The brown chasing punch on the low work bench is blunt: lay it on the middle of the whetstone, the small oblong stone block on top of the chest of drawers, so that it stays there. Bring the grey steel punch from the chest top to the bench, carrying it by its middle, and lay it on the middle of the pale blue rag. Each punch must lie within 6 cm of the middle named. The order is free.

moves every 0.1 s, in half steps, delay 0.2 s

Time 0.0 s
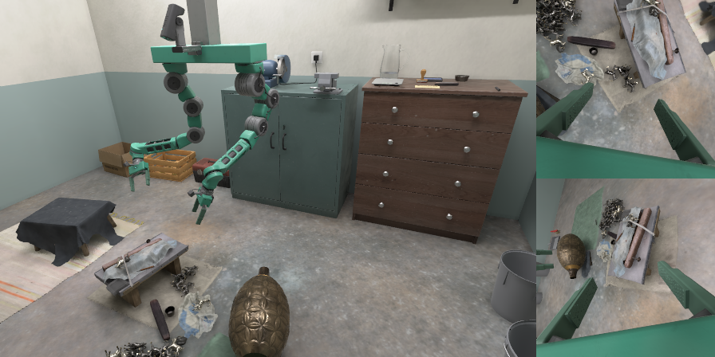C525 R303699651520568430408538511104e382634703 L399710585456589489463493593104e478614660

hold
B501501499
B505505497
B511510495
B517515492
B522519489
B526523486
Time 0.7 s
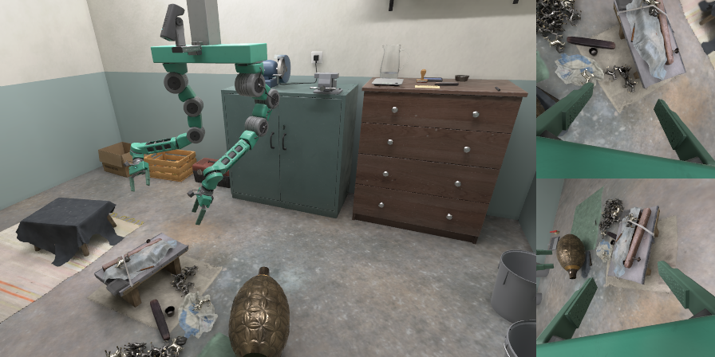C525 R304699650519568430408538512104e384634698 L399710582456589490464493593104e479614654

B531527483
B536531481
B540535480
B544538478
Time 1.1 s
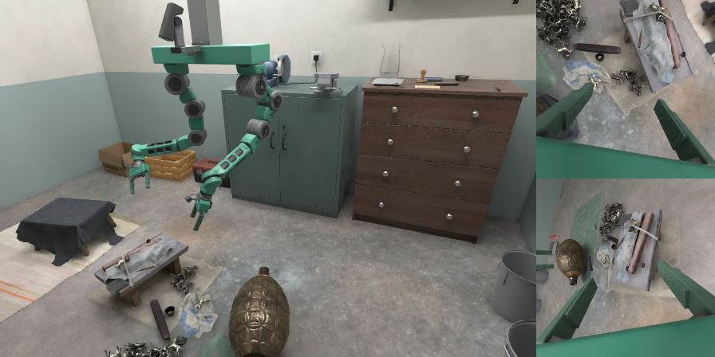C525 R307699641517568429409538515104e389634688 L399710570456589492467493594104e482614641

B547540476
B549542475
B551544474
B553546473
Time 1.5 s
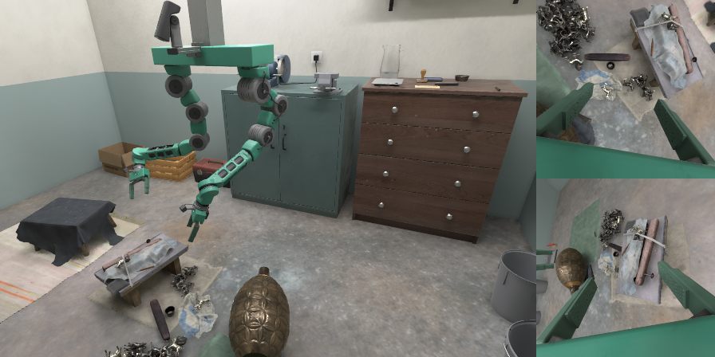C525 R312699624512568428410538521104e396634667 L399710547456589494474493596104e486614613

B555547471
B556548471
B556547471
B555547472
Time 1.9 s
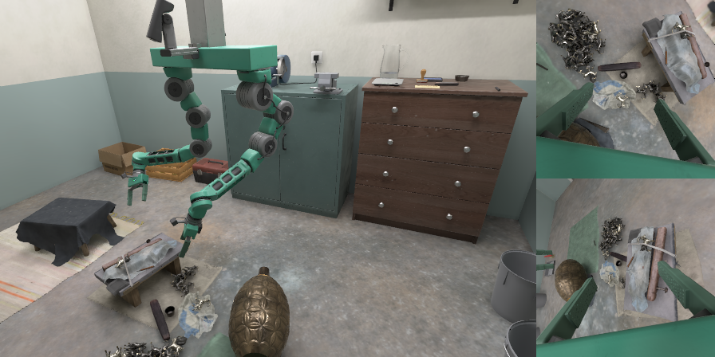C525 R316699604506568427412538529104e403634640 L396710520455589498481493598104e489614579

B554546473
B551544474
B550543474
B548542475
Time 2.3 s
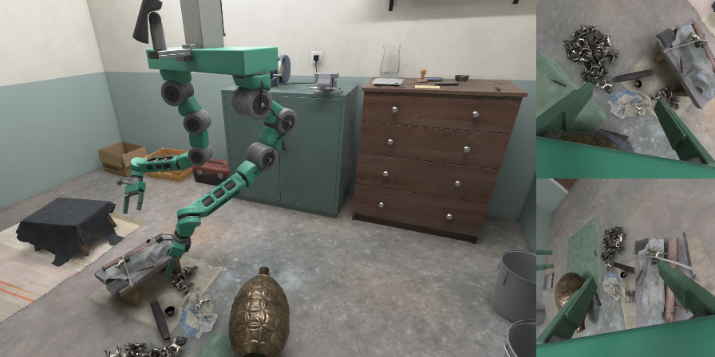C525 R318699583500568427415538536104e409634611 L391710492455589502490493599104e488614543

B545539477
B541535479
B536531481
B532528483
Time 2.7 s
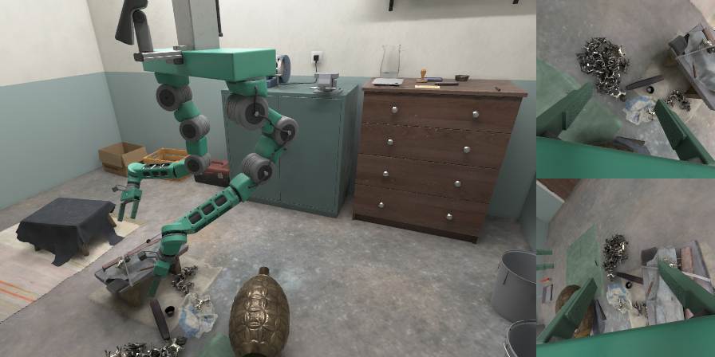C525 R319699564494568427418538542104e411634585 L385710468456589505497493600104e485614512

B527524486
B522520489
B517515491
B512511493
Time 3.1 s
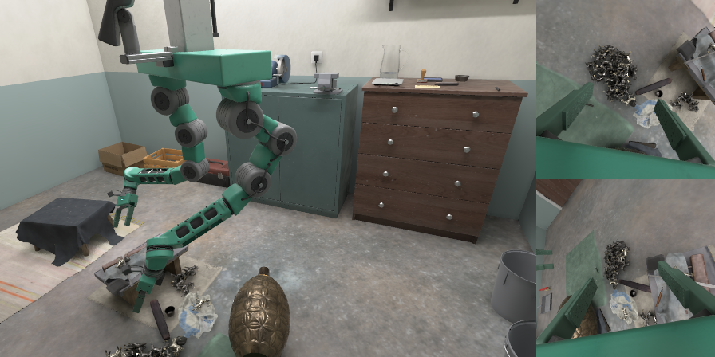C525 R318699551491568427420538546104e412634568 L379710452456589507502493600104e482614491

B507506496
hold
hold
hold
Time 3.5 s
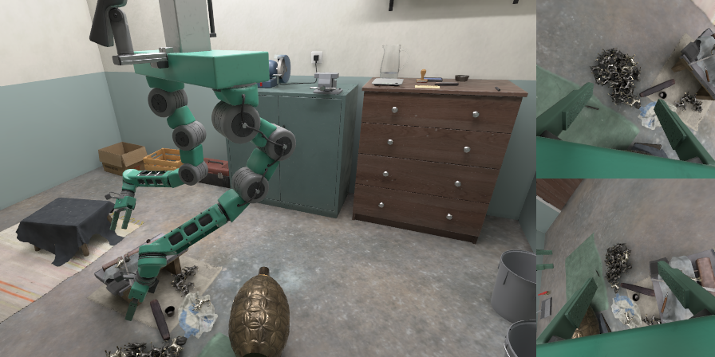C525 R318699546489568428421538548104e412634561 L377710446456589508505493600104e481614482

hold
hold
R506518503503504503460
R510538513506510506460
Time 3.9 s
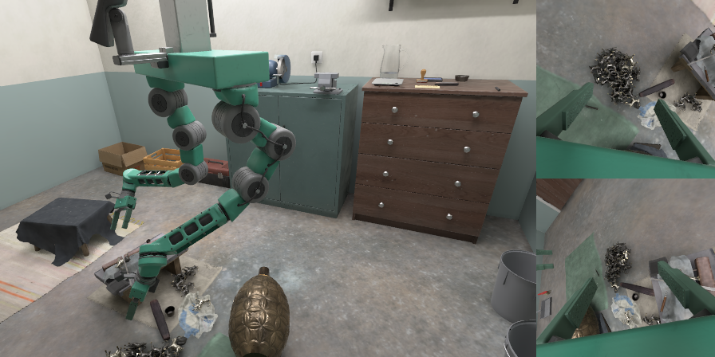C525 R318699547489568428421538548104e412634561 L377710446456589508505493600104e481614482

R520566520508520509460
R525586526511526511500
R531602531514530514460
R531606534517532517460
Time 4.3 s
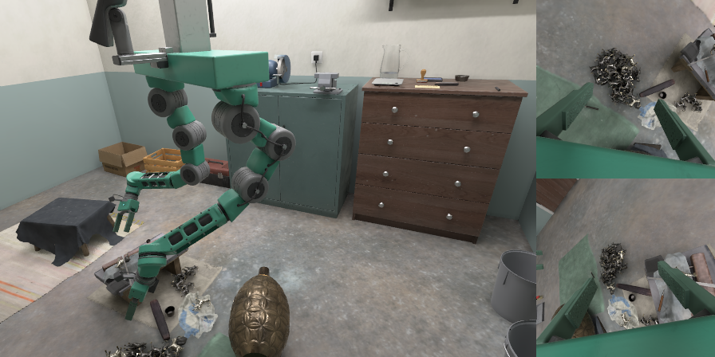C525 R320706549482570431423534554102e415634559 L377710446456589508505493600104e481614482

R531608537517532517460
R532608538517532517460
R531606540517534517460
R531602537517532514500
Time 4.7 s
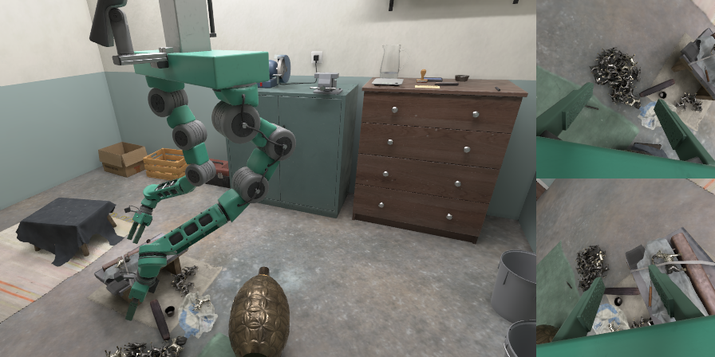C525 R326727555462573443433521572068e422632553 L377710446456589508505493600104e481614482

R528592534515528513500
R524576530514524511500
R517554523508518509500
R513538516506514506500
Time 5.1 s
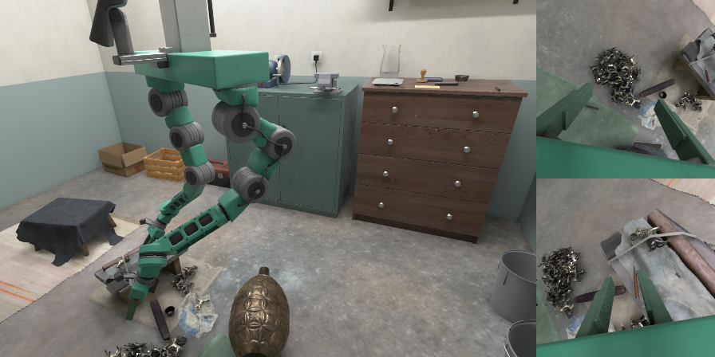C525 R332747562444573461448506585032e421633548 L377710446456589508505493600104e481614482

R504520510
hold
hold
hold
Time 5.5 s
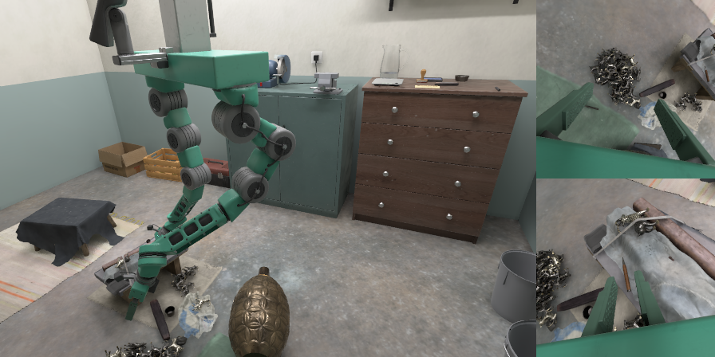C525 R335755565437572469457501590028e417634548 L377710446456589508505493600104e481614482

R492512494
R485526487
R475542483
R469552480501500499500
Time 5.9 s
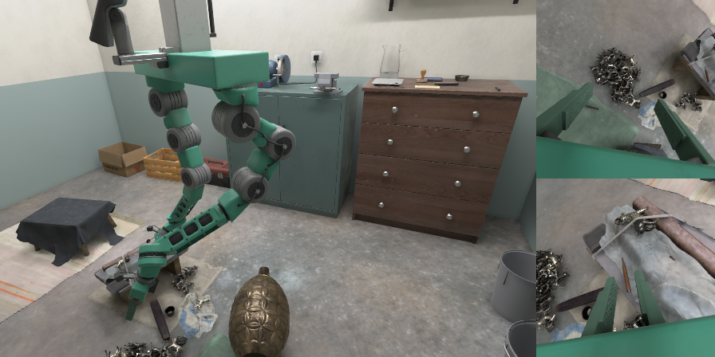C525 R334757565437572470457500590028e417634549 L377710446456589508505493600104e481614482

R470552479
R476546481
R485536487
R490528493
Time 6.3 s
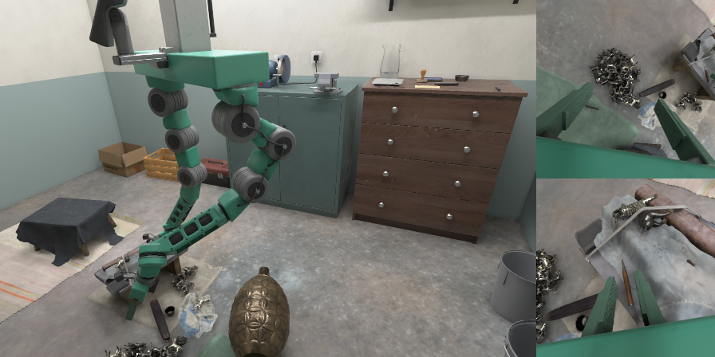C525 R328767561438572470457500590028e410638559 L377710446456589508505493600104e481614482

R494524497
R497522497
hold
hold
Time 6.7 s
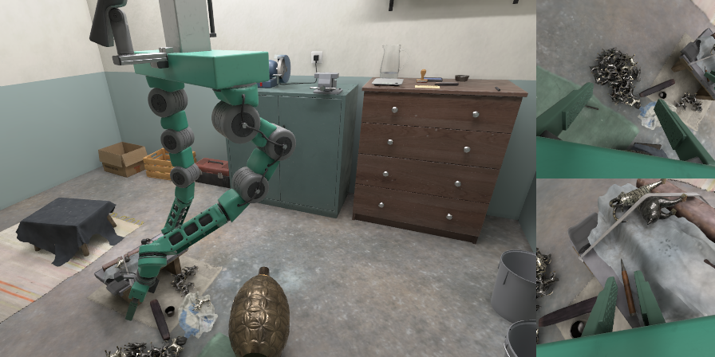C525 R326772559438572470457500590028e401639565 L377710446456589508505493600104e481614482

R501504499500500500473
hold
hold
hold
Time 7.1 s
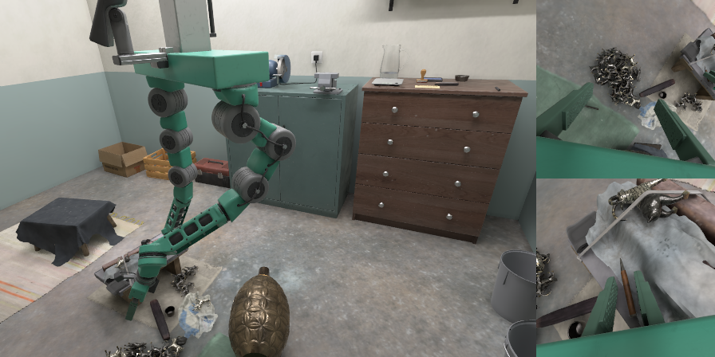C525 R326773559437572470457499590027e398639566 L377710446456589508505493600104e481614482

hold
hold
hold
hold
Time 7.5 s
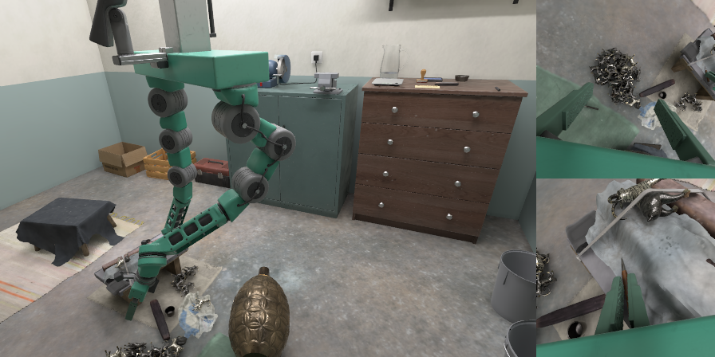C525 R326774559437572470457500590009e397640566 L377710446456589508505493600104e481614482

hold
hold
R500484500
R500464500
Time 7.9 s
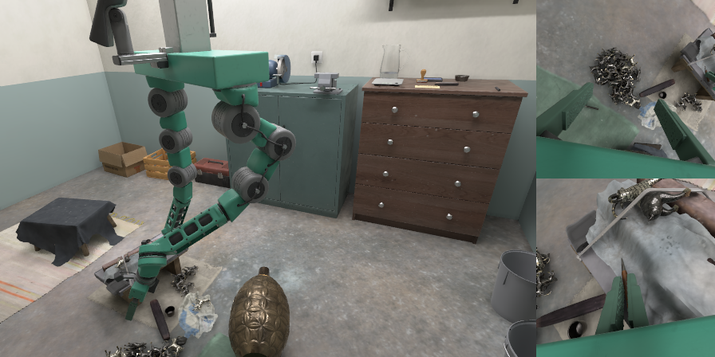C525 R326774559438572470457500590008e397640566 L377710446456589508505493600104e481614482

R500444500
R500432500
R494426503
R489424506
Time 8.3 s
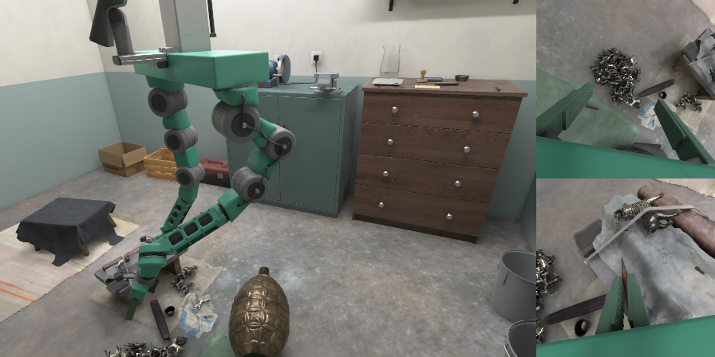C525 R326764559438573470457500590008e412637560 L377710446456589508505493600104e481614482

R482416510
R479408513
R472402517499500501500
R467398521
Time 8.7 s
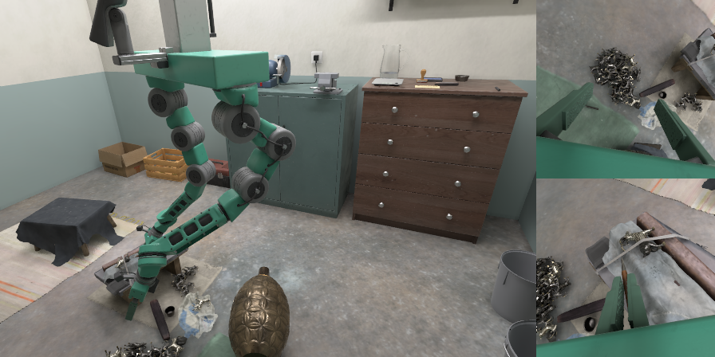C525 R324750561438572470457499590008e421634557 L377710446456589508505493600104e480614482

R463396522
R462394524499500501500
R462396521
R463398522
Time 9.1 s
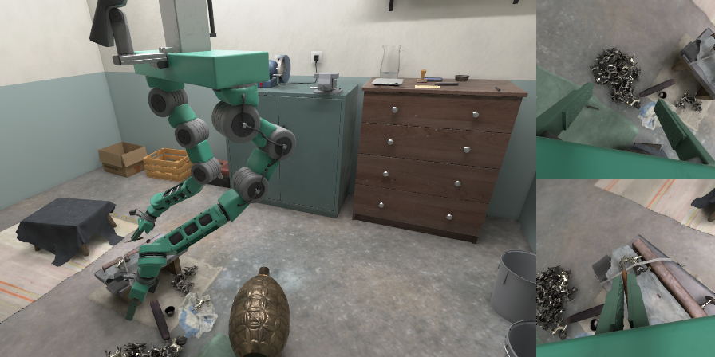C525 R317729565437572470457500590008e428630552 L377710446456589508505493600104e481614482

R462396524499500501500
R462396524
R460396522500498503500
R463396522
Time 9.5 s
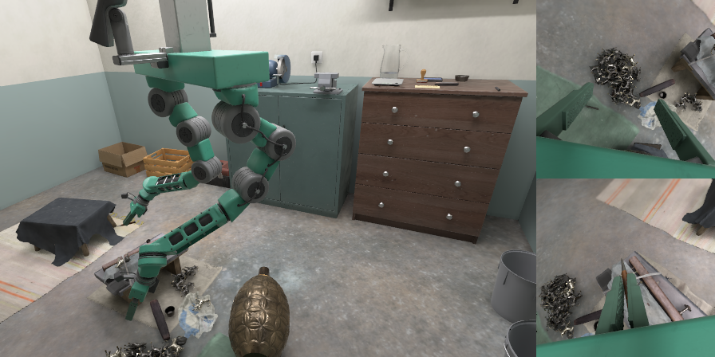C525 R310708569437571470457500590008e429628551 L377710446456589508505493600104e481614482

R463396522e480508506
R463396522499500501500e477510508
R462394524e470512513
R462396524e463508517
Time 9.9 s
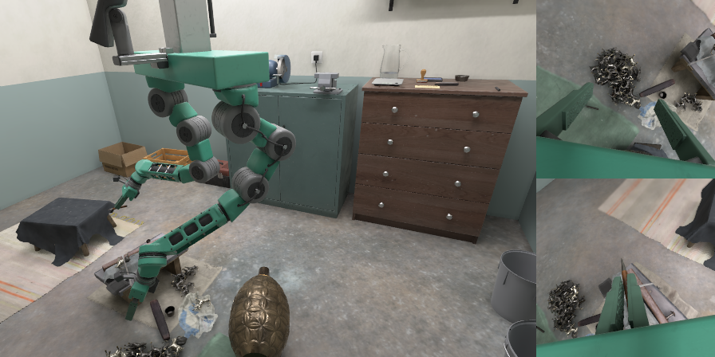C525 R303687574436571469456499590008e427627551 L377710446456589508505493600104e481614482

R460394522e456510521
R462398521499498501500e453512524
R466406520
R472418520
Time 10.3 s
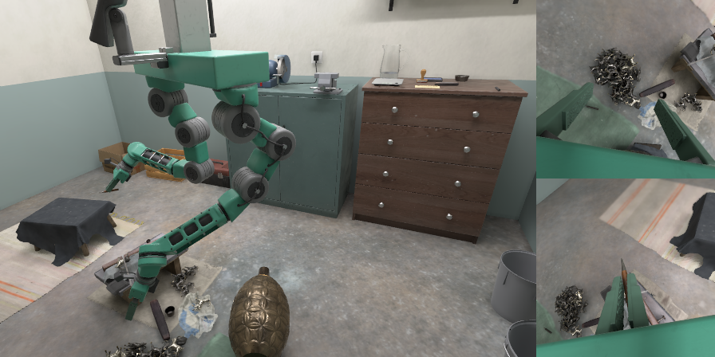C525 R294663579436570469456500590008e418630555 L377710446456589508505493600104e481614482

R479434515
R483452511
R490476504
R496490501
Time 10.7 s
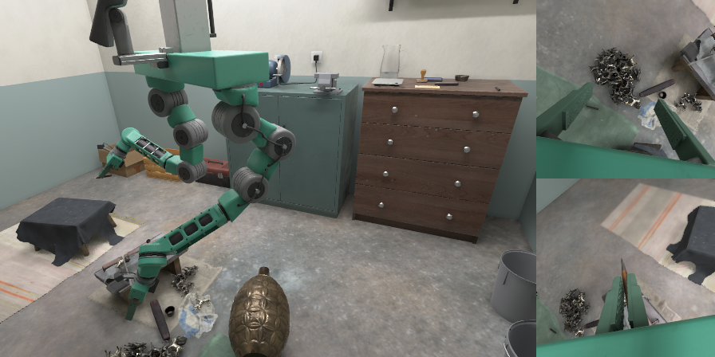C525 R289650582436570468456500590008e411631558 L377710446456589508505493600104e481614482

hold
hold
hold
L500498500
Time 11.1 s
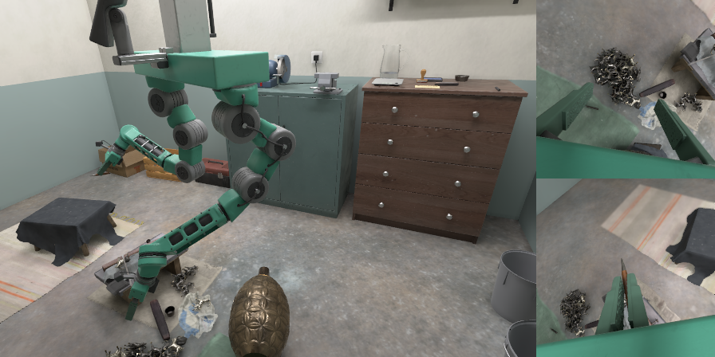C525 R289648582436570468456500590008e409631559 L377710446456589508505493600104e481614482

R500494500e501494499 L500494500e500492500
R500486500e501486499 L500486500e500486500
R500478500e500478500 L500478500e500478500
R500472500e500472500 L500472500e500470500
R500464500e500464500 L500464500e500464500
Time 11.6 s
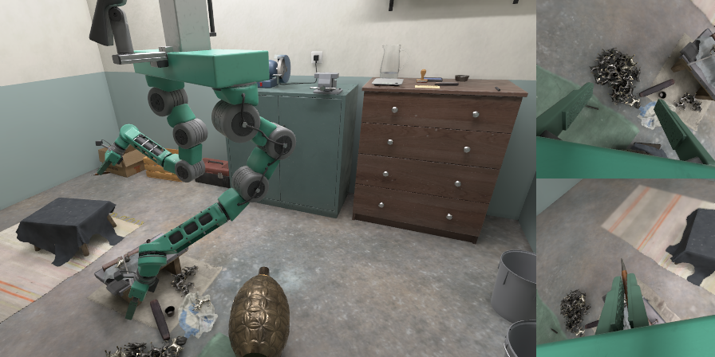C525 R289646583435569468456500590008e409630559 L377708446456589508505493600104e481612482

R500456500e500460500 L500458500e500458500
R500450500e499458501 L500450500e501456501
R500450500e499458501 L500450500e501456501
R500452500e499456501 L497450500e500456500
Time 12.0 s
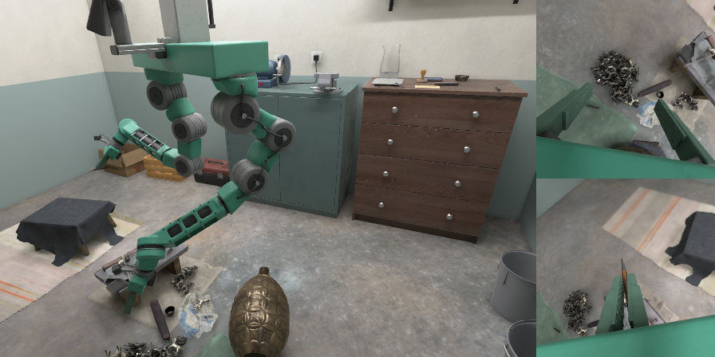C525 R289639583436570468456500590008e409623559 L377701446456589508505493600104e481605482

R500454500e500456500 L500454500e500456500
R500456500e500456500 L500456500e500456500
R500456500e500456500 L500458500e500456500
R500456500e500456500 L500458500e500456500
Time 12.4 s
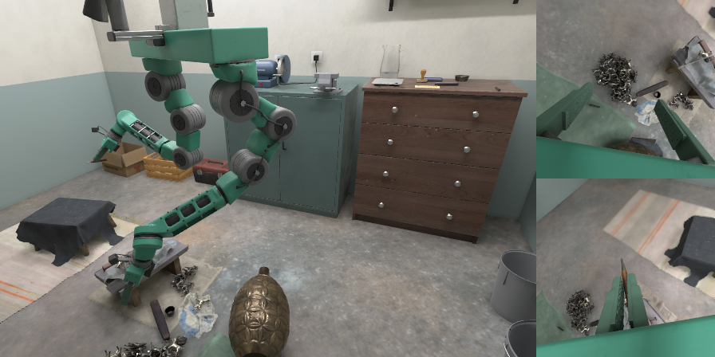C525 R289630582436570468456500590008e408615560 L377691446456589508505493600104e481597483

R500458500e500456500 L500458500e500456500
R500456500e500456500 L500456500e500456500
R500458500e500456500 L500458500e500456500
R500454500e500456500 L500454500e500456500
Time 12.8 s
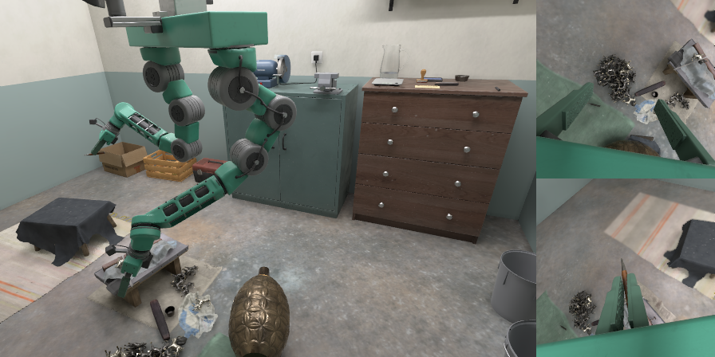C525 R289621582436570468456500590008e408606560 L377682446456589508505493600104e481588483

R500456500e500456500 L500458500e500458500
R500456500e500456500 L500456500e500456500
R500460500e500458500 L500460500e500458500
R500458500e500458500 L500456500e500458500
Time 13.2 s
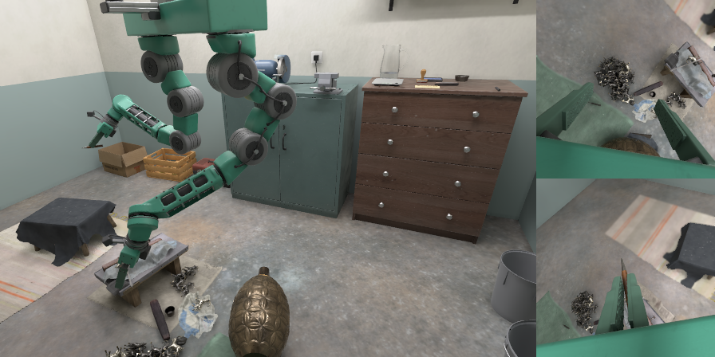C525 R289612582435569468456500590008e408597560 L377673446456589508505493600104e481579483

R500458500e500458500 L500458500e500458500
R500456500e500458500 L500458500e500458500
R500458500e500458500 L500458500e500458500
R500456500e500458500 L500458500e500458500
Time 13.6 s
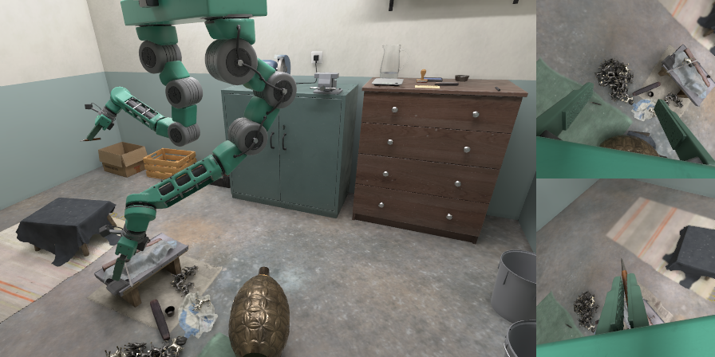C525 R289603582436570468456500590008e408588560 L377665446456589508505493600104e481570483

R500458500e500458500 L500458500e500458500
R500458500e500458500 L500458500e500458500
R500458500e500458500 L500458500e500458500
R500460500e500458500 L500460500e500458500
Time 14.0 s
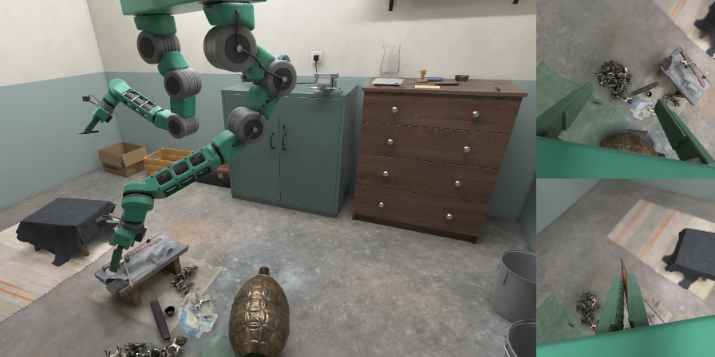C525 R289595582436570468456500590008e408580560 L377657446456589508505493600104e481562483

R500460500e500458500 L500460500e500458500
R500462500e500458500 L500462500e499460499
R500458500e500458500 L500458500e500458500
R500454500e500458500 L500456500e500456500
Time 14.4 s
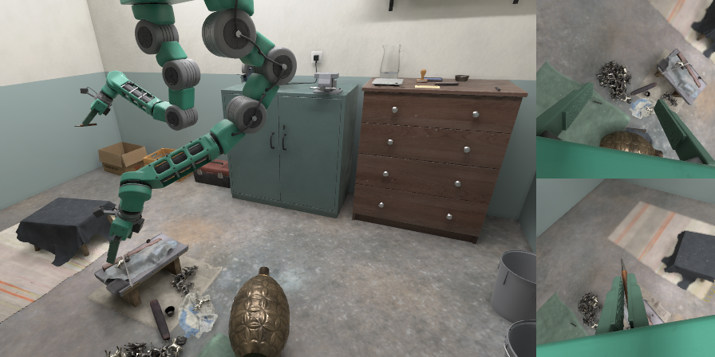C525 R289586582436570468456500590008e408571560 L377648446456589508505493600104e481553483

R500458500e500458500 L499458501e500458500
R500462500e500460500 L500462500e500460500
R500462500e500460500 L500460500e500460500
R500458500e500460500 L500458500e500460500
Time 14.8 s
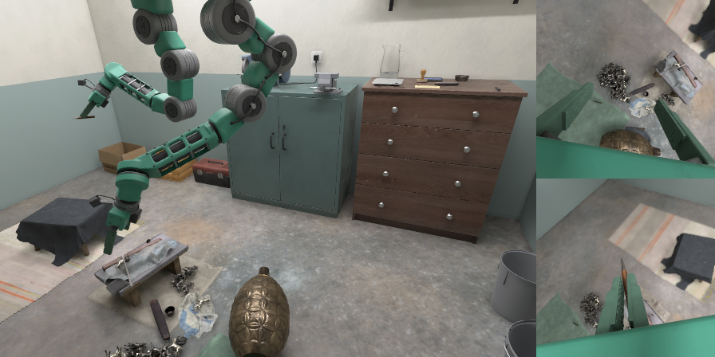C525 R289578582436570468456500590008e409563560 L377640446456589508505493600104e481545483

R499460501e500460500 L500460500e500460500
R500458500e500460500 L500460500e500460500
R500460500e500460500 L500462500e500460500
R500460500e500460500 L500460500e500462500
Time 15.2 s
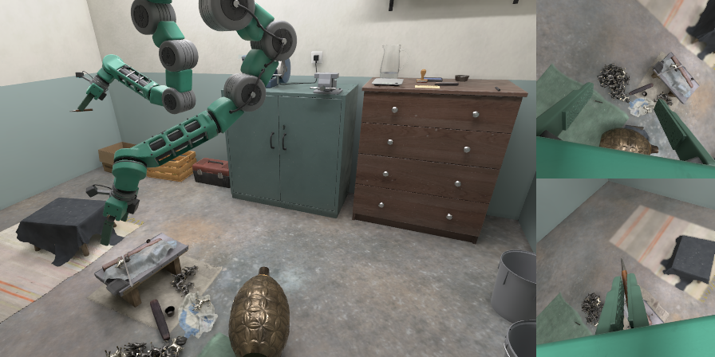C525 R289570582436570468456500590008e409555560 L377632446456589508505493600104e481537483

R500462500e500460500 L500462500e500462500
R500464500e501460499 L500462500e499460499
R500470500e504460499 L500470500e496462499
R500480500e503468497 L500478500e496472499
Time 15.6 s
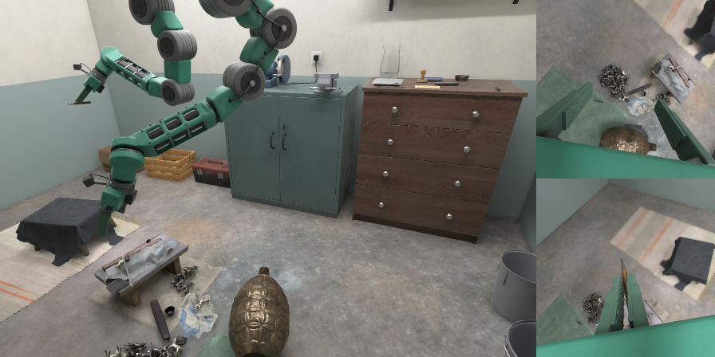C525 R289561582436570468456500590008e409545560 L377623446456589508505493600104e481527483

R500486500e501480499 L500486500e499482499
hold
R500496500 L500498500
hold
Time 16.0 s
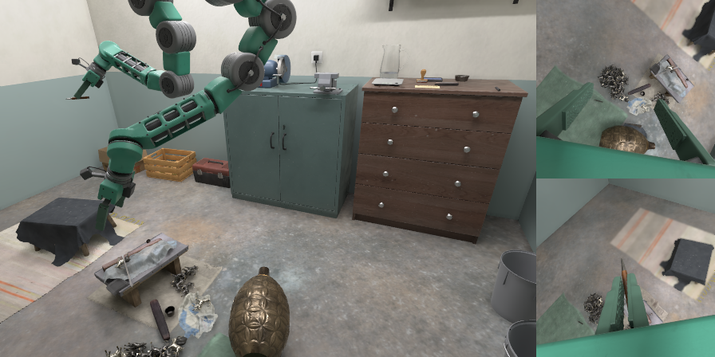C525 R289557582436570468456500590008e409540559 L377619446456589508504493600104e480523482

hold
hold
hold
B497500496
B494501489
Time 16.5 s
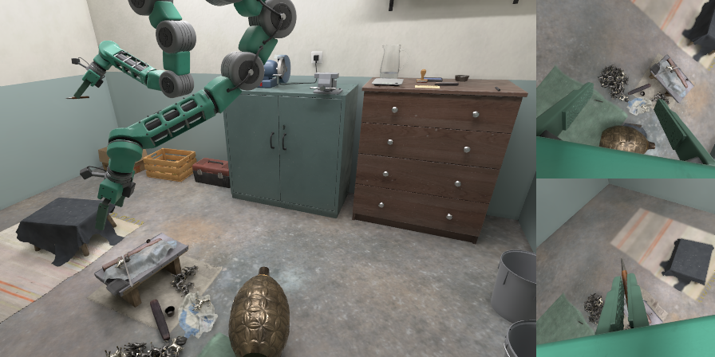C525 R289557582436570468456500590008e409540559 L377619446456589508505493600104e480523482

B489502481
B485504473
B480505465
B476506457
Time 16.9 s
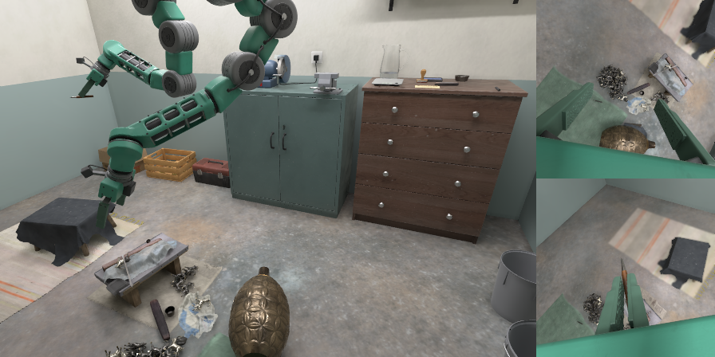C525 R294557590434569471459500591008e415540563 L377619450456589510509493599104e482523482

B472507450
B469508444
B466509438
B463510433
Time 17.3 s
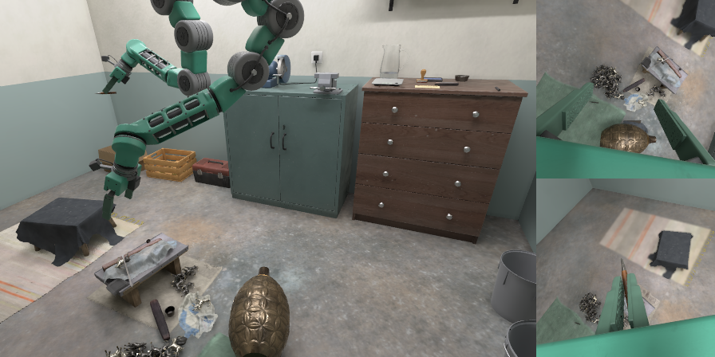C525 R311557610431569478470500595008e426540568 L378619461458589515520493598104e485523481

B460511428
B458512424
B457512421
B455513418
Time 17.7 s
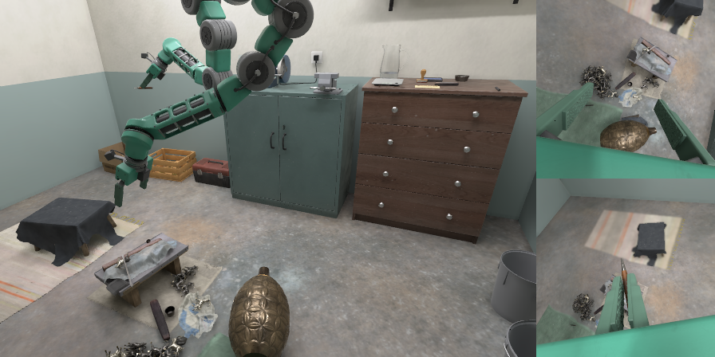C525 R345557639428569492489500599008e450540576 L381619480462589523539493592104e491523479

B455513418
B454514416
B454513417
B455513418
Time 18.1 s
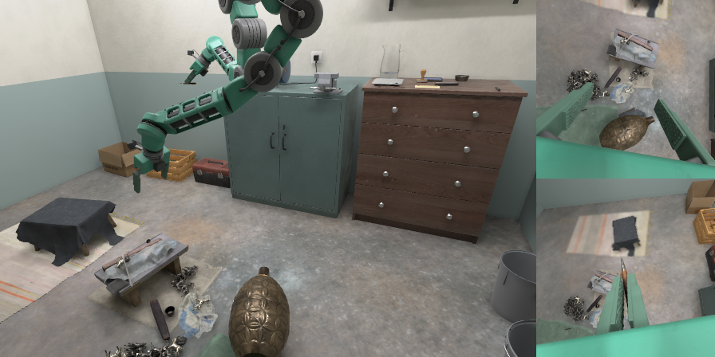C525 R401557667429569512517500599008e489540577 L393619505469589533562493578104e498523472

B455513418
B456513420
B458511425
B461511429
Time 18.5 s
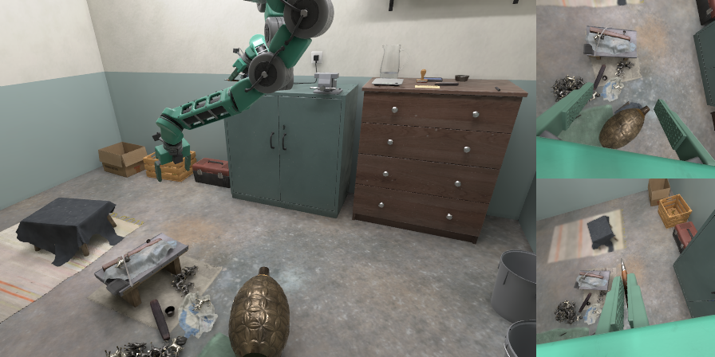C525 R450557678433569527538500593008e512540572 L406619522477589539578493563104e502523468

B463510431
B466509437
B468508442
B471508449
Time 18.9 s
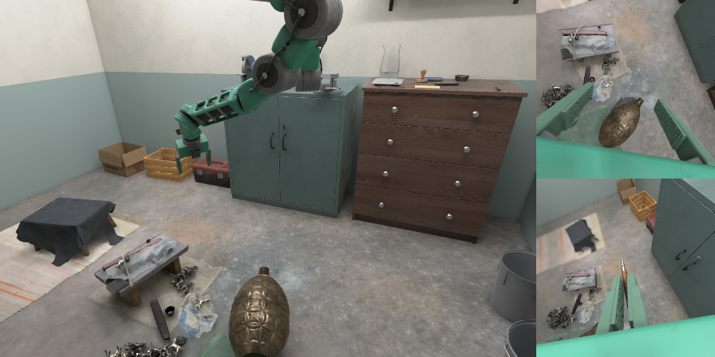C525 R500557678441569541557500582008e537540561 L423619534486589542589493544104e505523462

B476506457
B480505463
B484504470
B488503479
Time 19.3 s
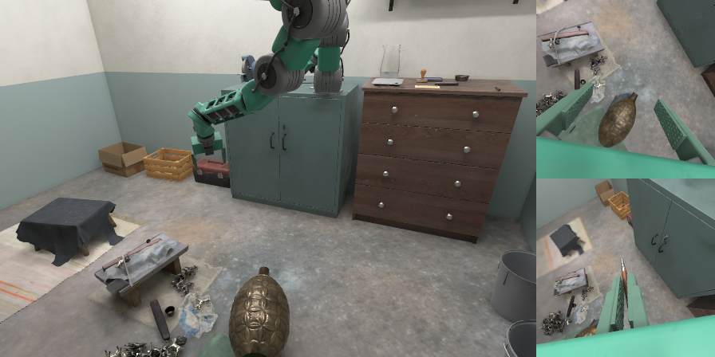C525 R535557671448569550569500572008e554540550 L437619541493589544595493530104e506523457

B492501487
B497500494
B500495494
B501486487
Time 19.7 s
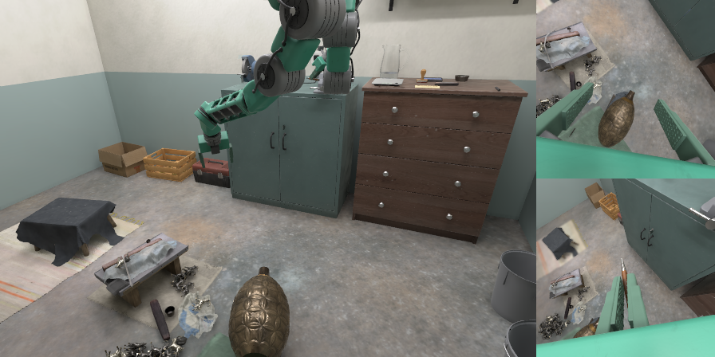C525 R550557666452570553574500567008e561540544 L443619544496589545597493523104e506523454

B500476476
B499466465
B498457456
B498449448
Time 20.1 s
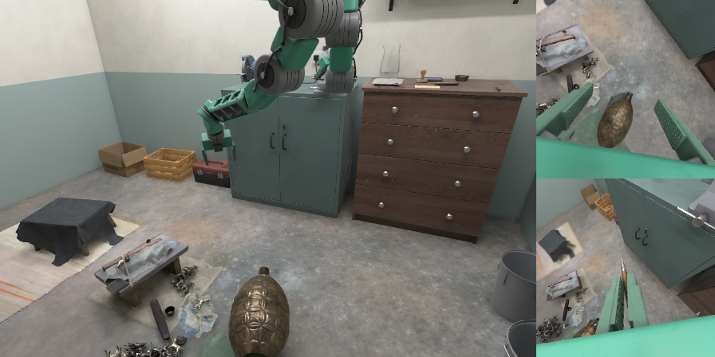C525 R559557670454570555577500564008e565540548 L447619551498589545598493519104e507523460

B498443442
B497438436
B497435433
B497432431
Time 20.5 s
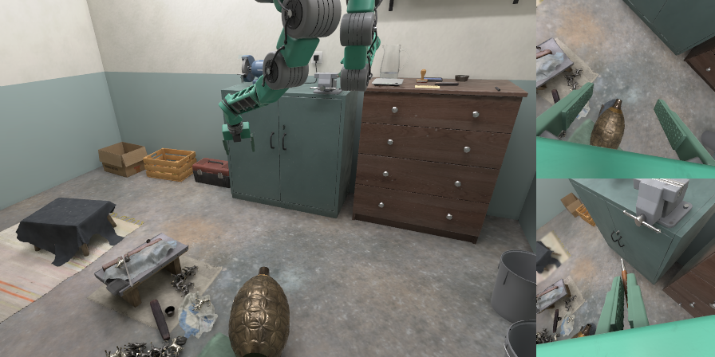C525 R595557681463569562585500552008e583540559 L467619581505589545600493504104e512523482

B497431429
B496433431
B496434432
B497438437
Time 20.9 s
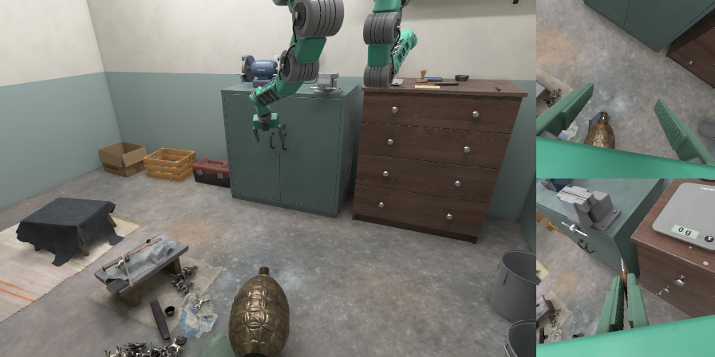C525 R647557688476569568594500533008e610540571 L501619617514589543598493483104e525523509

B498444443
B498450448
B499457455
B499466465
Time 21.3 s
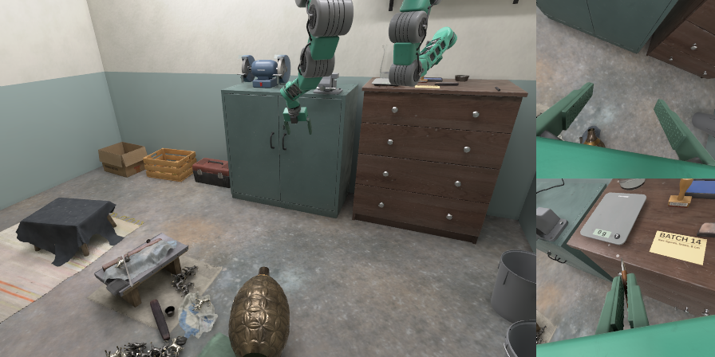C525 R696557684489569571599500515008e636540576 L539619642522589539593493465104e541523532

B500475475
B500486486
hold
hold
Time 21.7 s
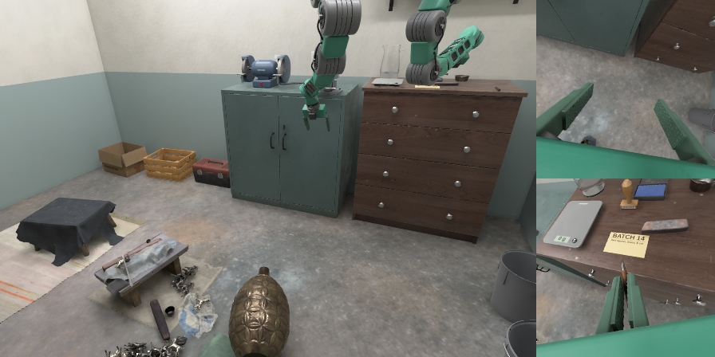C525 R725557677498569572600500503008e653540577 L564619653526589536589493454104e553523544

R513502510 B500500500
R532502524500498500500
R560500544497494500500
R575502556497492500500
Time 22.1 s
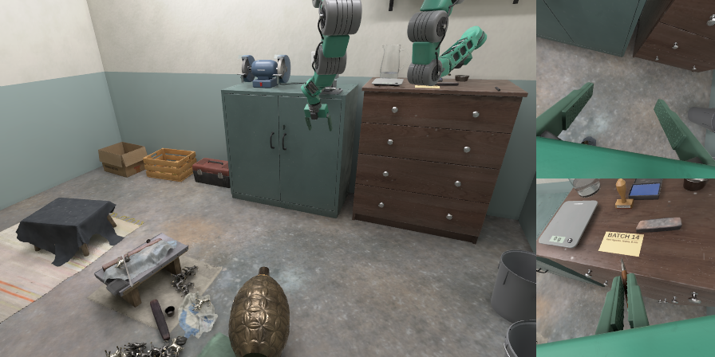C525 R726558678498570572600500503008e657541579 L564619653526589536589493454104e553523544

R584504566497492500500
R589504567499494499500
R582504560499496499500
R566504550499496499500
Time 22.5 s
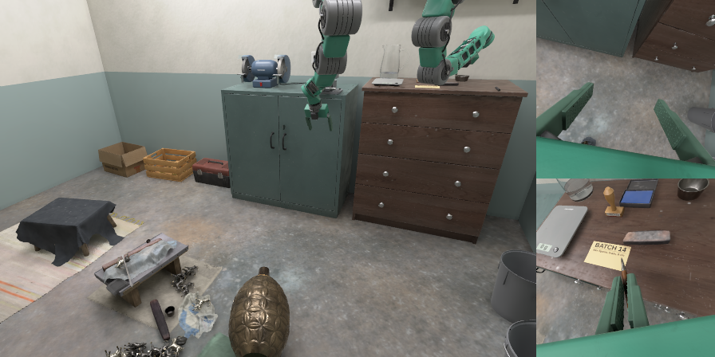C525 R739558687494571570600501508008e670541589 L564619653526589536589493454104e554523544

R549502536497496500500
R532502524
R517502511
hold
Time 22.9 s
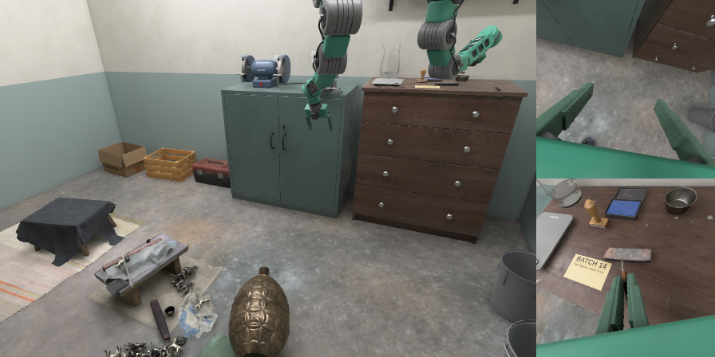C525 R753559698492572569599501511008e685538600 L564619653526589537588493454104e554523544

R500500500
hold
hold
R497506514
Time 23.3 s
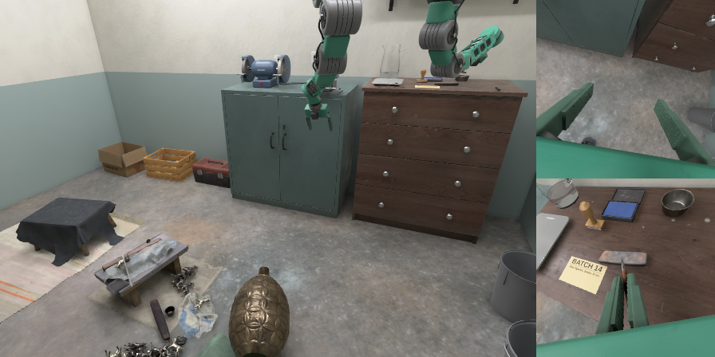C525 R755559699492572569599501512008e687537602 L564619653526589536589493454104e554523544

R494512528
R488522548
R487528561501500499500
R485532568
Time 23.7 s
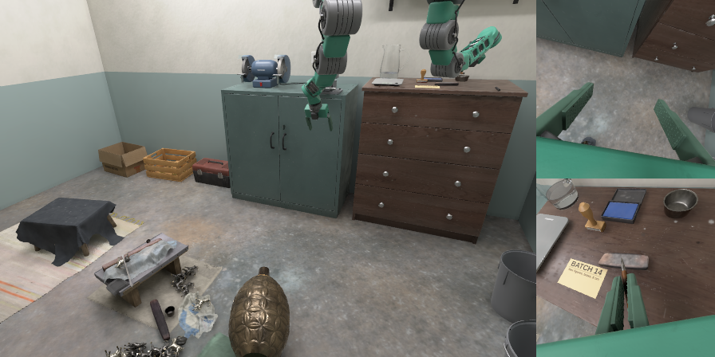C525 R754561705491572569599501512008e688537603 L564619653526589536589493454104e554523544

R487530564
R490528552
R494524537
R496524521
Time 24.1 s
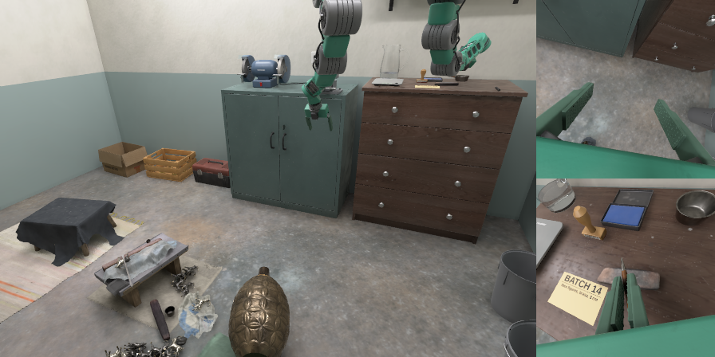C525 R752567716492572569599500512008e689536607 L564619653526589536589493454104e554523544

R499522510
R499520504
R500518503500500500520
hold
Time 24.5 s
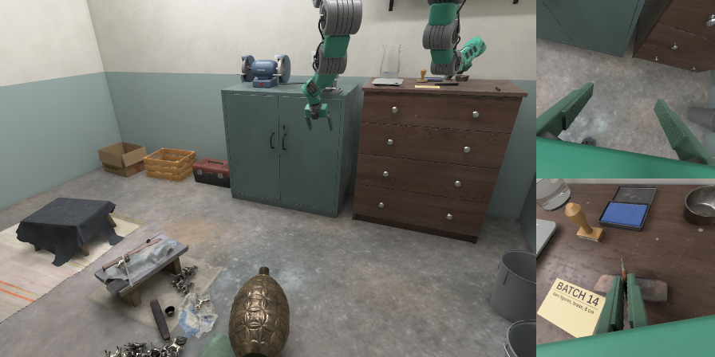C525 R751572720492572569599500512008e690536610 L564619653526589536589493454104e554523544

hold
R500500500
hold
hold
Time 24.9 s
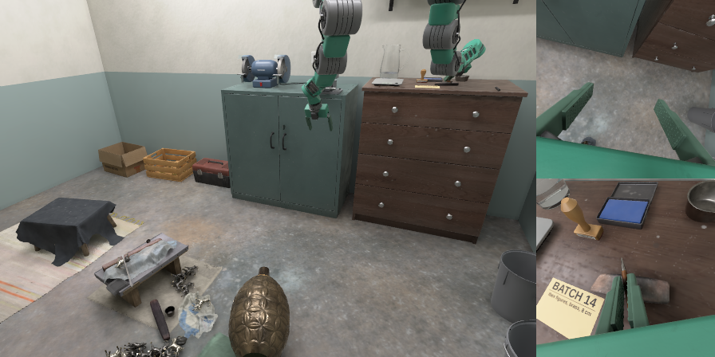C525 R751573720492572569599500512010e690536610 L564619653526589536589493454104e554523544

hold
hold
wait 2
R501484496
R503466489
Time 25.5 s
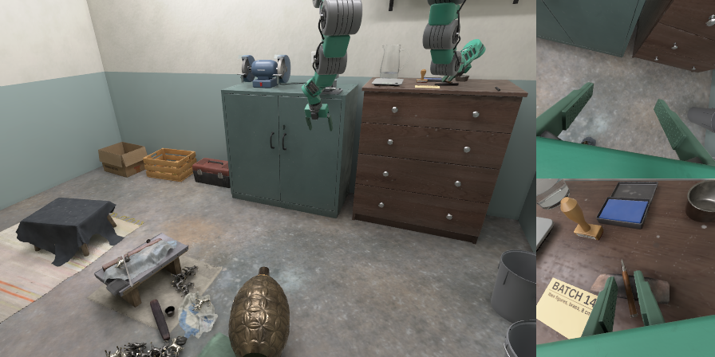C525 R751574720492572569599500512028e690536610 L564619653526589536589493454104e554523544

R509448477501502499500
R517444466501504499500
R534456447503512500500
R554470430503518500500
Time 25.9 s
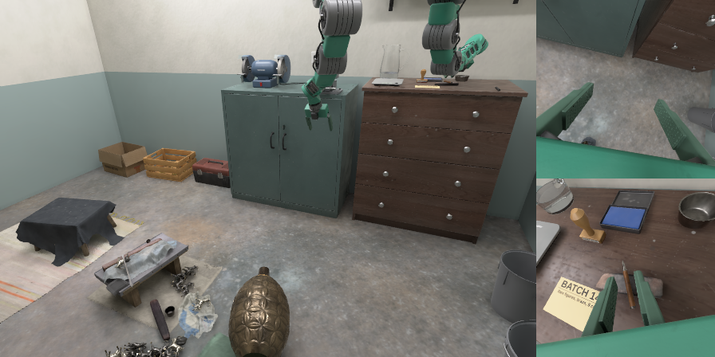C525 R752566717493571570599499511028e689536609 L564619653526589536589493454104e554523544

R566490418506522500500e492518466 Le500498500
R573494417507524499500
R571502416507526499500
R573498417507526499500
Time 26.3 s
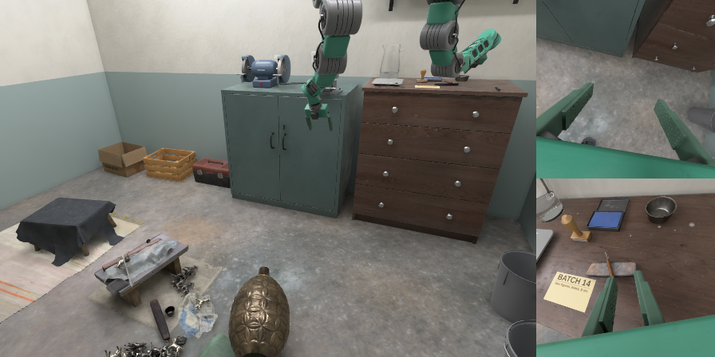C525 R763561703502569572600499498028e688537603 L564619653526589536589493454104e554523544

R573502414506526500500
R573500414506524500500
R573500414506524497500
R570500420506524497500
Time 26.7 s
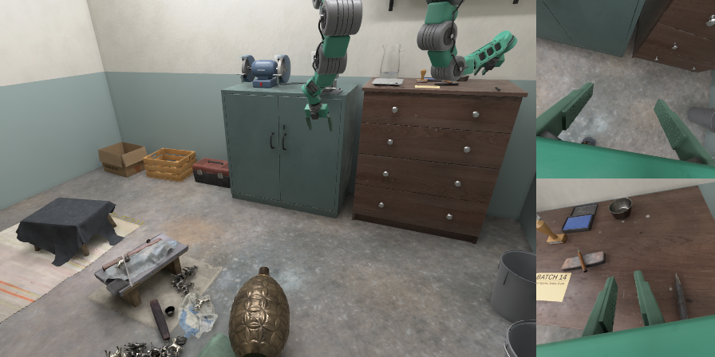C525 R778561686515566574598499480028e686539597 L564619653526589536588493454104e554522545

R560502430504522499500
R549502441504518499500
R536500456503514500500
R523500472503510500500
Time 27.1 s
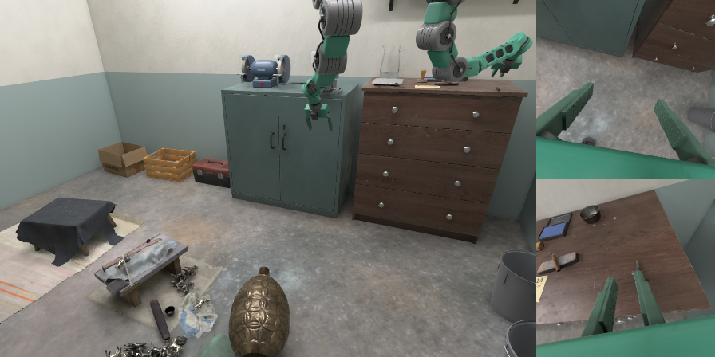C525 R791561671527563573594499465028e686540594 L564619653526589536588493454104e554523545

R513500487
hold
hold
R500500500
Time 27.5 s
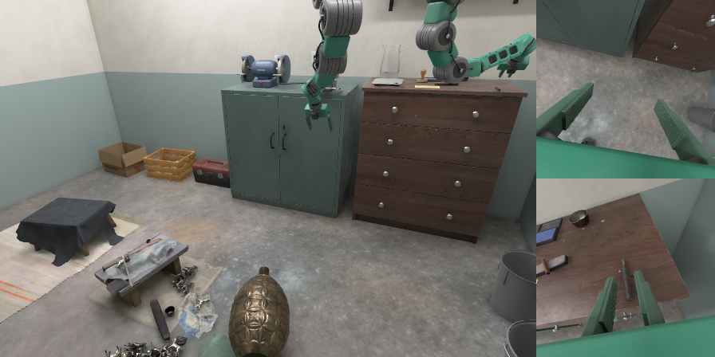C525 R795561665532561572592500460028e686540592 L564619653526589536589493454104e554523545

hold
R501506504
R503516514
R505530528
R508542540
R510546541
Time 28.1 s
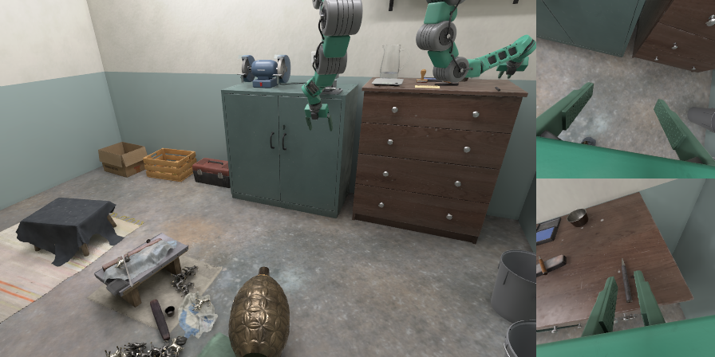C525 R796563667532562572592500460028e687540593 L564619653526589536589493454104e554523544

R508544534
R504534524
R501530516
R503524509
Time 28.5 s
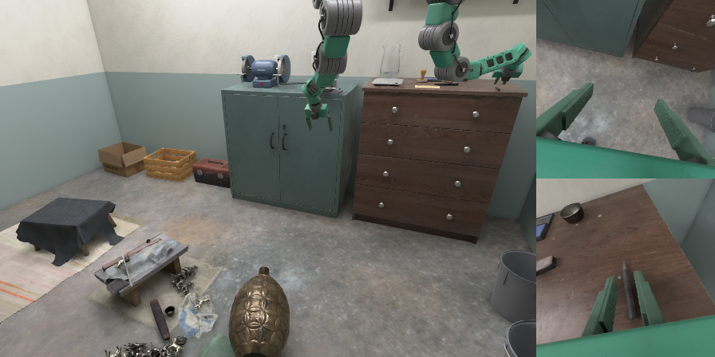C525 R797572675531562572592500460028e689540595 L564619653526589536589493454104e554523544

R503522506
R501516504
R500508503
hold
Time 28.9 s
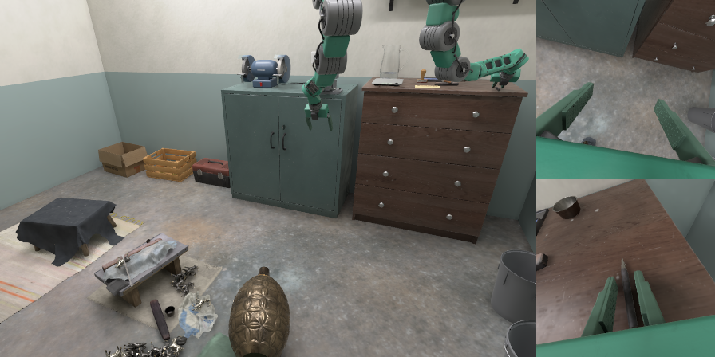C525 R798577677531562572592500460028e690540596 L564619653526589536589493454104e554523544

hold
R500500500499500501472
hold
R500498500500500500500
hold
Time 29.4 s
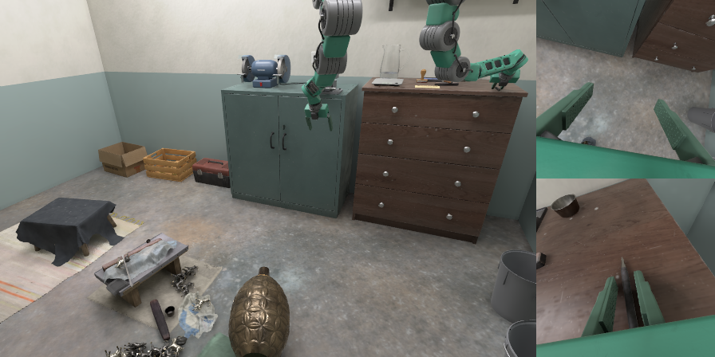C525 R798578677531562572592500460028e690540596 L564619653526589536589493454104e554523545

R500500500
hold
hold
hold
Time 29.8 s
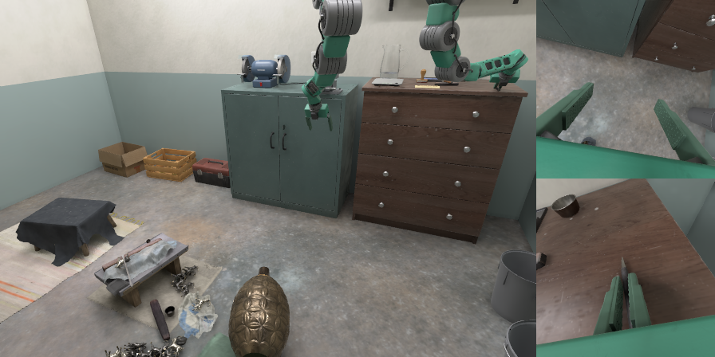C525 R798577677531562572592500460011e690540596 L564619653526589536589493454104e554523544

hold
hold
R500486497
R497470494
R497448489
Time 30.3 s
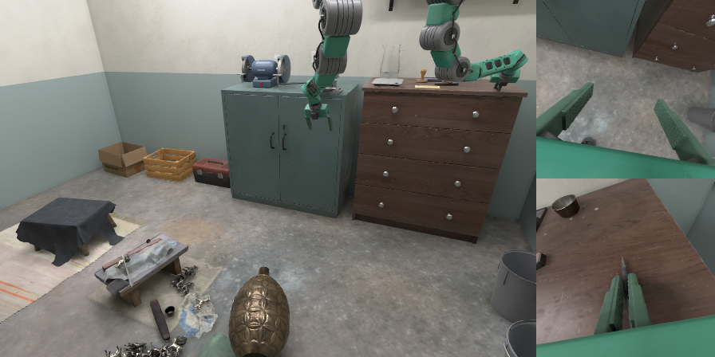C525 R798577677531562572592500460010e690540596 L564619653526589536589493454104e554523545

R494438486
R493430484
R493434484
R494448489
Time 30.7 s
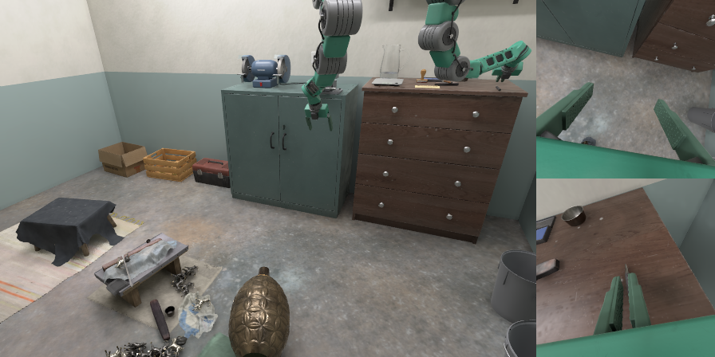C525 R797567674532562572592500460008e689540595 L564619653526589536589493454104e554523545

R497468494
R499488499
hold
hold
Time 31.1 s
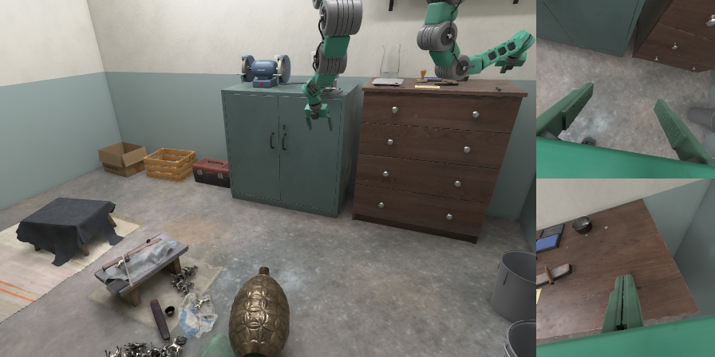C525 R796558673532562572592500460000e689538595 L564619653526589536589493454104e554523545

R500514503500500500528
R503526506
R503538509
R506538509
R504536507
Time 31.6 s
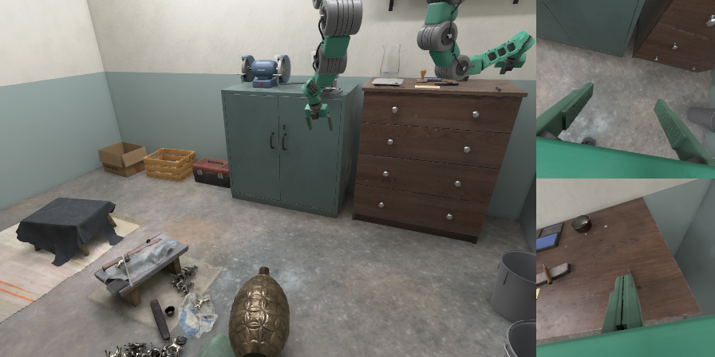C525 R796560673531562572592500460000e689539595 L564619653526589536589493454104e554523545

R503528506
R500516503
R500506500
hold
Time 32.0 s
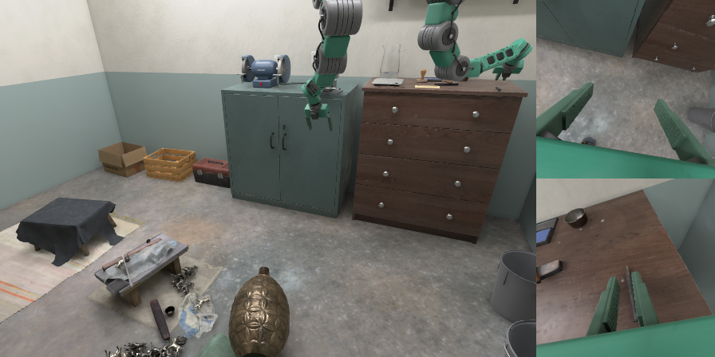C525 R797567675531562572592500460025e689539595 L564619653526589536589493454104e554523544

hold
R501512501
R501524501
R501532501501500501500
R503532503
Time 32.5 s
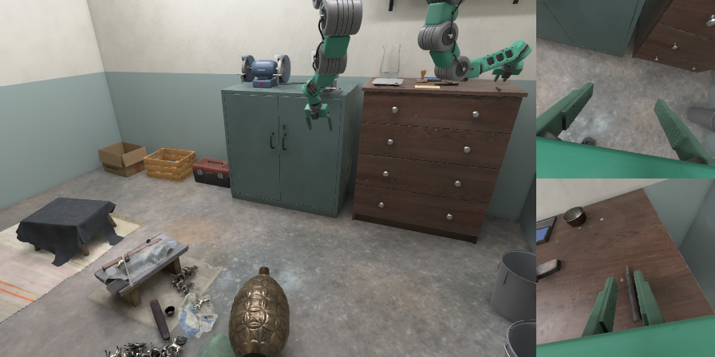C525 R797568675532562572592500460028e689539595 L564619653526589536589493454104e554523544

R503528503
R503524503
R501520504
R501516504
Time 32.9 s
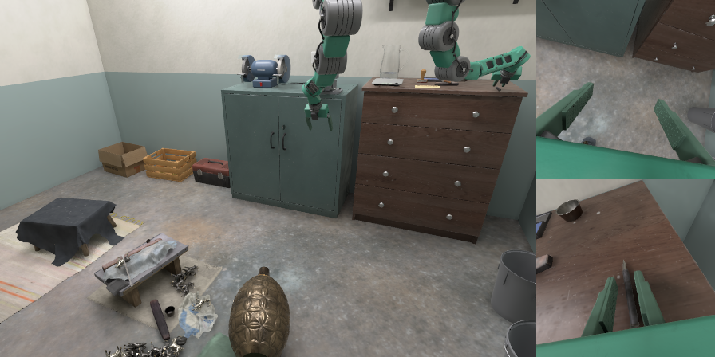C525 R797575675531561573592501460028e690540595 L564619653526589536589493454104e554523544

R501510501
hold
hold
R499504499500500500472
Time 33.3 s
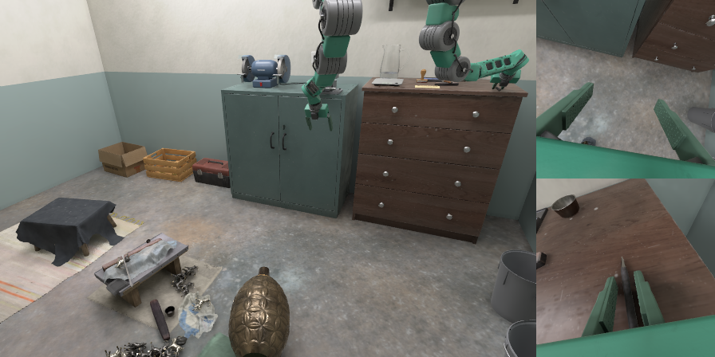C525 R798578676531561573592500460028e690540595 L564619653526589536589493454104e554522544

hold
hold
hold
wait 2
R499500501
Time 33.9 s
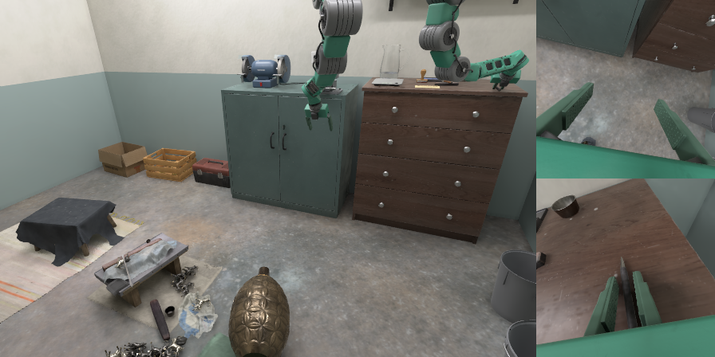C525 R798578676532561573592500460021e690540595 L564619653526589536589493454104e554523545

hold
hold
hold
R500486497
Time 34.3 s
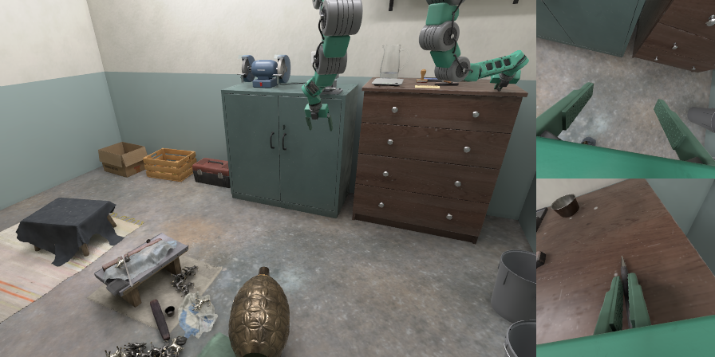C525 R798578676531561573592500460010e690540595 L564619653526589536589493454104e554523544

R497470494
R497448489
R494434486
R496428484
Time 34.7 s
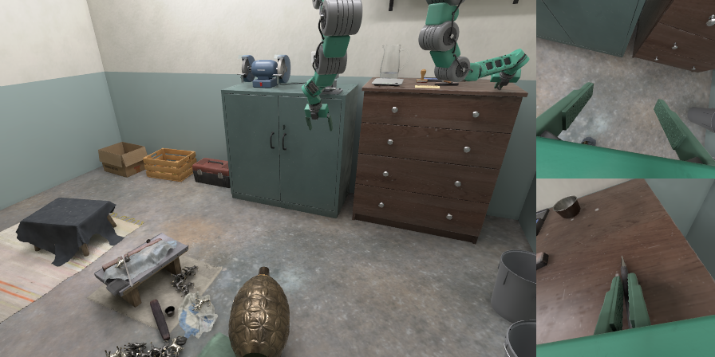C525 R797576675531561573592500460010e689540595 L564619653526589536589493454104e554523544

R494432486
R494444489
R496460493
R499478496
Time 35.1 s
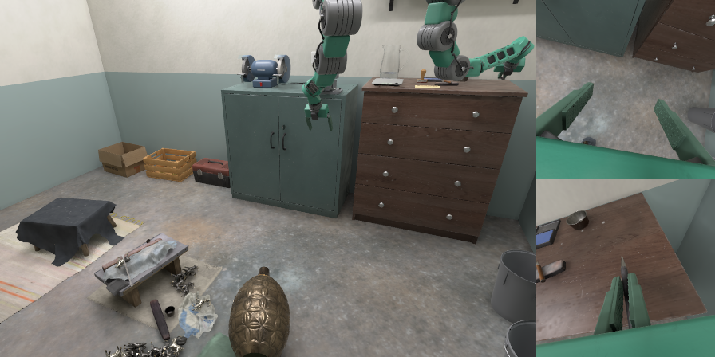C525 R796562672532561572592500460010e689539594 L564619653526589536589493454104e554523545

hold
R500498500
hold
hold
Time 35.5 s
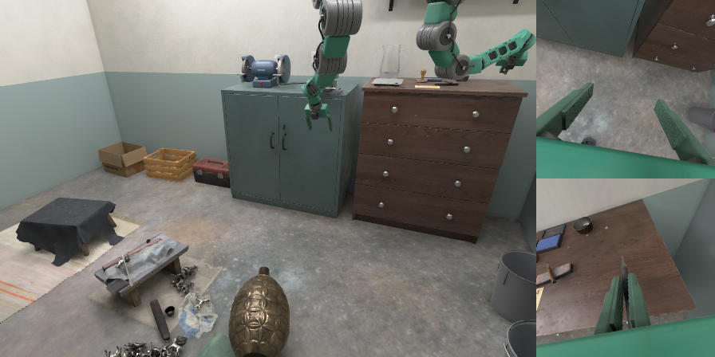C525 R796557671531561573592500460010e689538594 L564619653526589536589493454104e554523545

B500502501
B500507505
B499515510
B499524515
B499533519
B498540524
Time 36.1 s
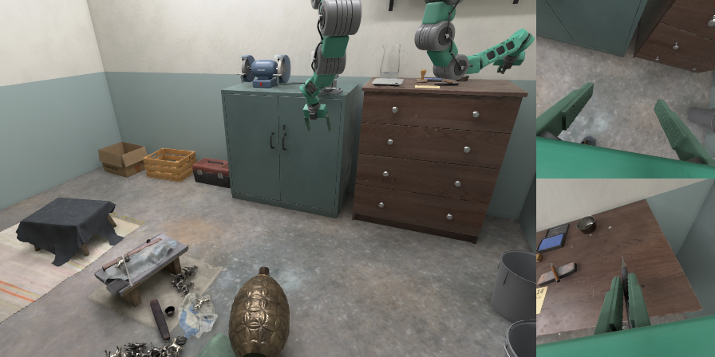C525 R792556673530561573592500462010e686538594 L561619652526589537589493455104e551523543

B498546528
B497552533
B496557536
B496562538
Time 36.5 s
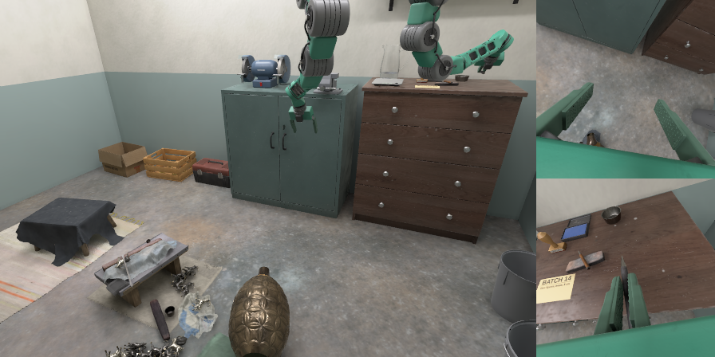C525 R769557680525561575595500468010e668538594 L540619643523589539592493462104e538522533

B496566541
B496568542
B495571544
B495572544
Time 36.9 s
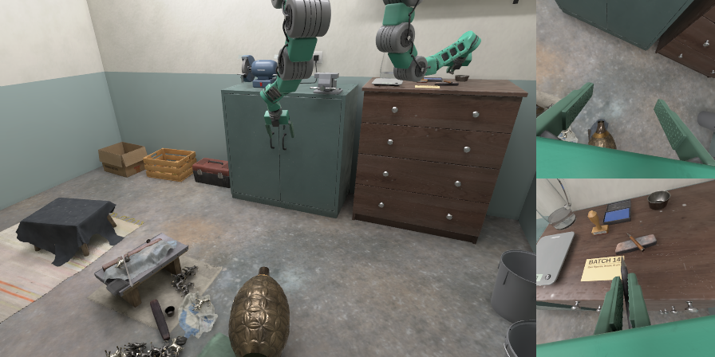C525 R725557688515561578598501481010e633538590 L502619622518589541596493474104e512523510

B495571544
B495570544
B495567542
B496565540
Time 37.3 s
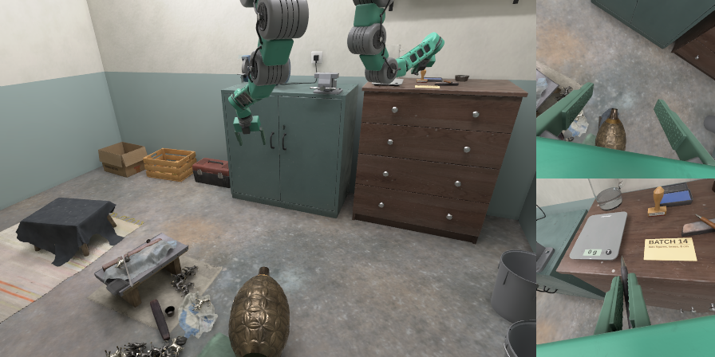C525 R685557691506561579600500492010e609538583 L472619599513589543599493485104e497523492

B497561538
B497556535
B497550531
B497544527
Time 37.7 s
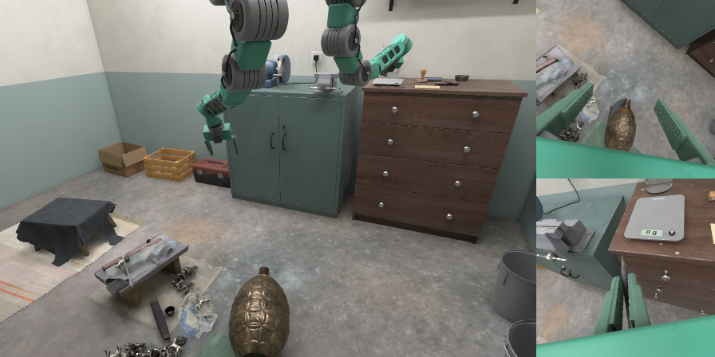C525 R643557689496561579600501504010e581538573 L443619571508589544600493497104e481523469

B498537523
B499529518
B499521513
B500514508
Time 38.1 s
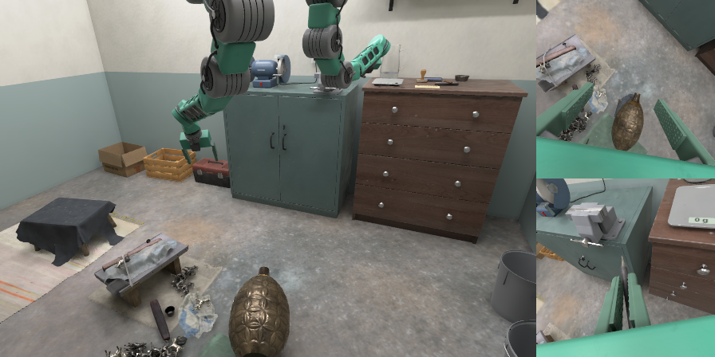C525 R615557684490561578599500513010e562538563 L425619550504589545600493506104e472523451

B500506504
B504501503
B511499506
B520500512
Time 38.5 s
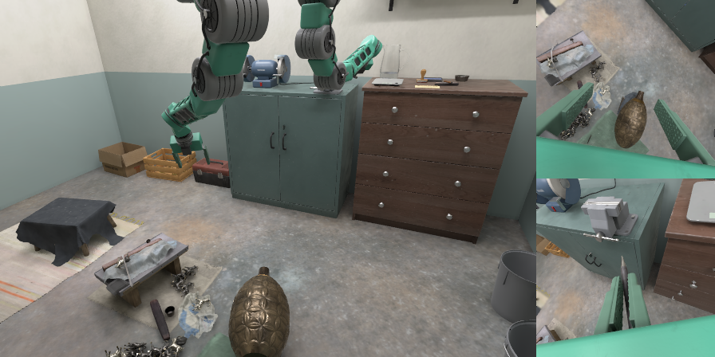C525 R605557682488561578599501515010e556538560 L419619543503589545599493509104e469523446

B528501517
B536502522
B543503526
B549503530
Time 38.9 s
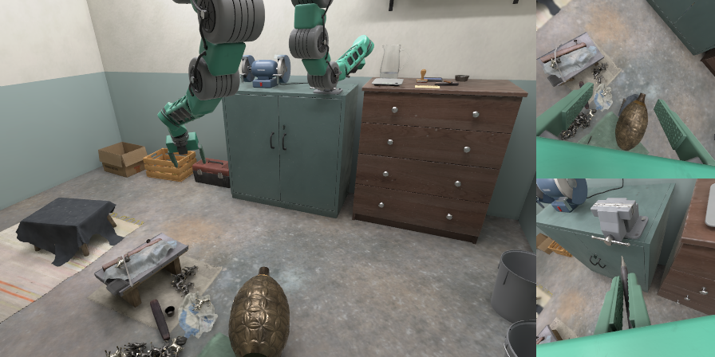C525 R594557690485561578598500519010e549538567 L413619545501589545599493512104e465522449

B555503533
B560504536
B563504538
B566505540
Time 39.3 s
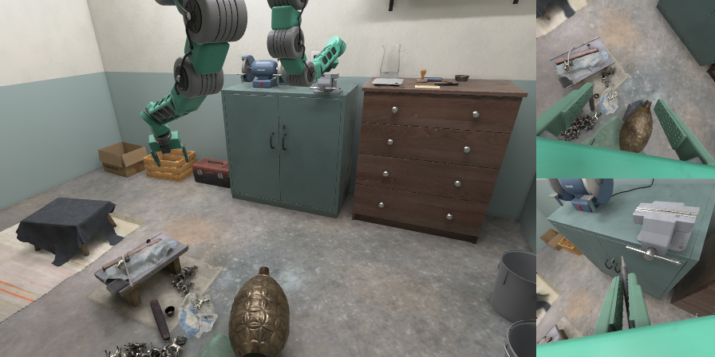C525 R560557710478561576596500527010e526538583 L392619550497589545598493520104e453522459

B569505542
B572505543
B571504543
B571505543
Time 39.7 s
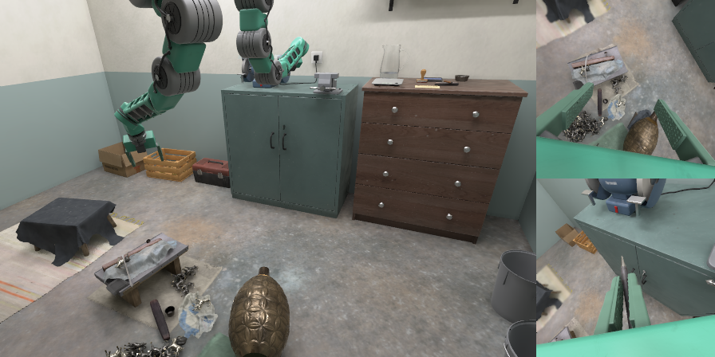C525 R511557732469561573592500538010e492538602 L364619553492589544594493532104e434523470

B569505542
B567505541
B565504540
B560503536
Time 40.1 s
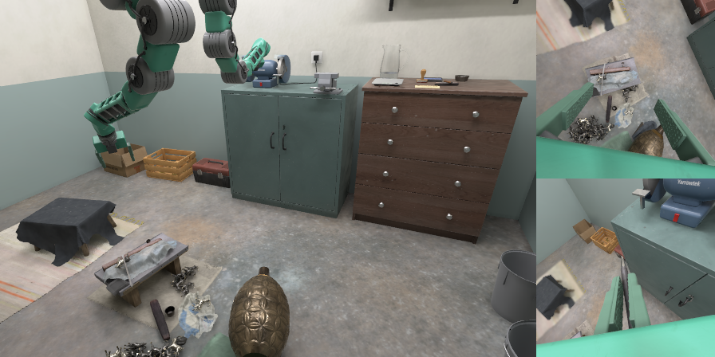C525 R456557749460561568587500550010e454538617 L332619553486589543590493544104e413523479

B556503534
B549503530
B542503526
B536502522
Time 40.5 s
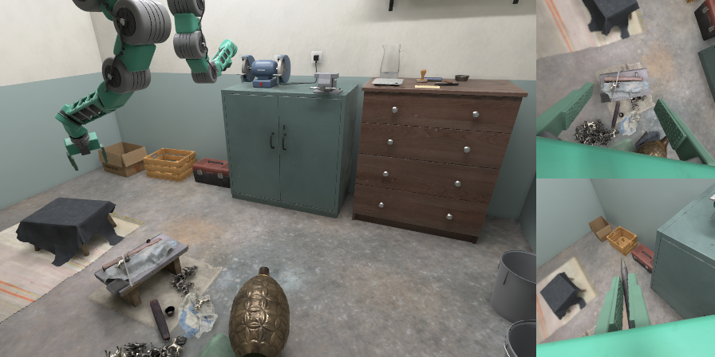C525 R406557758453561563580500559010e419538627 L305619549482589541584493554104e395523485

B528501517
B521501512
B513500507
hold
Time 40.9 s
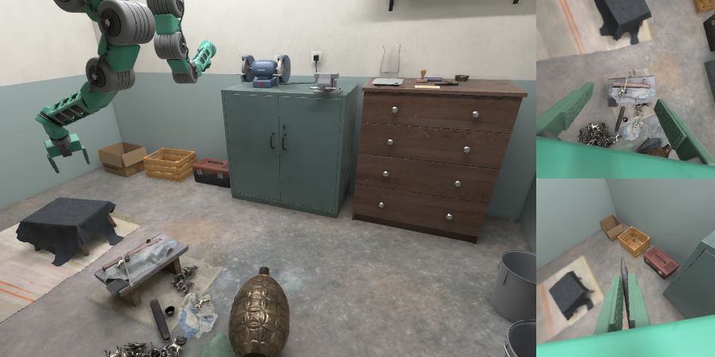C525 R376557761449561560576500565010e398538631 L290619545479589540580493559104e383523487

hold
hold
hold
hold
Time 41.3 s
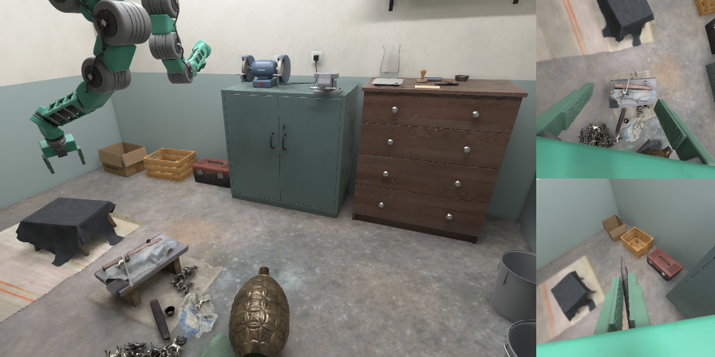C525 R370557761448561559575500566010e394538631 L287619544478589539580493560104e380523488

hold
hold
R500500500
R500504500 L500504500
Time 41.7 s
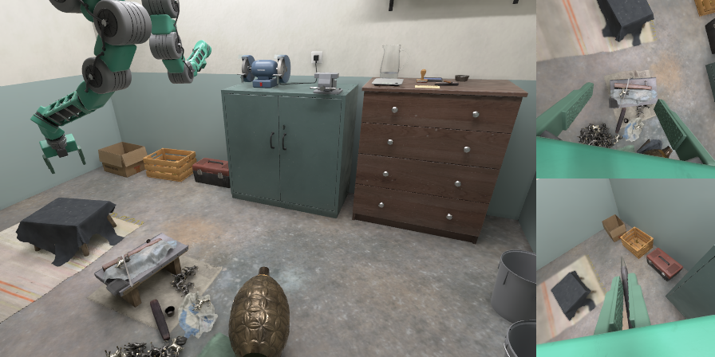C525 R370557761448561559575500566010e394538631 L287619544478589539580493560104e381523488

R500510500e500510500 L500510500e500512500
R500520500e500520500 L500520500e500520500
R500526500e500530500 L500526500e500528500
R500532500e500536500 L500532500e500534500
R500540500e500542500 L500540500e500542500
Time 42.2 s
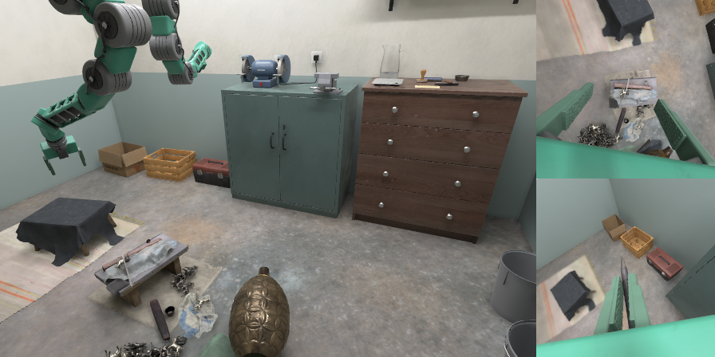C525 R370559761448561559575501566010e394540631 L287621544478589539580493560104e380525488

R500548500e500546500 L500548500e500546500
R500552500e500546500 L500554500e497548500
R500552500e499546499 L500554500e497548500
R500550500e500546500 L499550501e499548501
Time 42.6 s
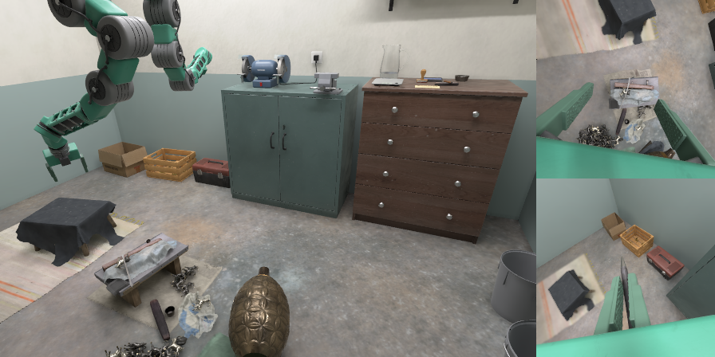C525 R370567761448561559575500566010e394548631 L287629544478589539580493560104e380532488

R500548500e500546500 L500548500e500548500
R500546500e500546500 L500546500e500546500
R500544500e500546500 L500546500e500544500
R500546500e500546500 L500546500e500546500
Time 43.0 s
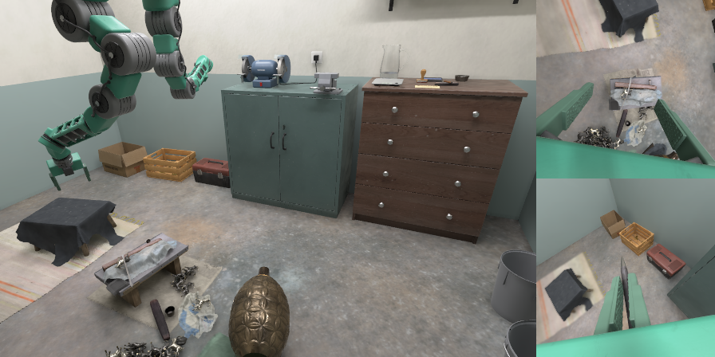C525 R370578761448561559575500566010e394557631 L287640544478589539580493560104e380542488

R500546500e500546500 L500546500e500546500
R500544500e500546500 L500544500e501546499
R500546500e500546500 L500546500e500546500
R500542500e500544500 L500544500e500544500
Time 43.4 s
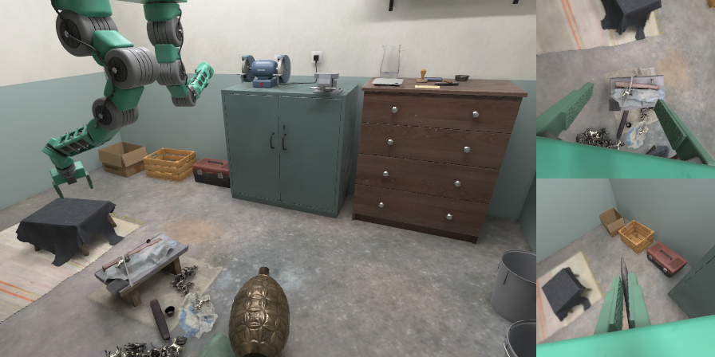C525 R370588761448561559575500566010e394569631 L287650544478589539580493560104e380554488

R500542500e500544500 L501544501e500544500
R500544500e500544500 L500544500e500544500
R501544501e500544500 L500544500e500544500
R500544500e500544500 L500544500e500544500
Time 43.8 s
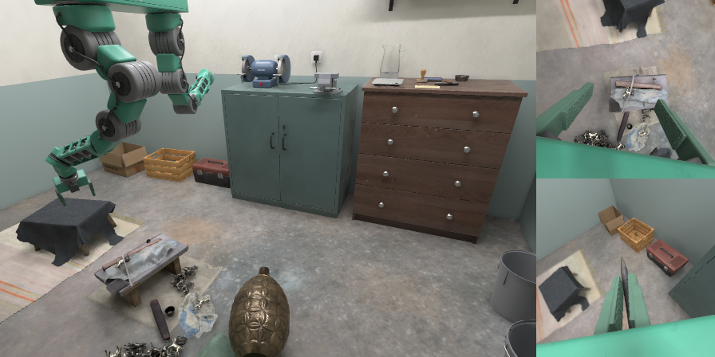C525 R370596761448561559575500566010e394576631 L287658544478589539580493560104e380560488

R500540500e500544500 L500542500e501544499
R500544500e500544500 L500546500e500544500
R500544500e500544500 L500544500e500544500
R500544500e500544500 L500544500e500544500
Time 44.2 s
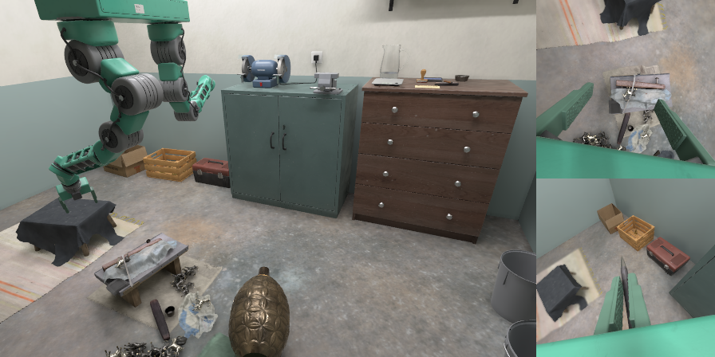C525 R370605761448561559575500566010e394585631 L287667544478589539580493560104e380569488

R500540500e500544500 L500540500e501542499
R500544500e500544500 L500544500e500544500
R500542500e500544500 L500542500e500544500
R500544500e500544500 L500544500e500544500
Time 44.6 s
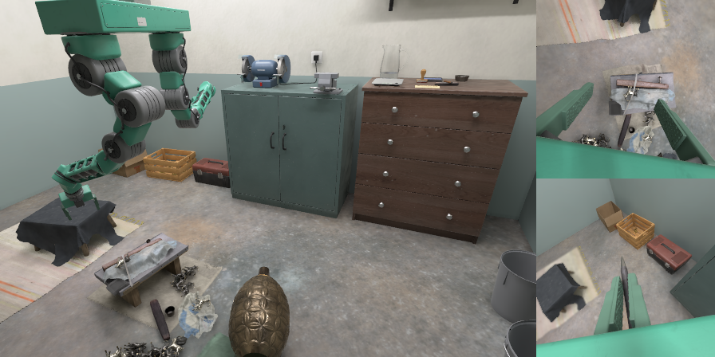C525 R370614761448561559575500566010e394594631 L287676544478589539580493560104e380578488

R500542500e500544500 L500544500e500544500
R501544501e500544500 L501546501e500544500
R501542501e500542500 L500542500e500544500
R500544500e500542500 L500544500e500544500
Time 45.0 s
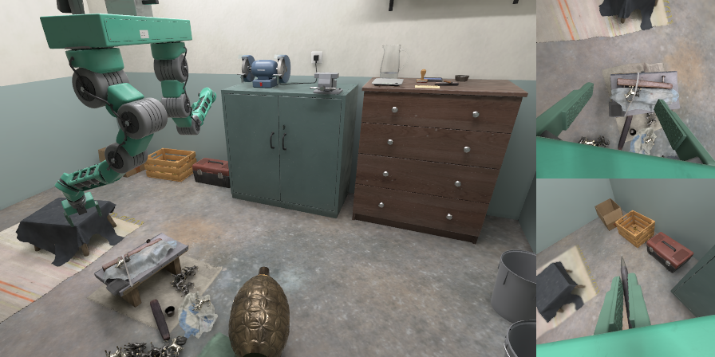C525 R370623761448561559575500566010e394602631 L287685544478589539580493560104e380587488

R500542500e500542500 L500542500e500542500
R500542500e500542500 L500542500e500542500
R500540500e500542500 L500542500e500542500
R500540500e500542500 L500542500e500542500
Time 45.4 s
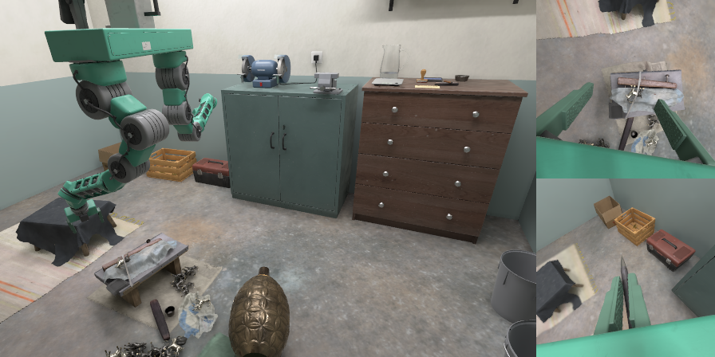C525 R370631761448561559575500566010e394611631 L287693544478589539580493560104e380596488

R500542500e500542500 L500542500e500542500
R500540500e500542500 L500540500e500540500
R500534500e500540500 L500534500e501538499
R500528500e500538503 L501528501e504536499
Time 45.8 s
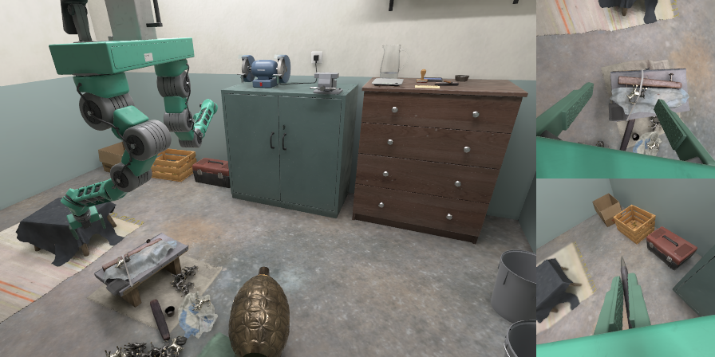C525 R370641761448561559575500566010e394622631 L287703544478589539580493560104e380606488

R500520500e500528503 L500520503e503526500
R500510500e500516503 L499512501e500514500
hold
hold
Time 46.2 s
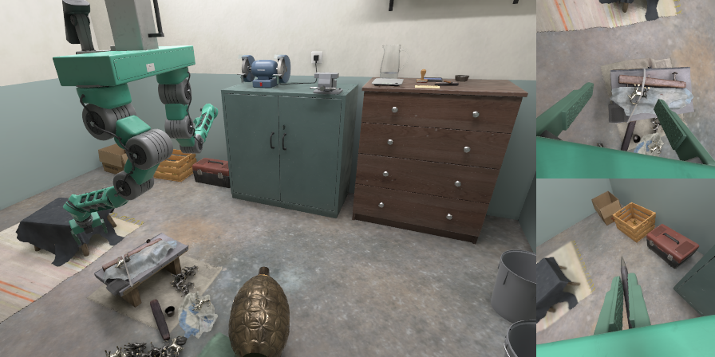C525 R370646761448561559575501566010e394627631 L287708544478589539580493560104e381611488

hold
hold
R496512484500496500500
R489524463500490500500
R479540433500482500500
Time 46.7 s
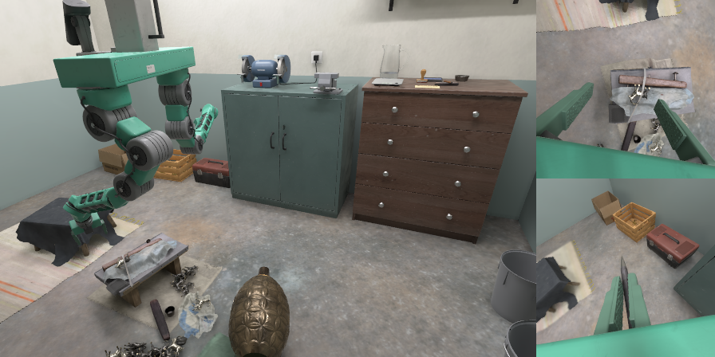C525 R370646761448561559575500566010e394627631 L287708544478589539580493560104e380612488

R472552412500476500500 L500500497
R470560398500472500500
R468562394500470500500
R468562394499470501500
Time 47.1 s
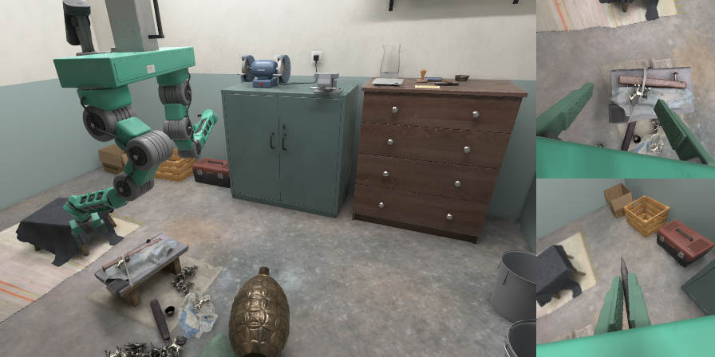C525 R366654747441561552566500575010e393630623 L287708544478589539580493560104e380612488

R467564392499470501500
R468564394500470500500
R467564392500470500500
R468562391500470500500
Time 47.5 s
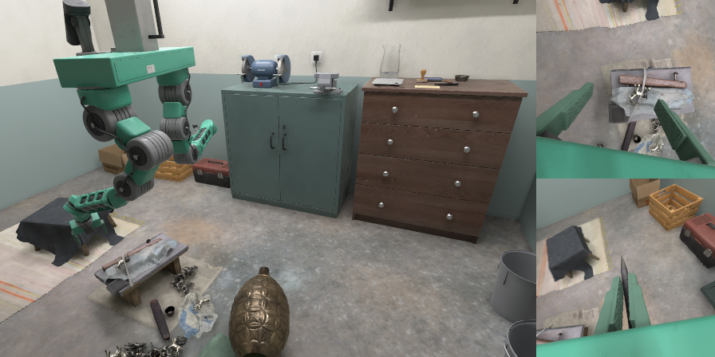C525 R360667726432561540550500587010e391632608 L287708544478589539580493560104e380612488

R468564391499470501500
R470562392499470501500
R471564391500470500500
R473562392500470500500
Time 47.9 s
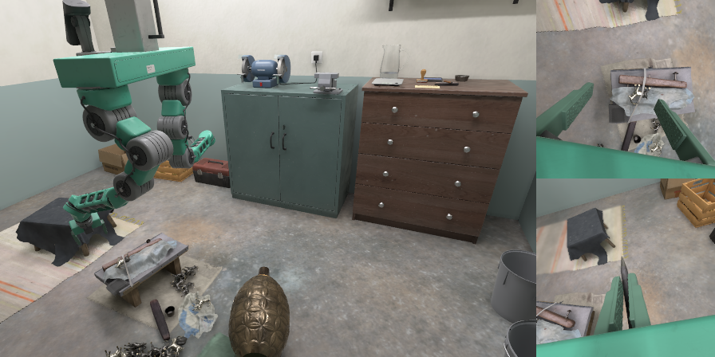C525 R354679704425561525531500595010e390632596 L287708544478589539580493560104e380612488

R473562392500470500500
R473562392499470499500
R471562394500470500500
R473562392500470500500
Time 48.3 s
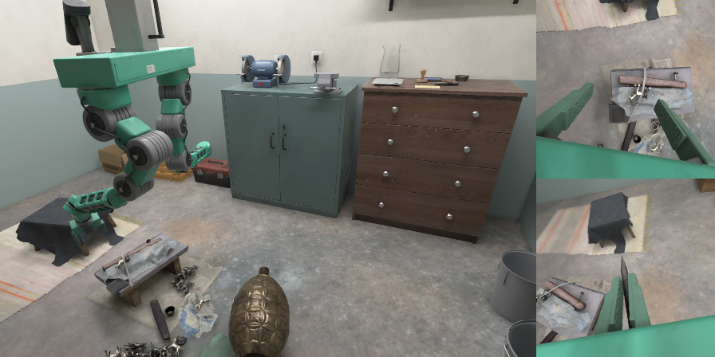C525 R348692682422561509511500599010e389630586 L287708544478589539580493560104e380612488

R474562391500470500500
R474562391500470500500
R474562391499470501500
R475562392500472500500
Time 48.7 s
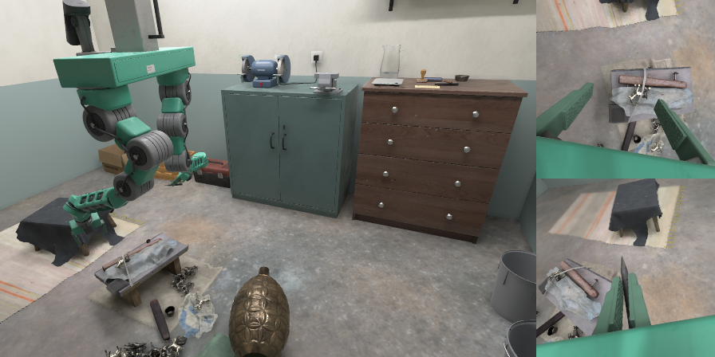C525 R342704660422562493490500600010e390629578 L287708544478589539580493560104e380612488

R475560395500472500500
R475560392499472499500
R475562392499470499500
R477562394500470500500
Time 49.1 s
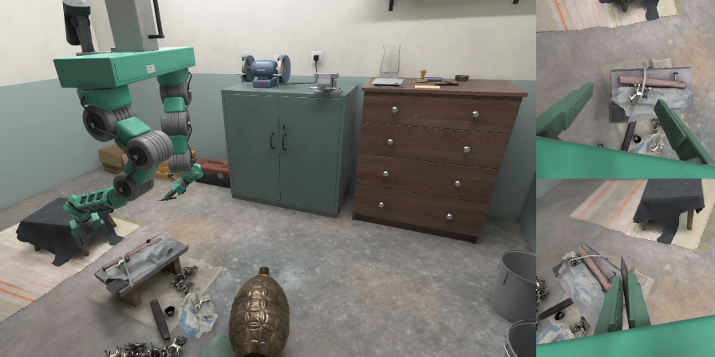C525 R337717638425561477470500595010e395628574 L287708544478589539580493560104e380612488

R477562394501470501500
R477560394500472500500
R477560394500472500500
R478560395500472500500
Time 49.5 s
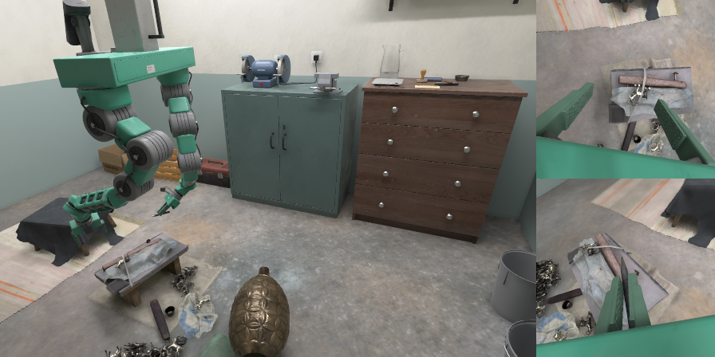C525 R332729616431562462451500587010e404628575 L287708544478589539580493560104e380612488

R480558399500472500500
R479552408500474500500
R482544422500478500500
R486532443499486501500
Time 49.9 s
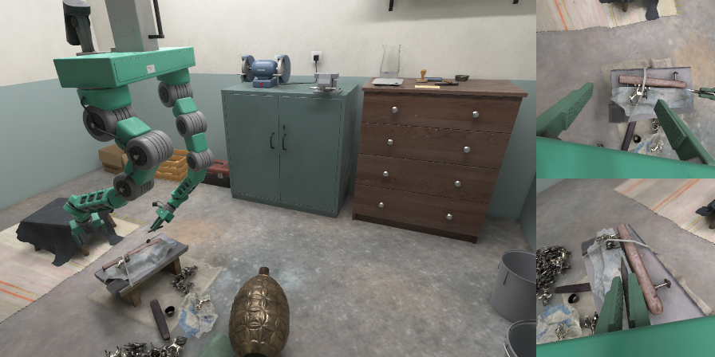C525 R328742595440562449435500576010e414631587 L287708544478589539580493560104e380612488

R490520462499490501500
R494510483
R497502494
hold
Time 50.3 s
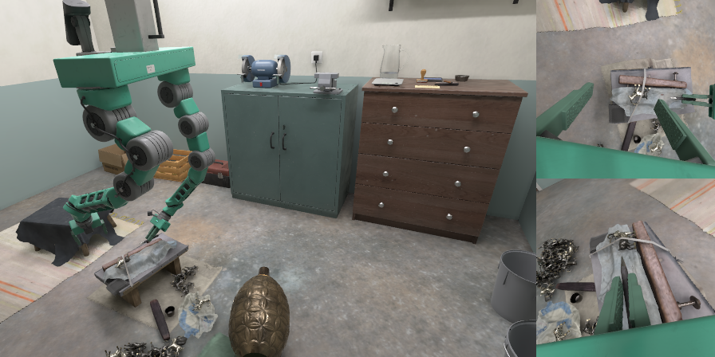C525 R326748585446561443428500569010e414634597 L287708544478589539580493560104e380612488

R499498501
hold
R493506496
R486516486
R473528473
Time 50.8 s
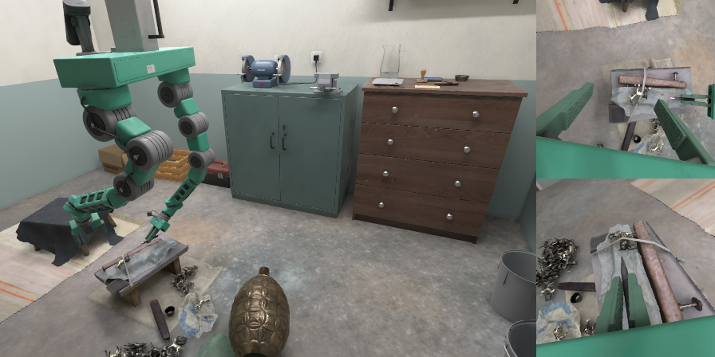C525 R326748584446561443428500569010e413634598 L287708544478589539580493560104e380612488

R464538463
R459542462
R465540467501500499500
R479536479
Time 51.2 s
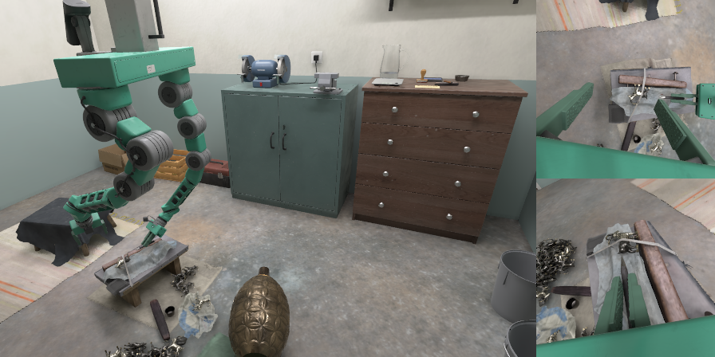C525 R320754579446561443428500569010e408636603 L287708544478589539580493560104e380612488

R490530487
R497526494500500500500
R499522499
R500516500500500500518
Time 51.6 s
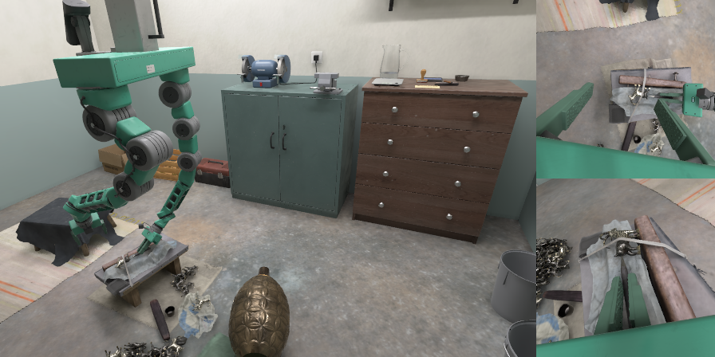C525 R316762574446562443428500569010e394639607 L287708544478589539580493560104e380612488

hold
R500502500
hold
hold
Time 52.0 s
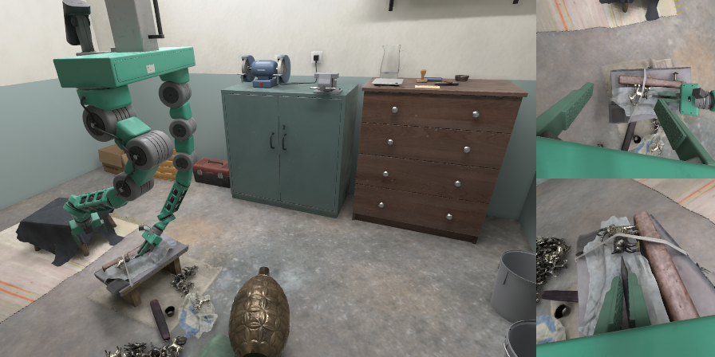C525 R316763574446562443428500569015e390639608 L287708544478589539580493560104e380612488

hold
hold
hold
hold
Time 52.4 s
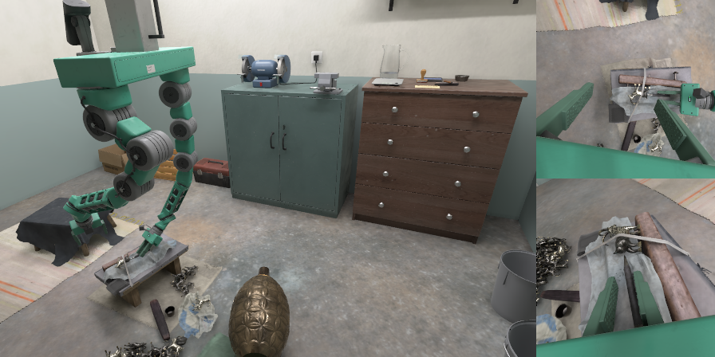C525 R316763574446561443427500569026e390639607 L287708544478589539580493560104e380612488

hold
R503488506
R507468510501500499540
R514442517500500500540
R524426521500500500540
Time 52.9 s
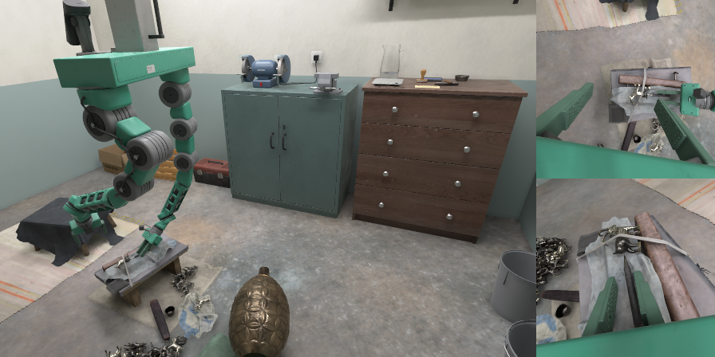C525 R316762575446562443427500569028e396638607 L286708544478589539580493560104e380612488

R531414529500502500540
R534404534500500500540
R534406537500500500540
R532418536500500500540
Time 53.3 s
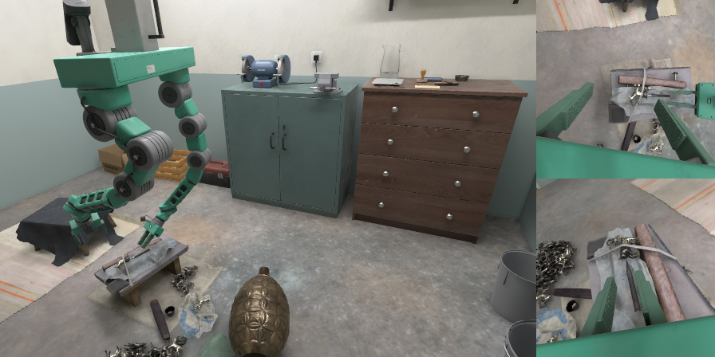C525 R320749579446562443428500569034e411635603 L287708544478589539580493560104e380612488

R527434530499500501540
R520452520499500501540
R510474510500500500535
hold
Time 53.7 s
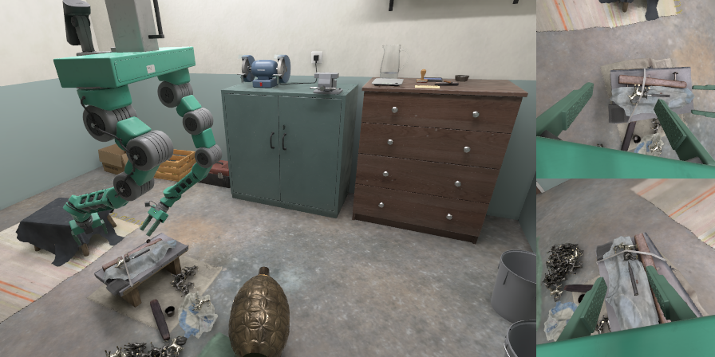C525 R327732586446562443428500569069e423628592 L287708544478589539580493560104e380612488

hold
R499500501
hold
hold
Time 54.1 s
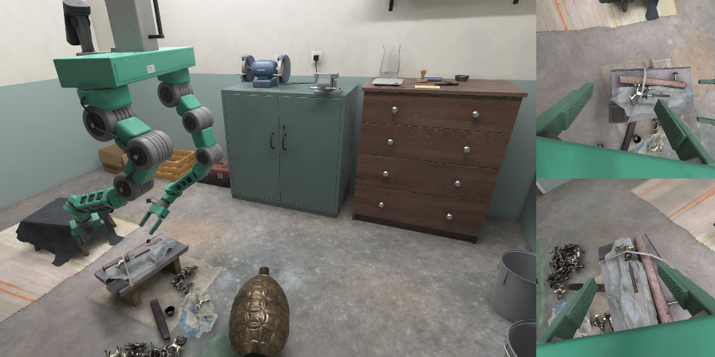C525 R328729587446562443428500569104e425627590 L287708544478589539580493560104e380612488

hold
hold
hold
hold
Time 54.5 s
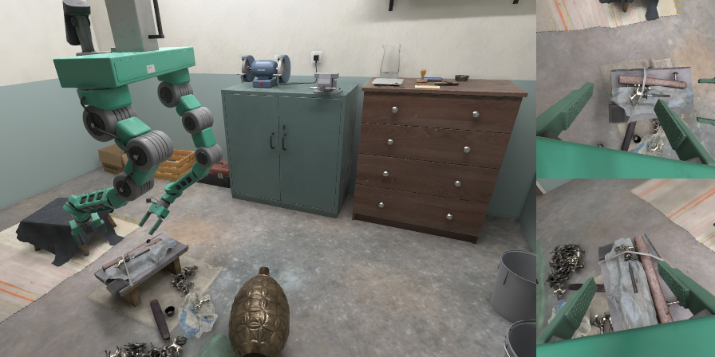C525 R328729587446562443428500569104e424627589 L287708544478589539580493560104e380612488

hold
hold
hold
hold
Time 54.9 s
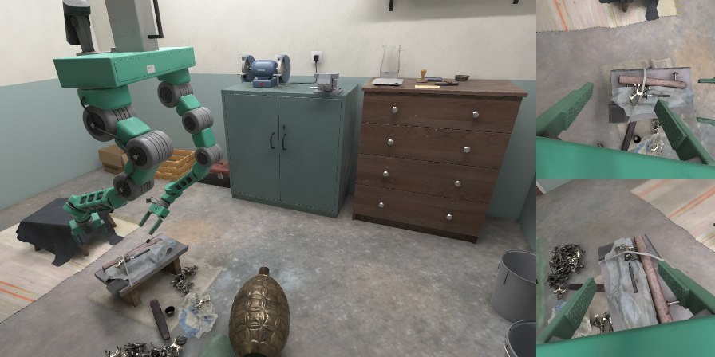C525 R328729587446562443428500569104e424627589 L287708544478589539580493560104e380612488

done
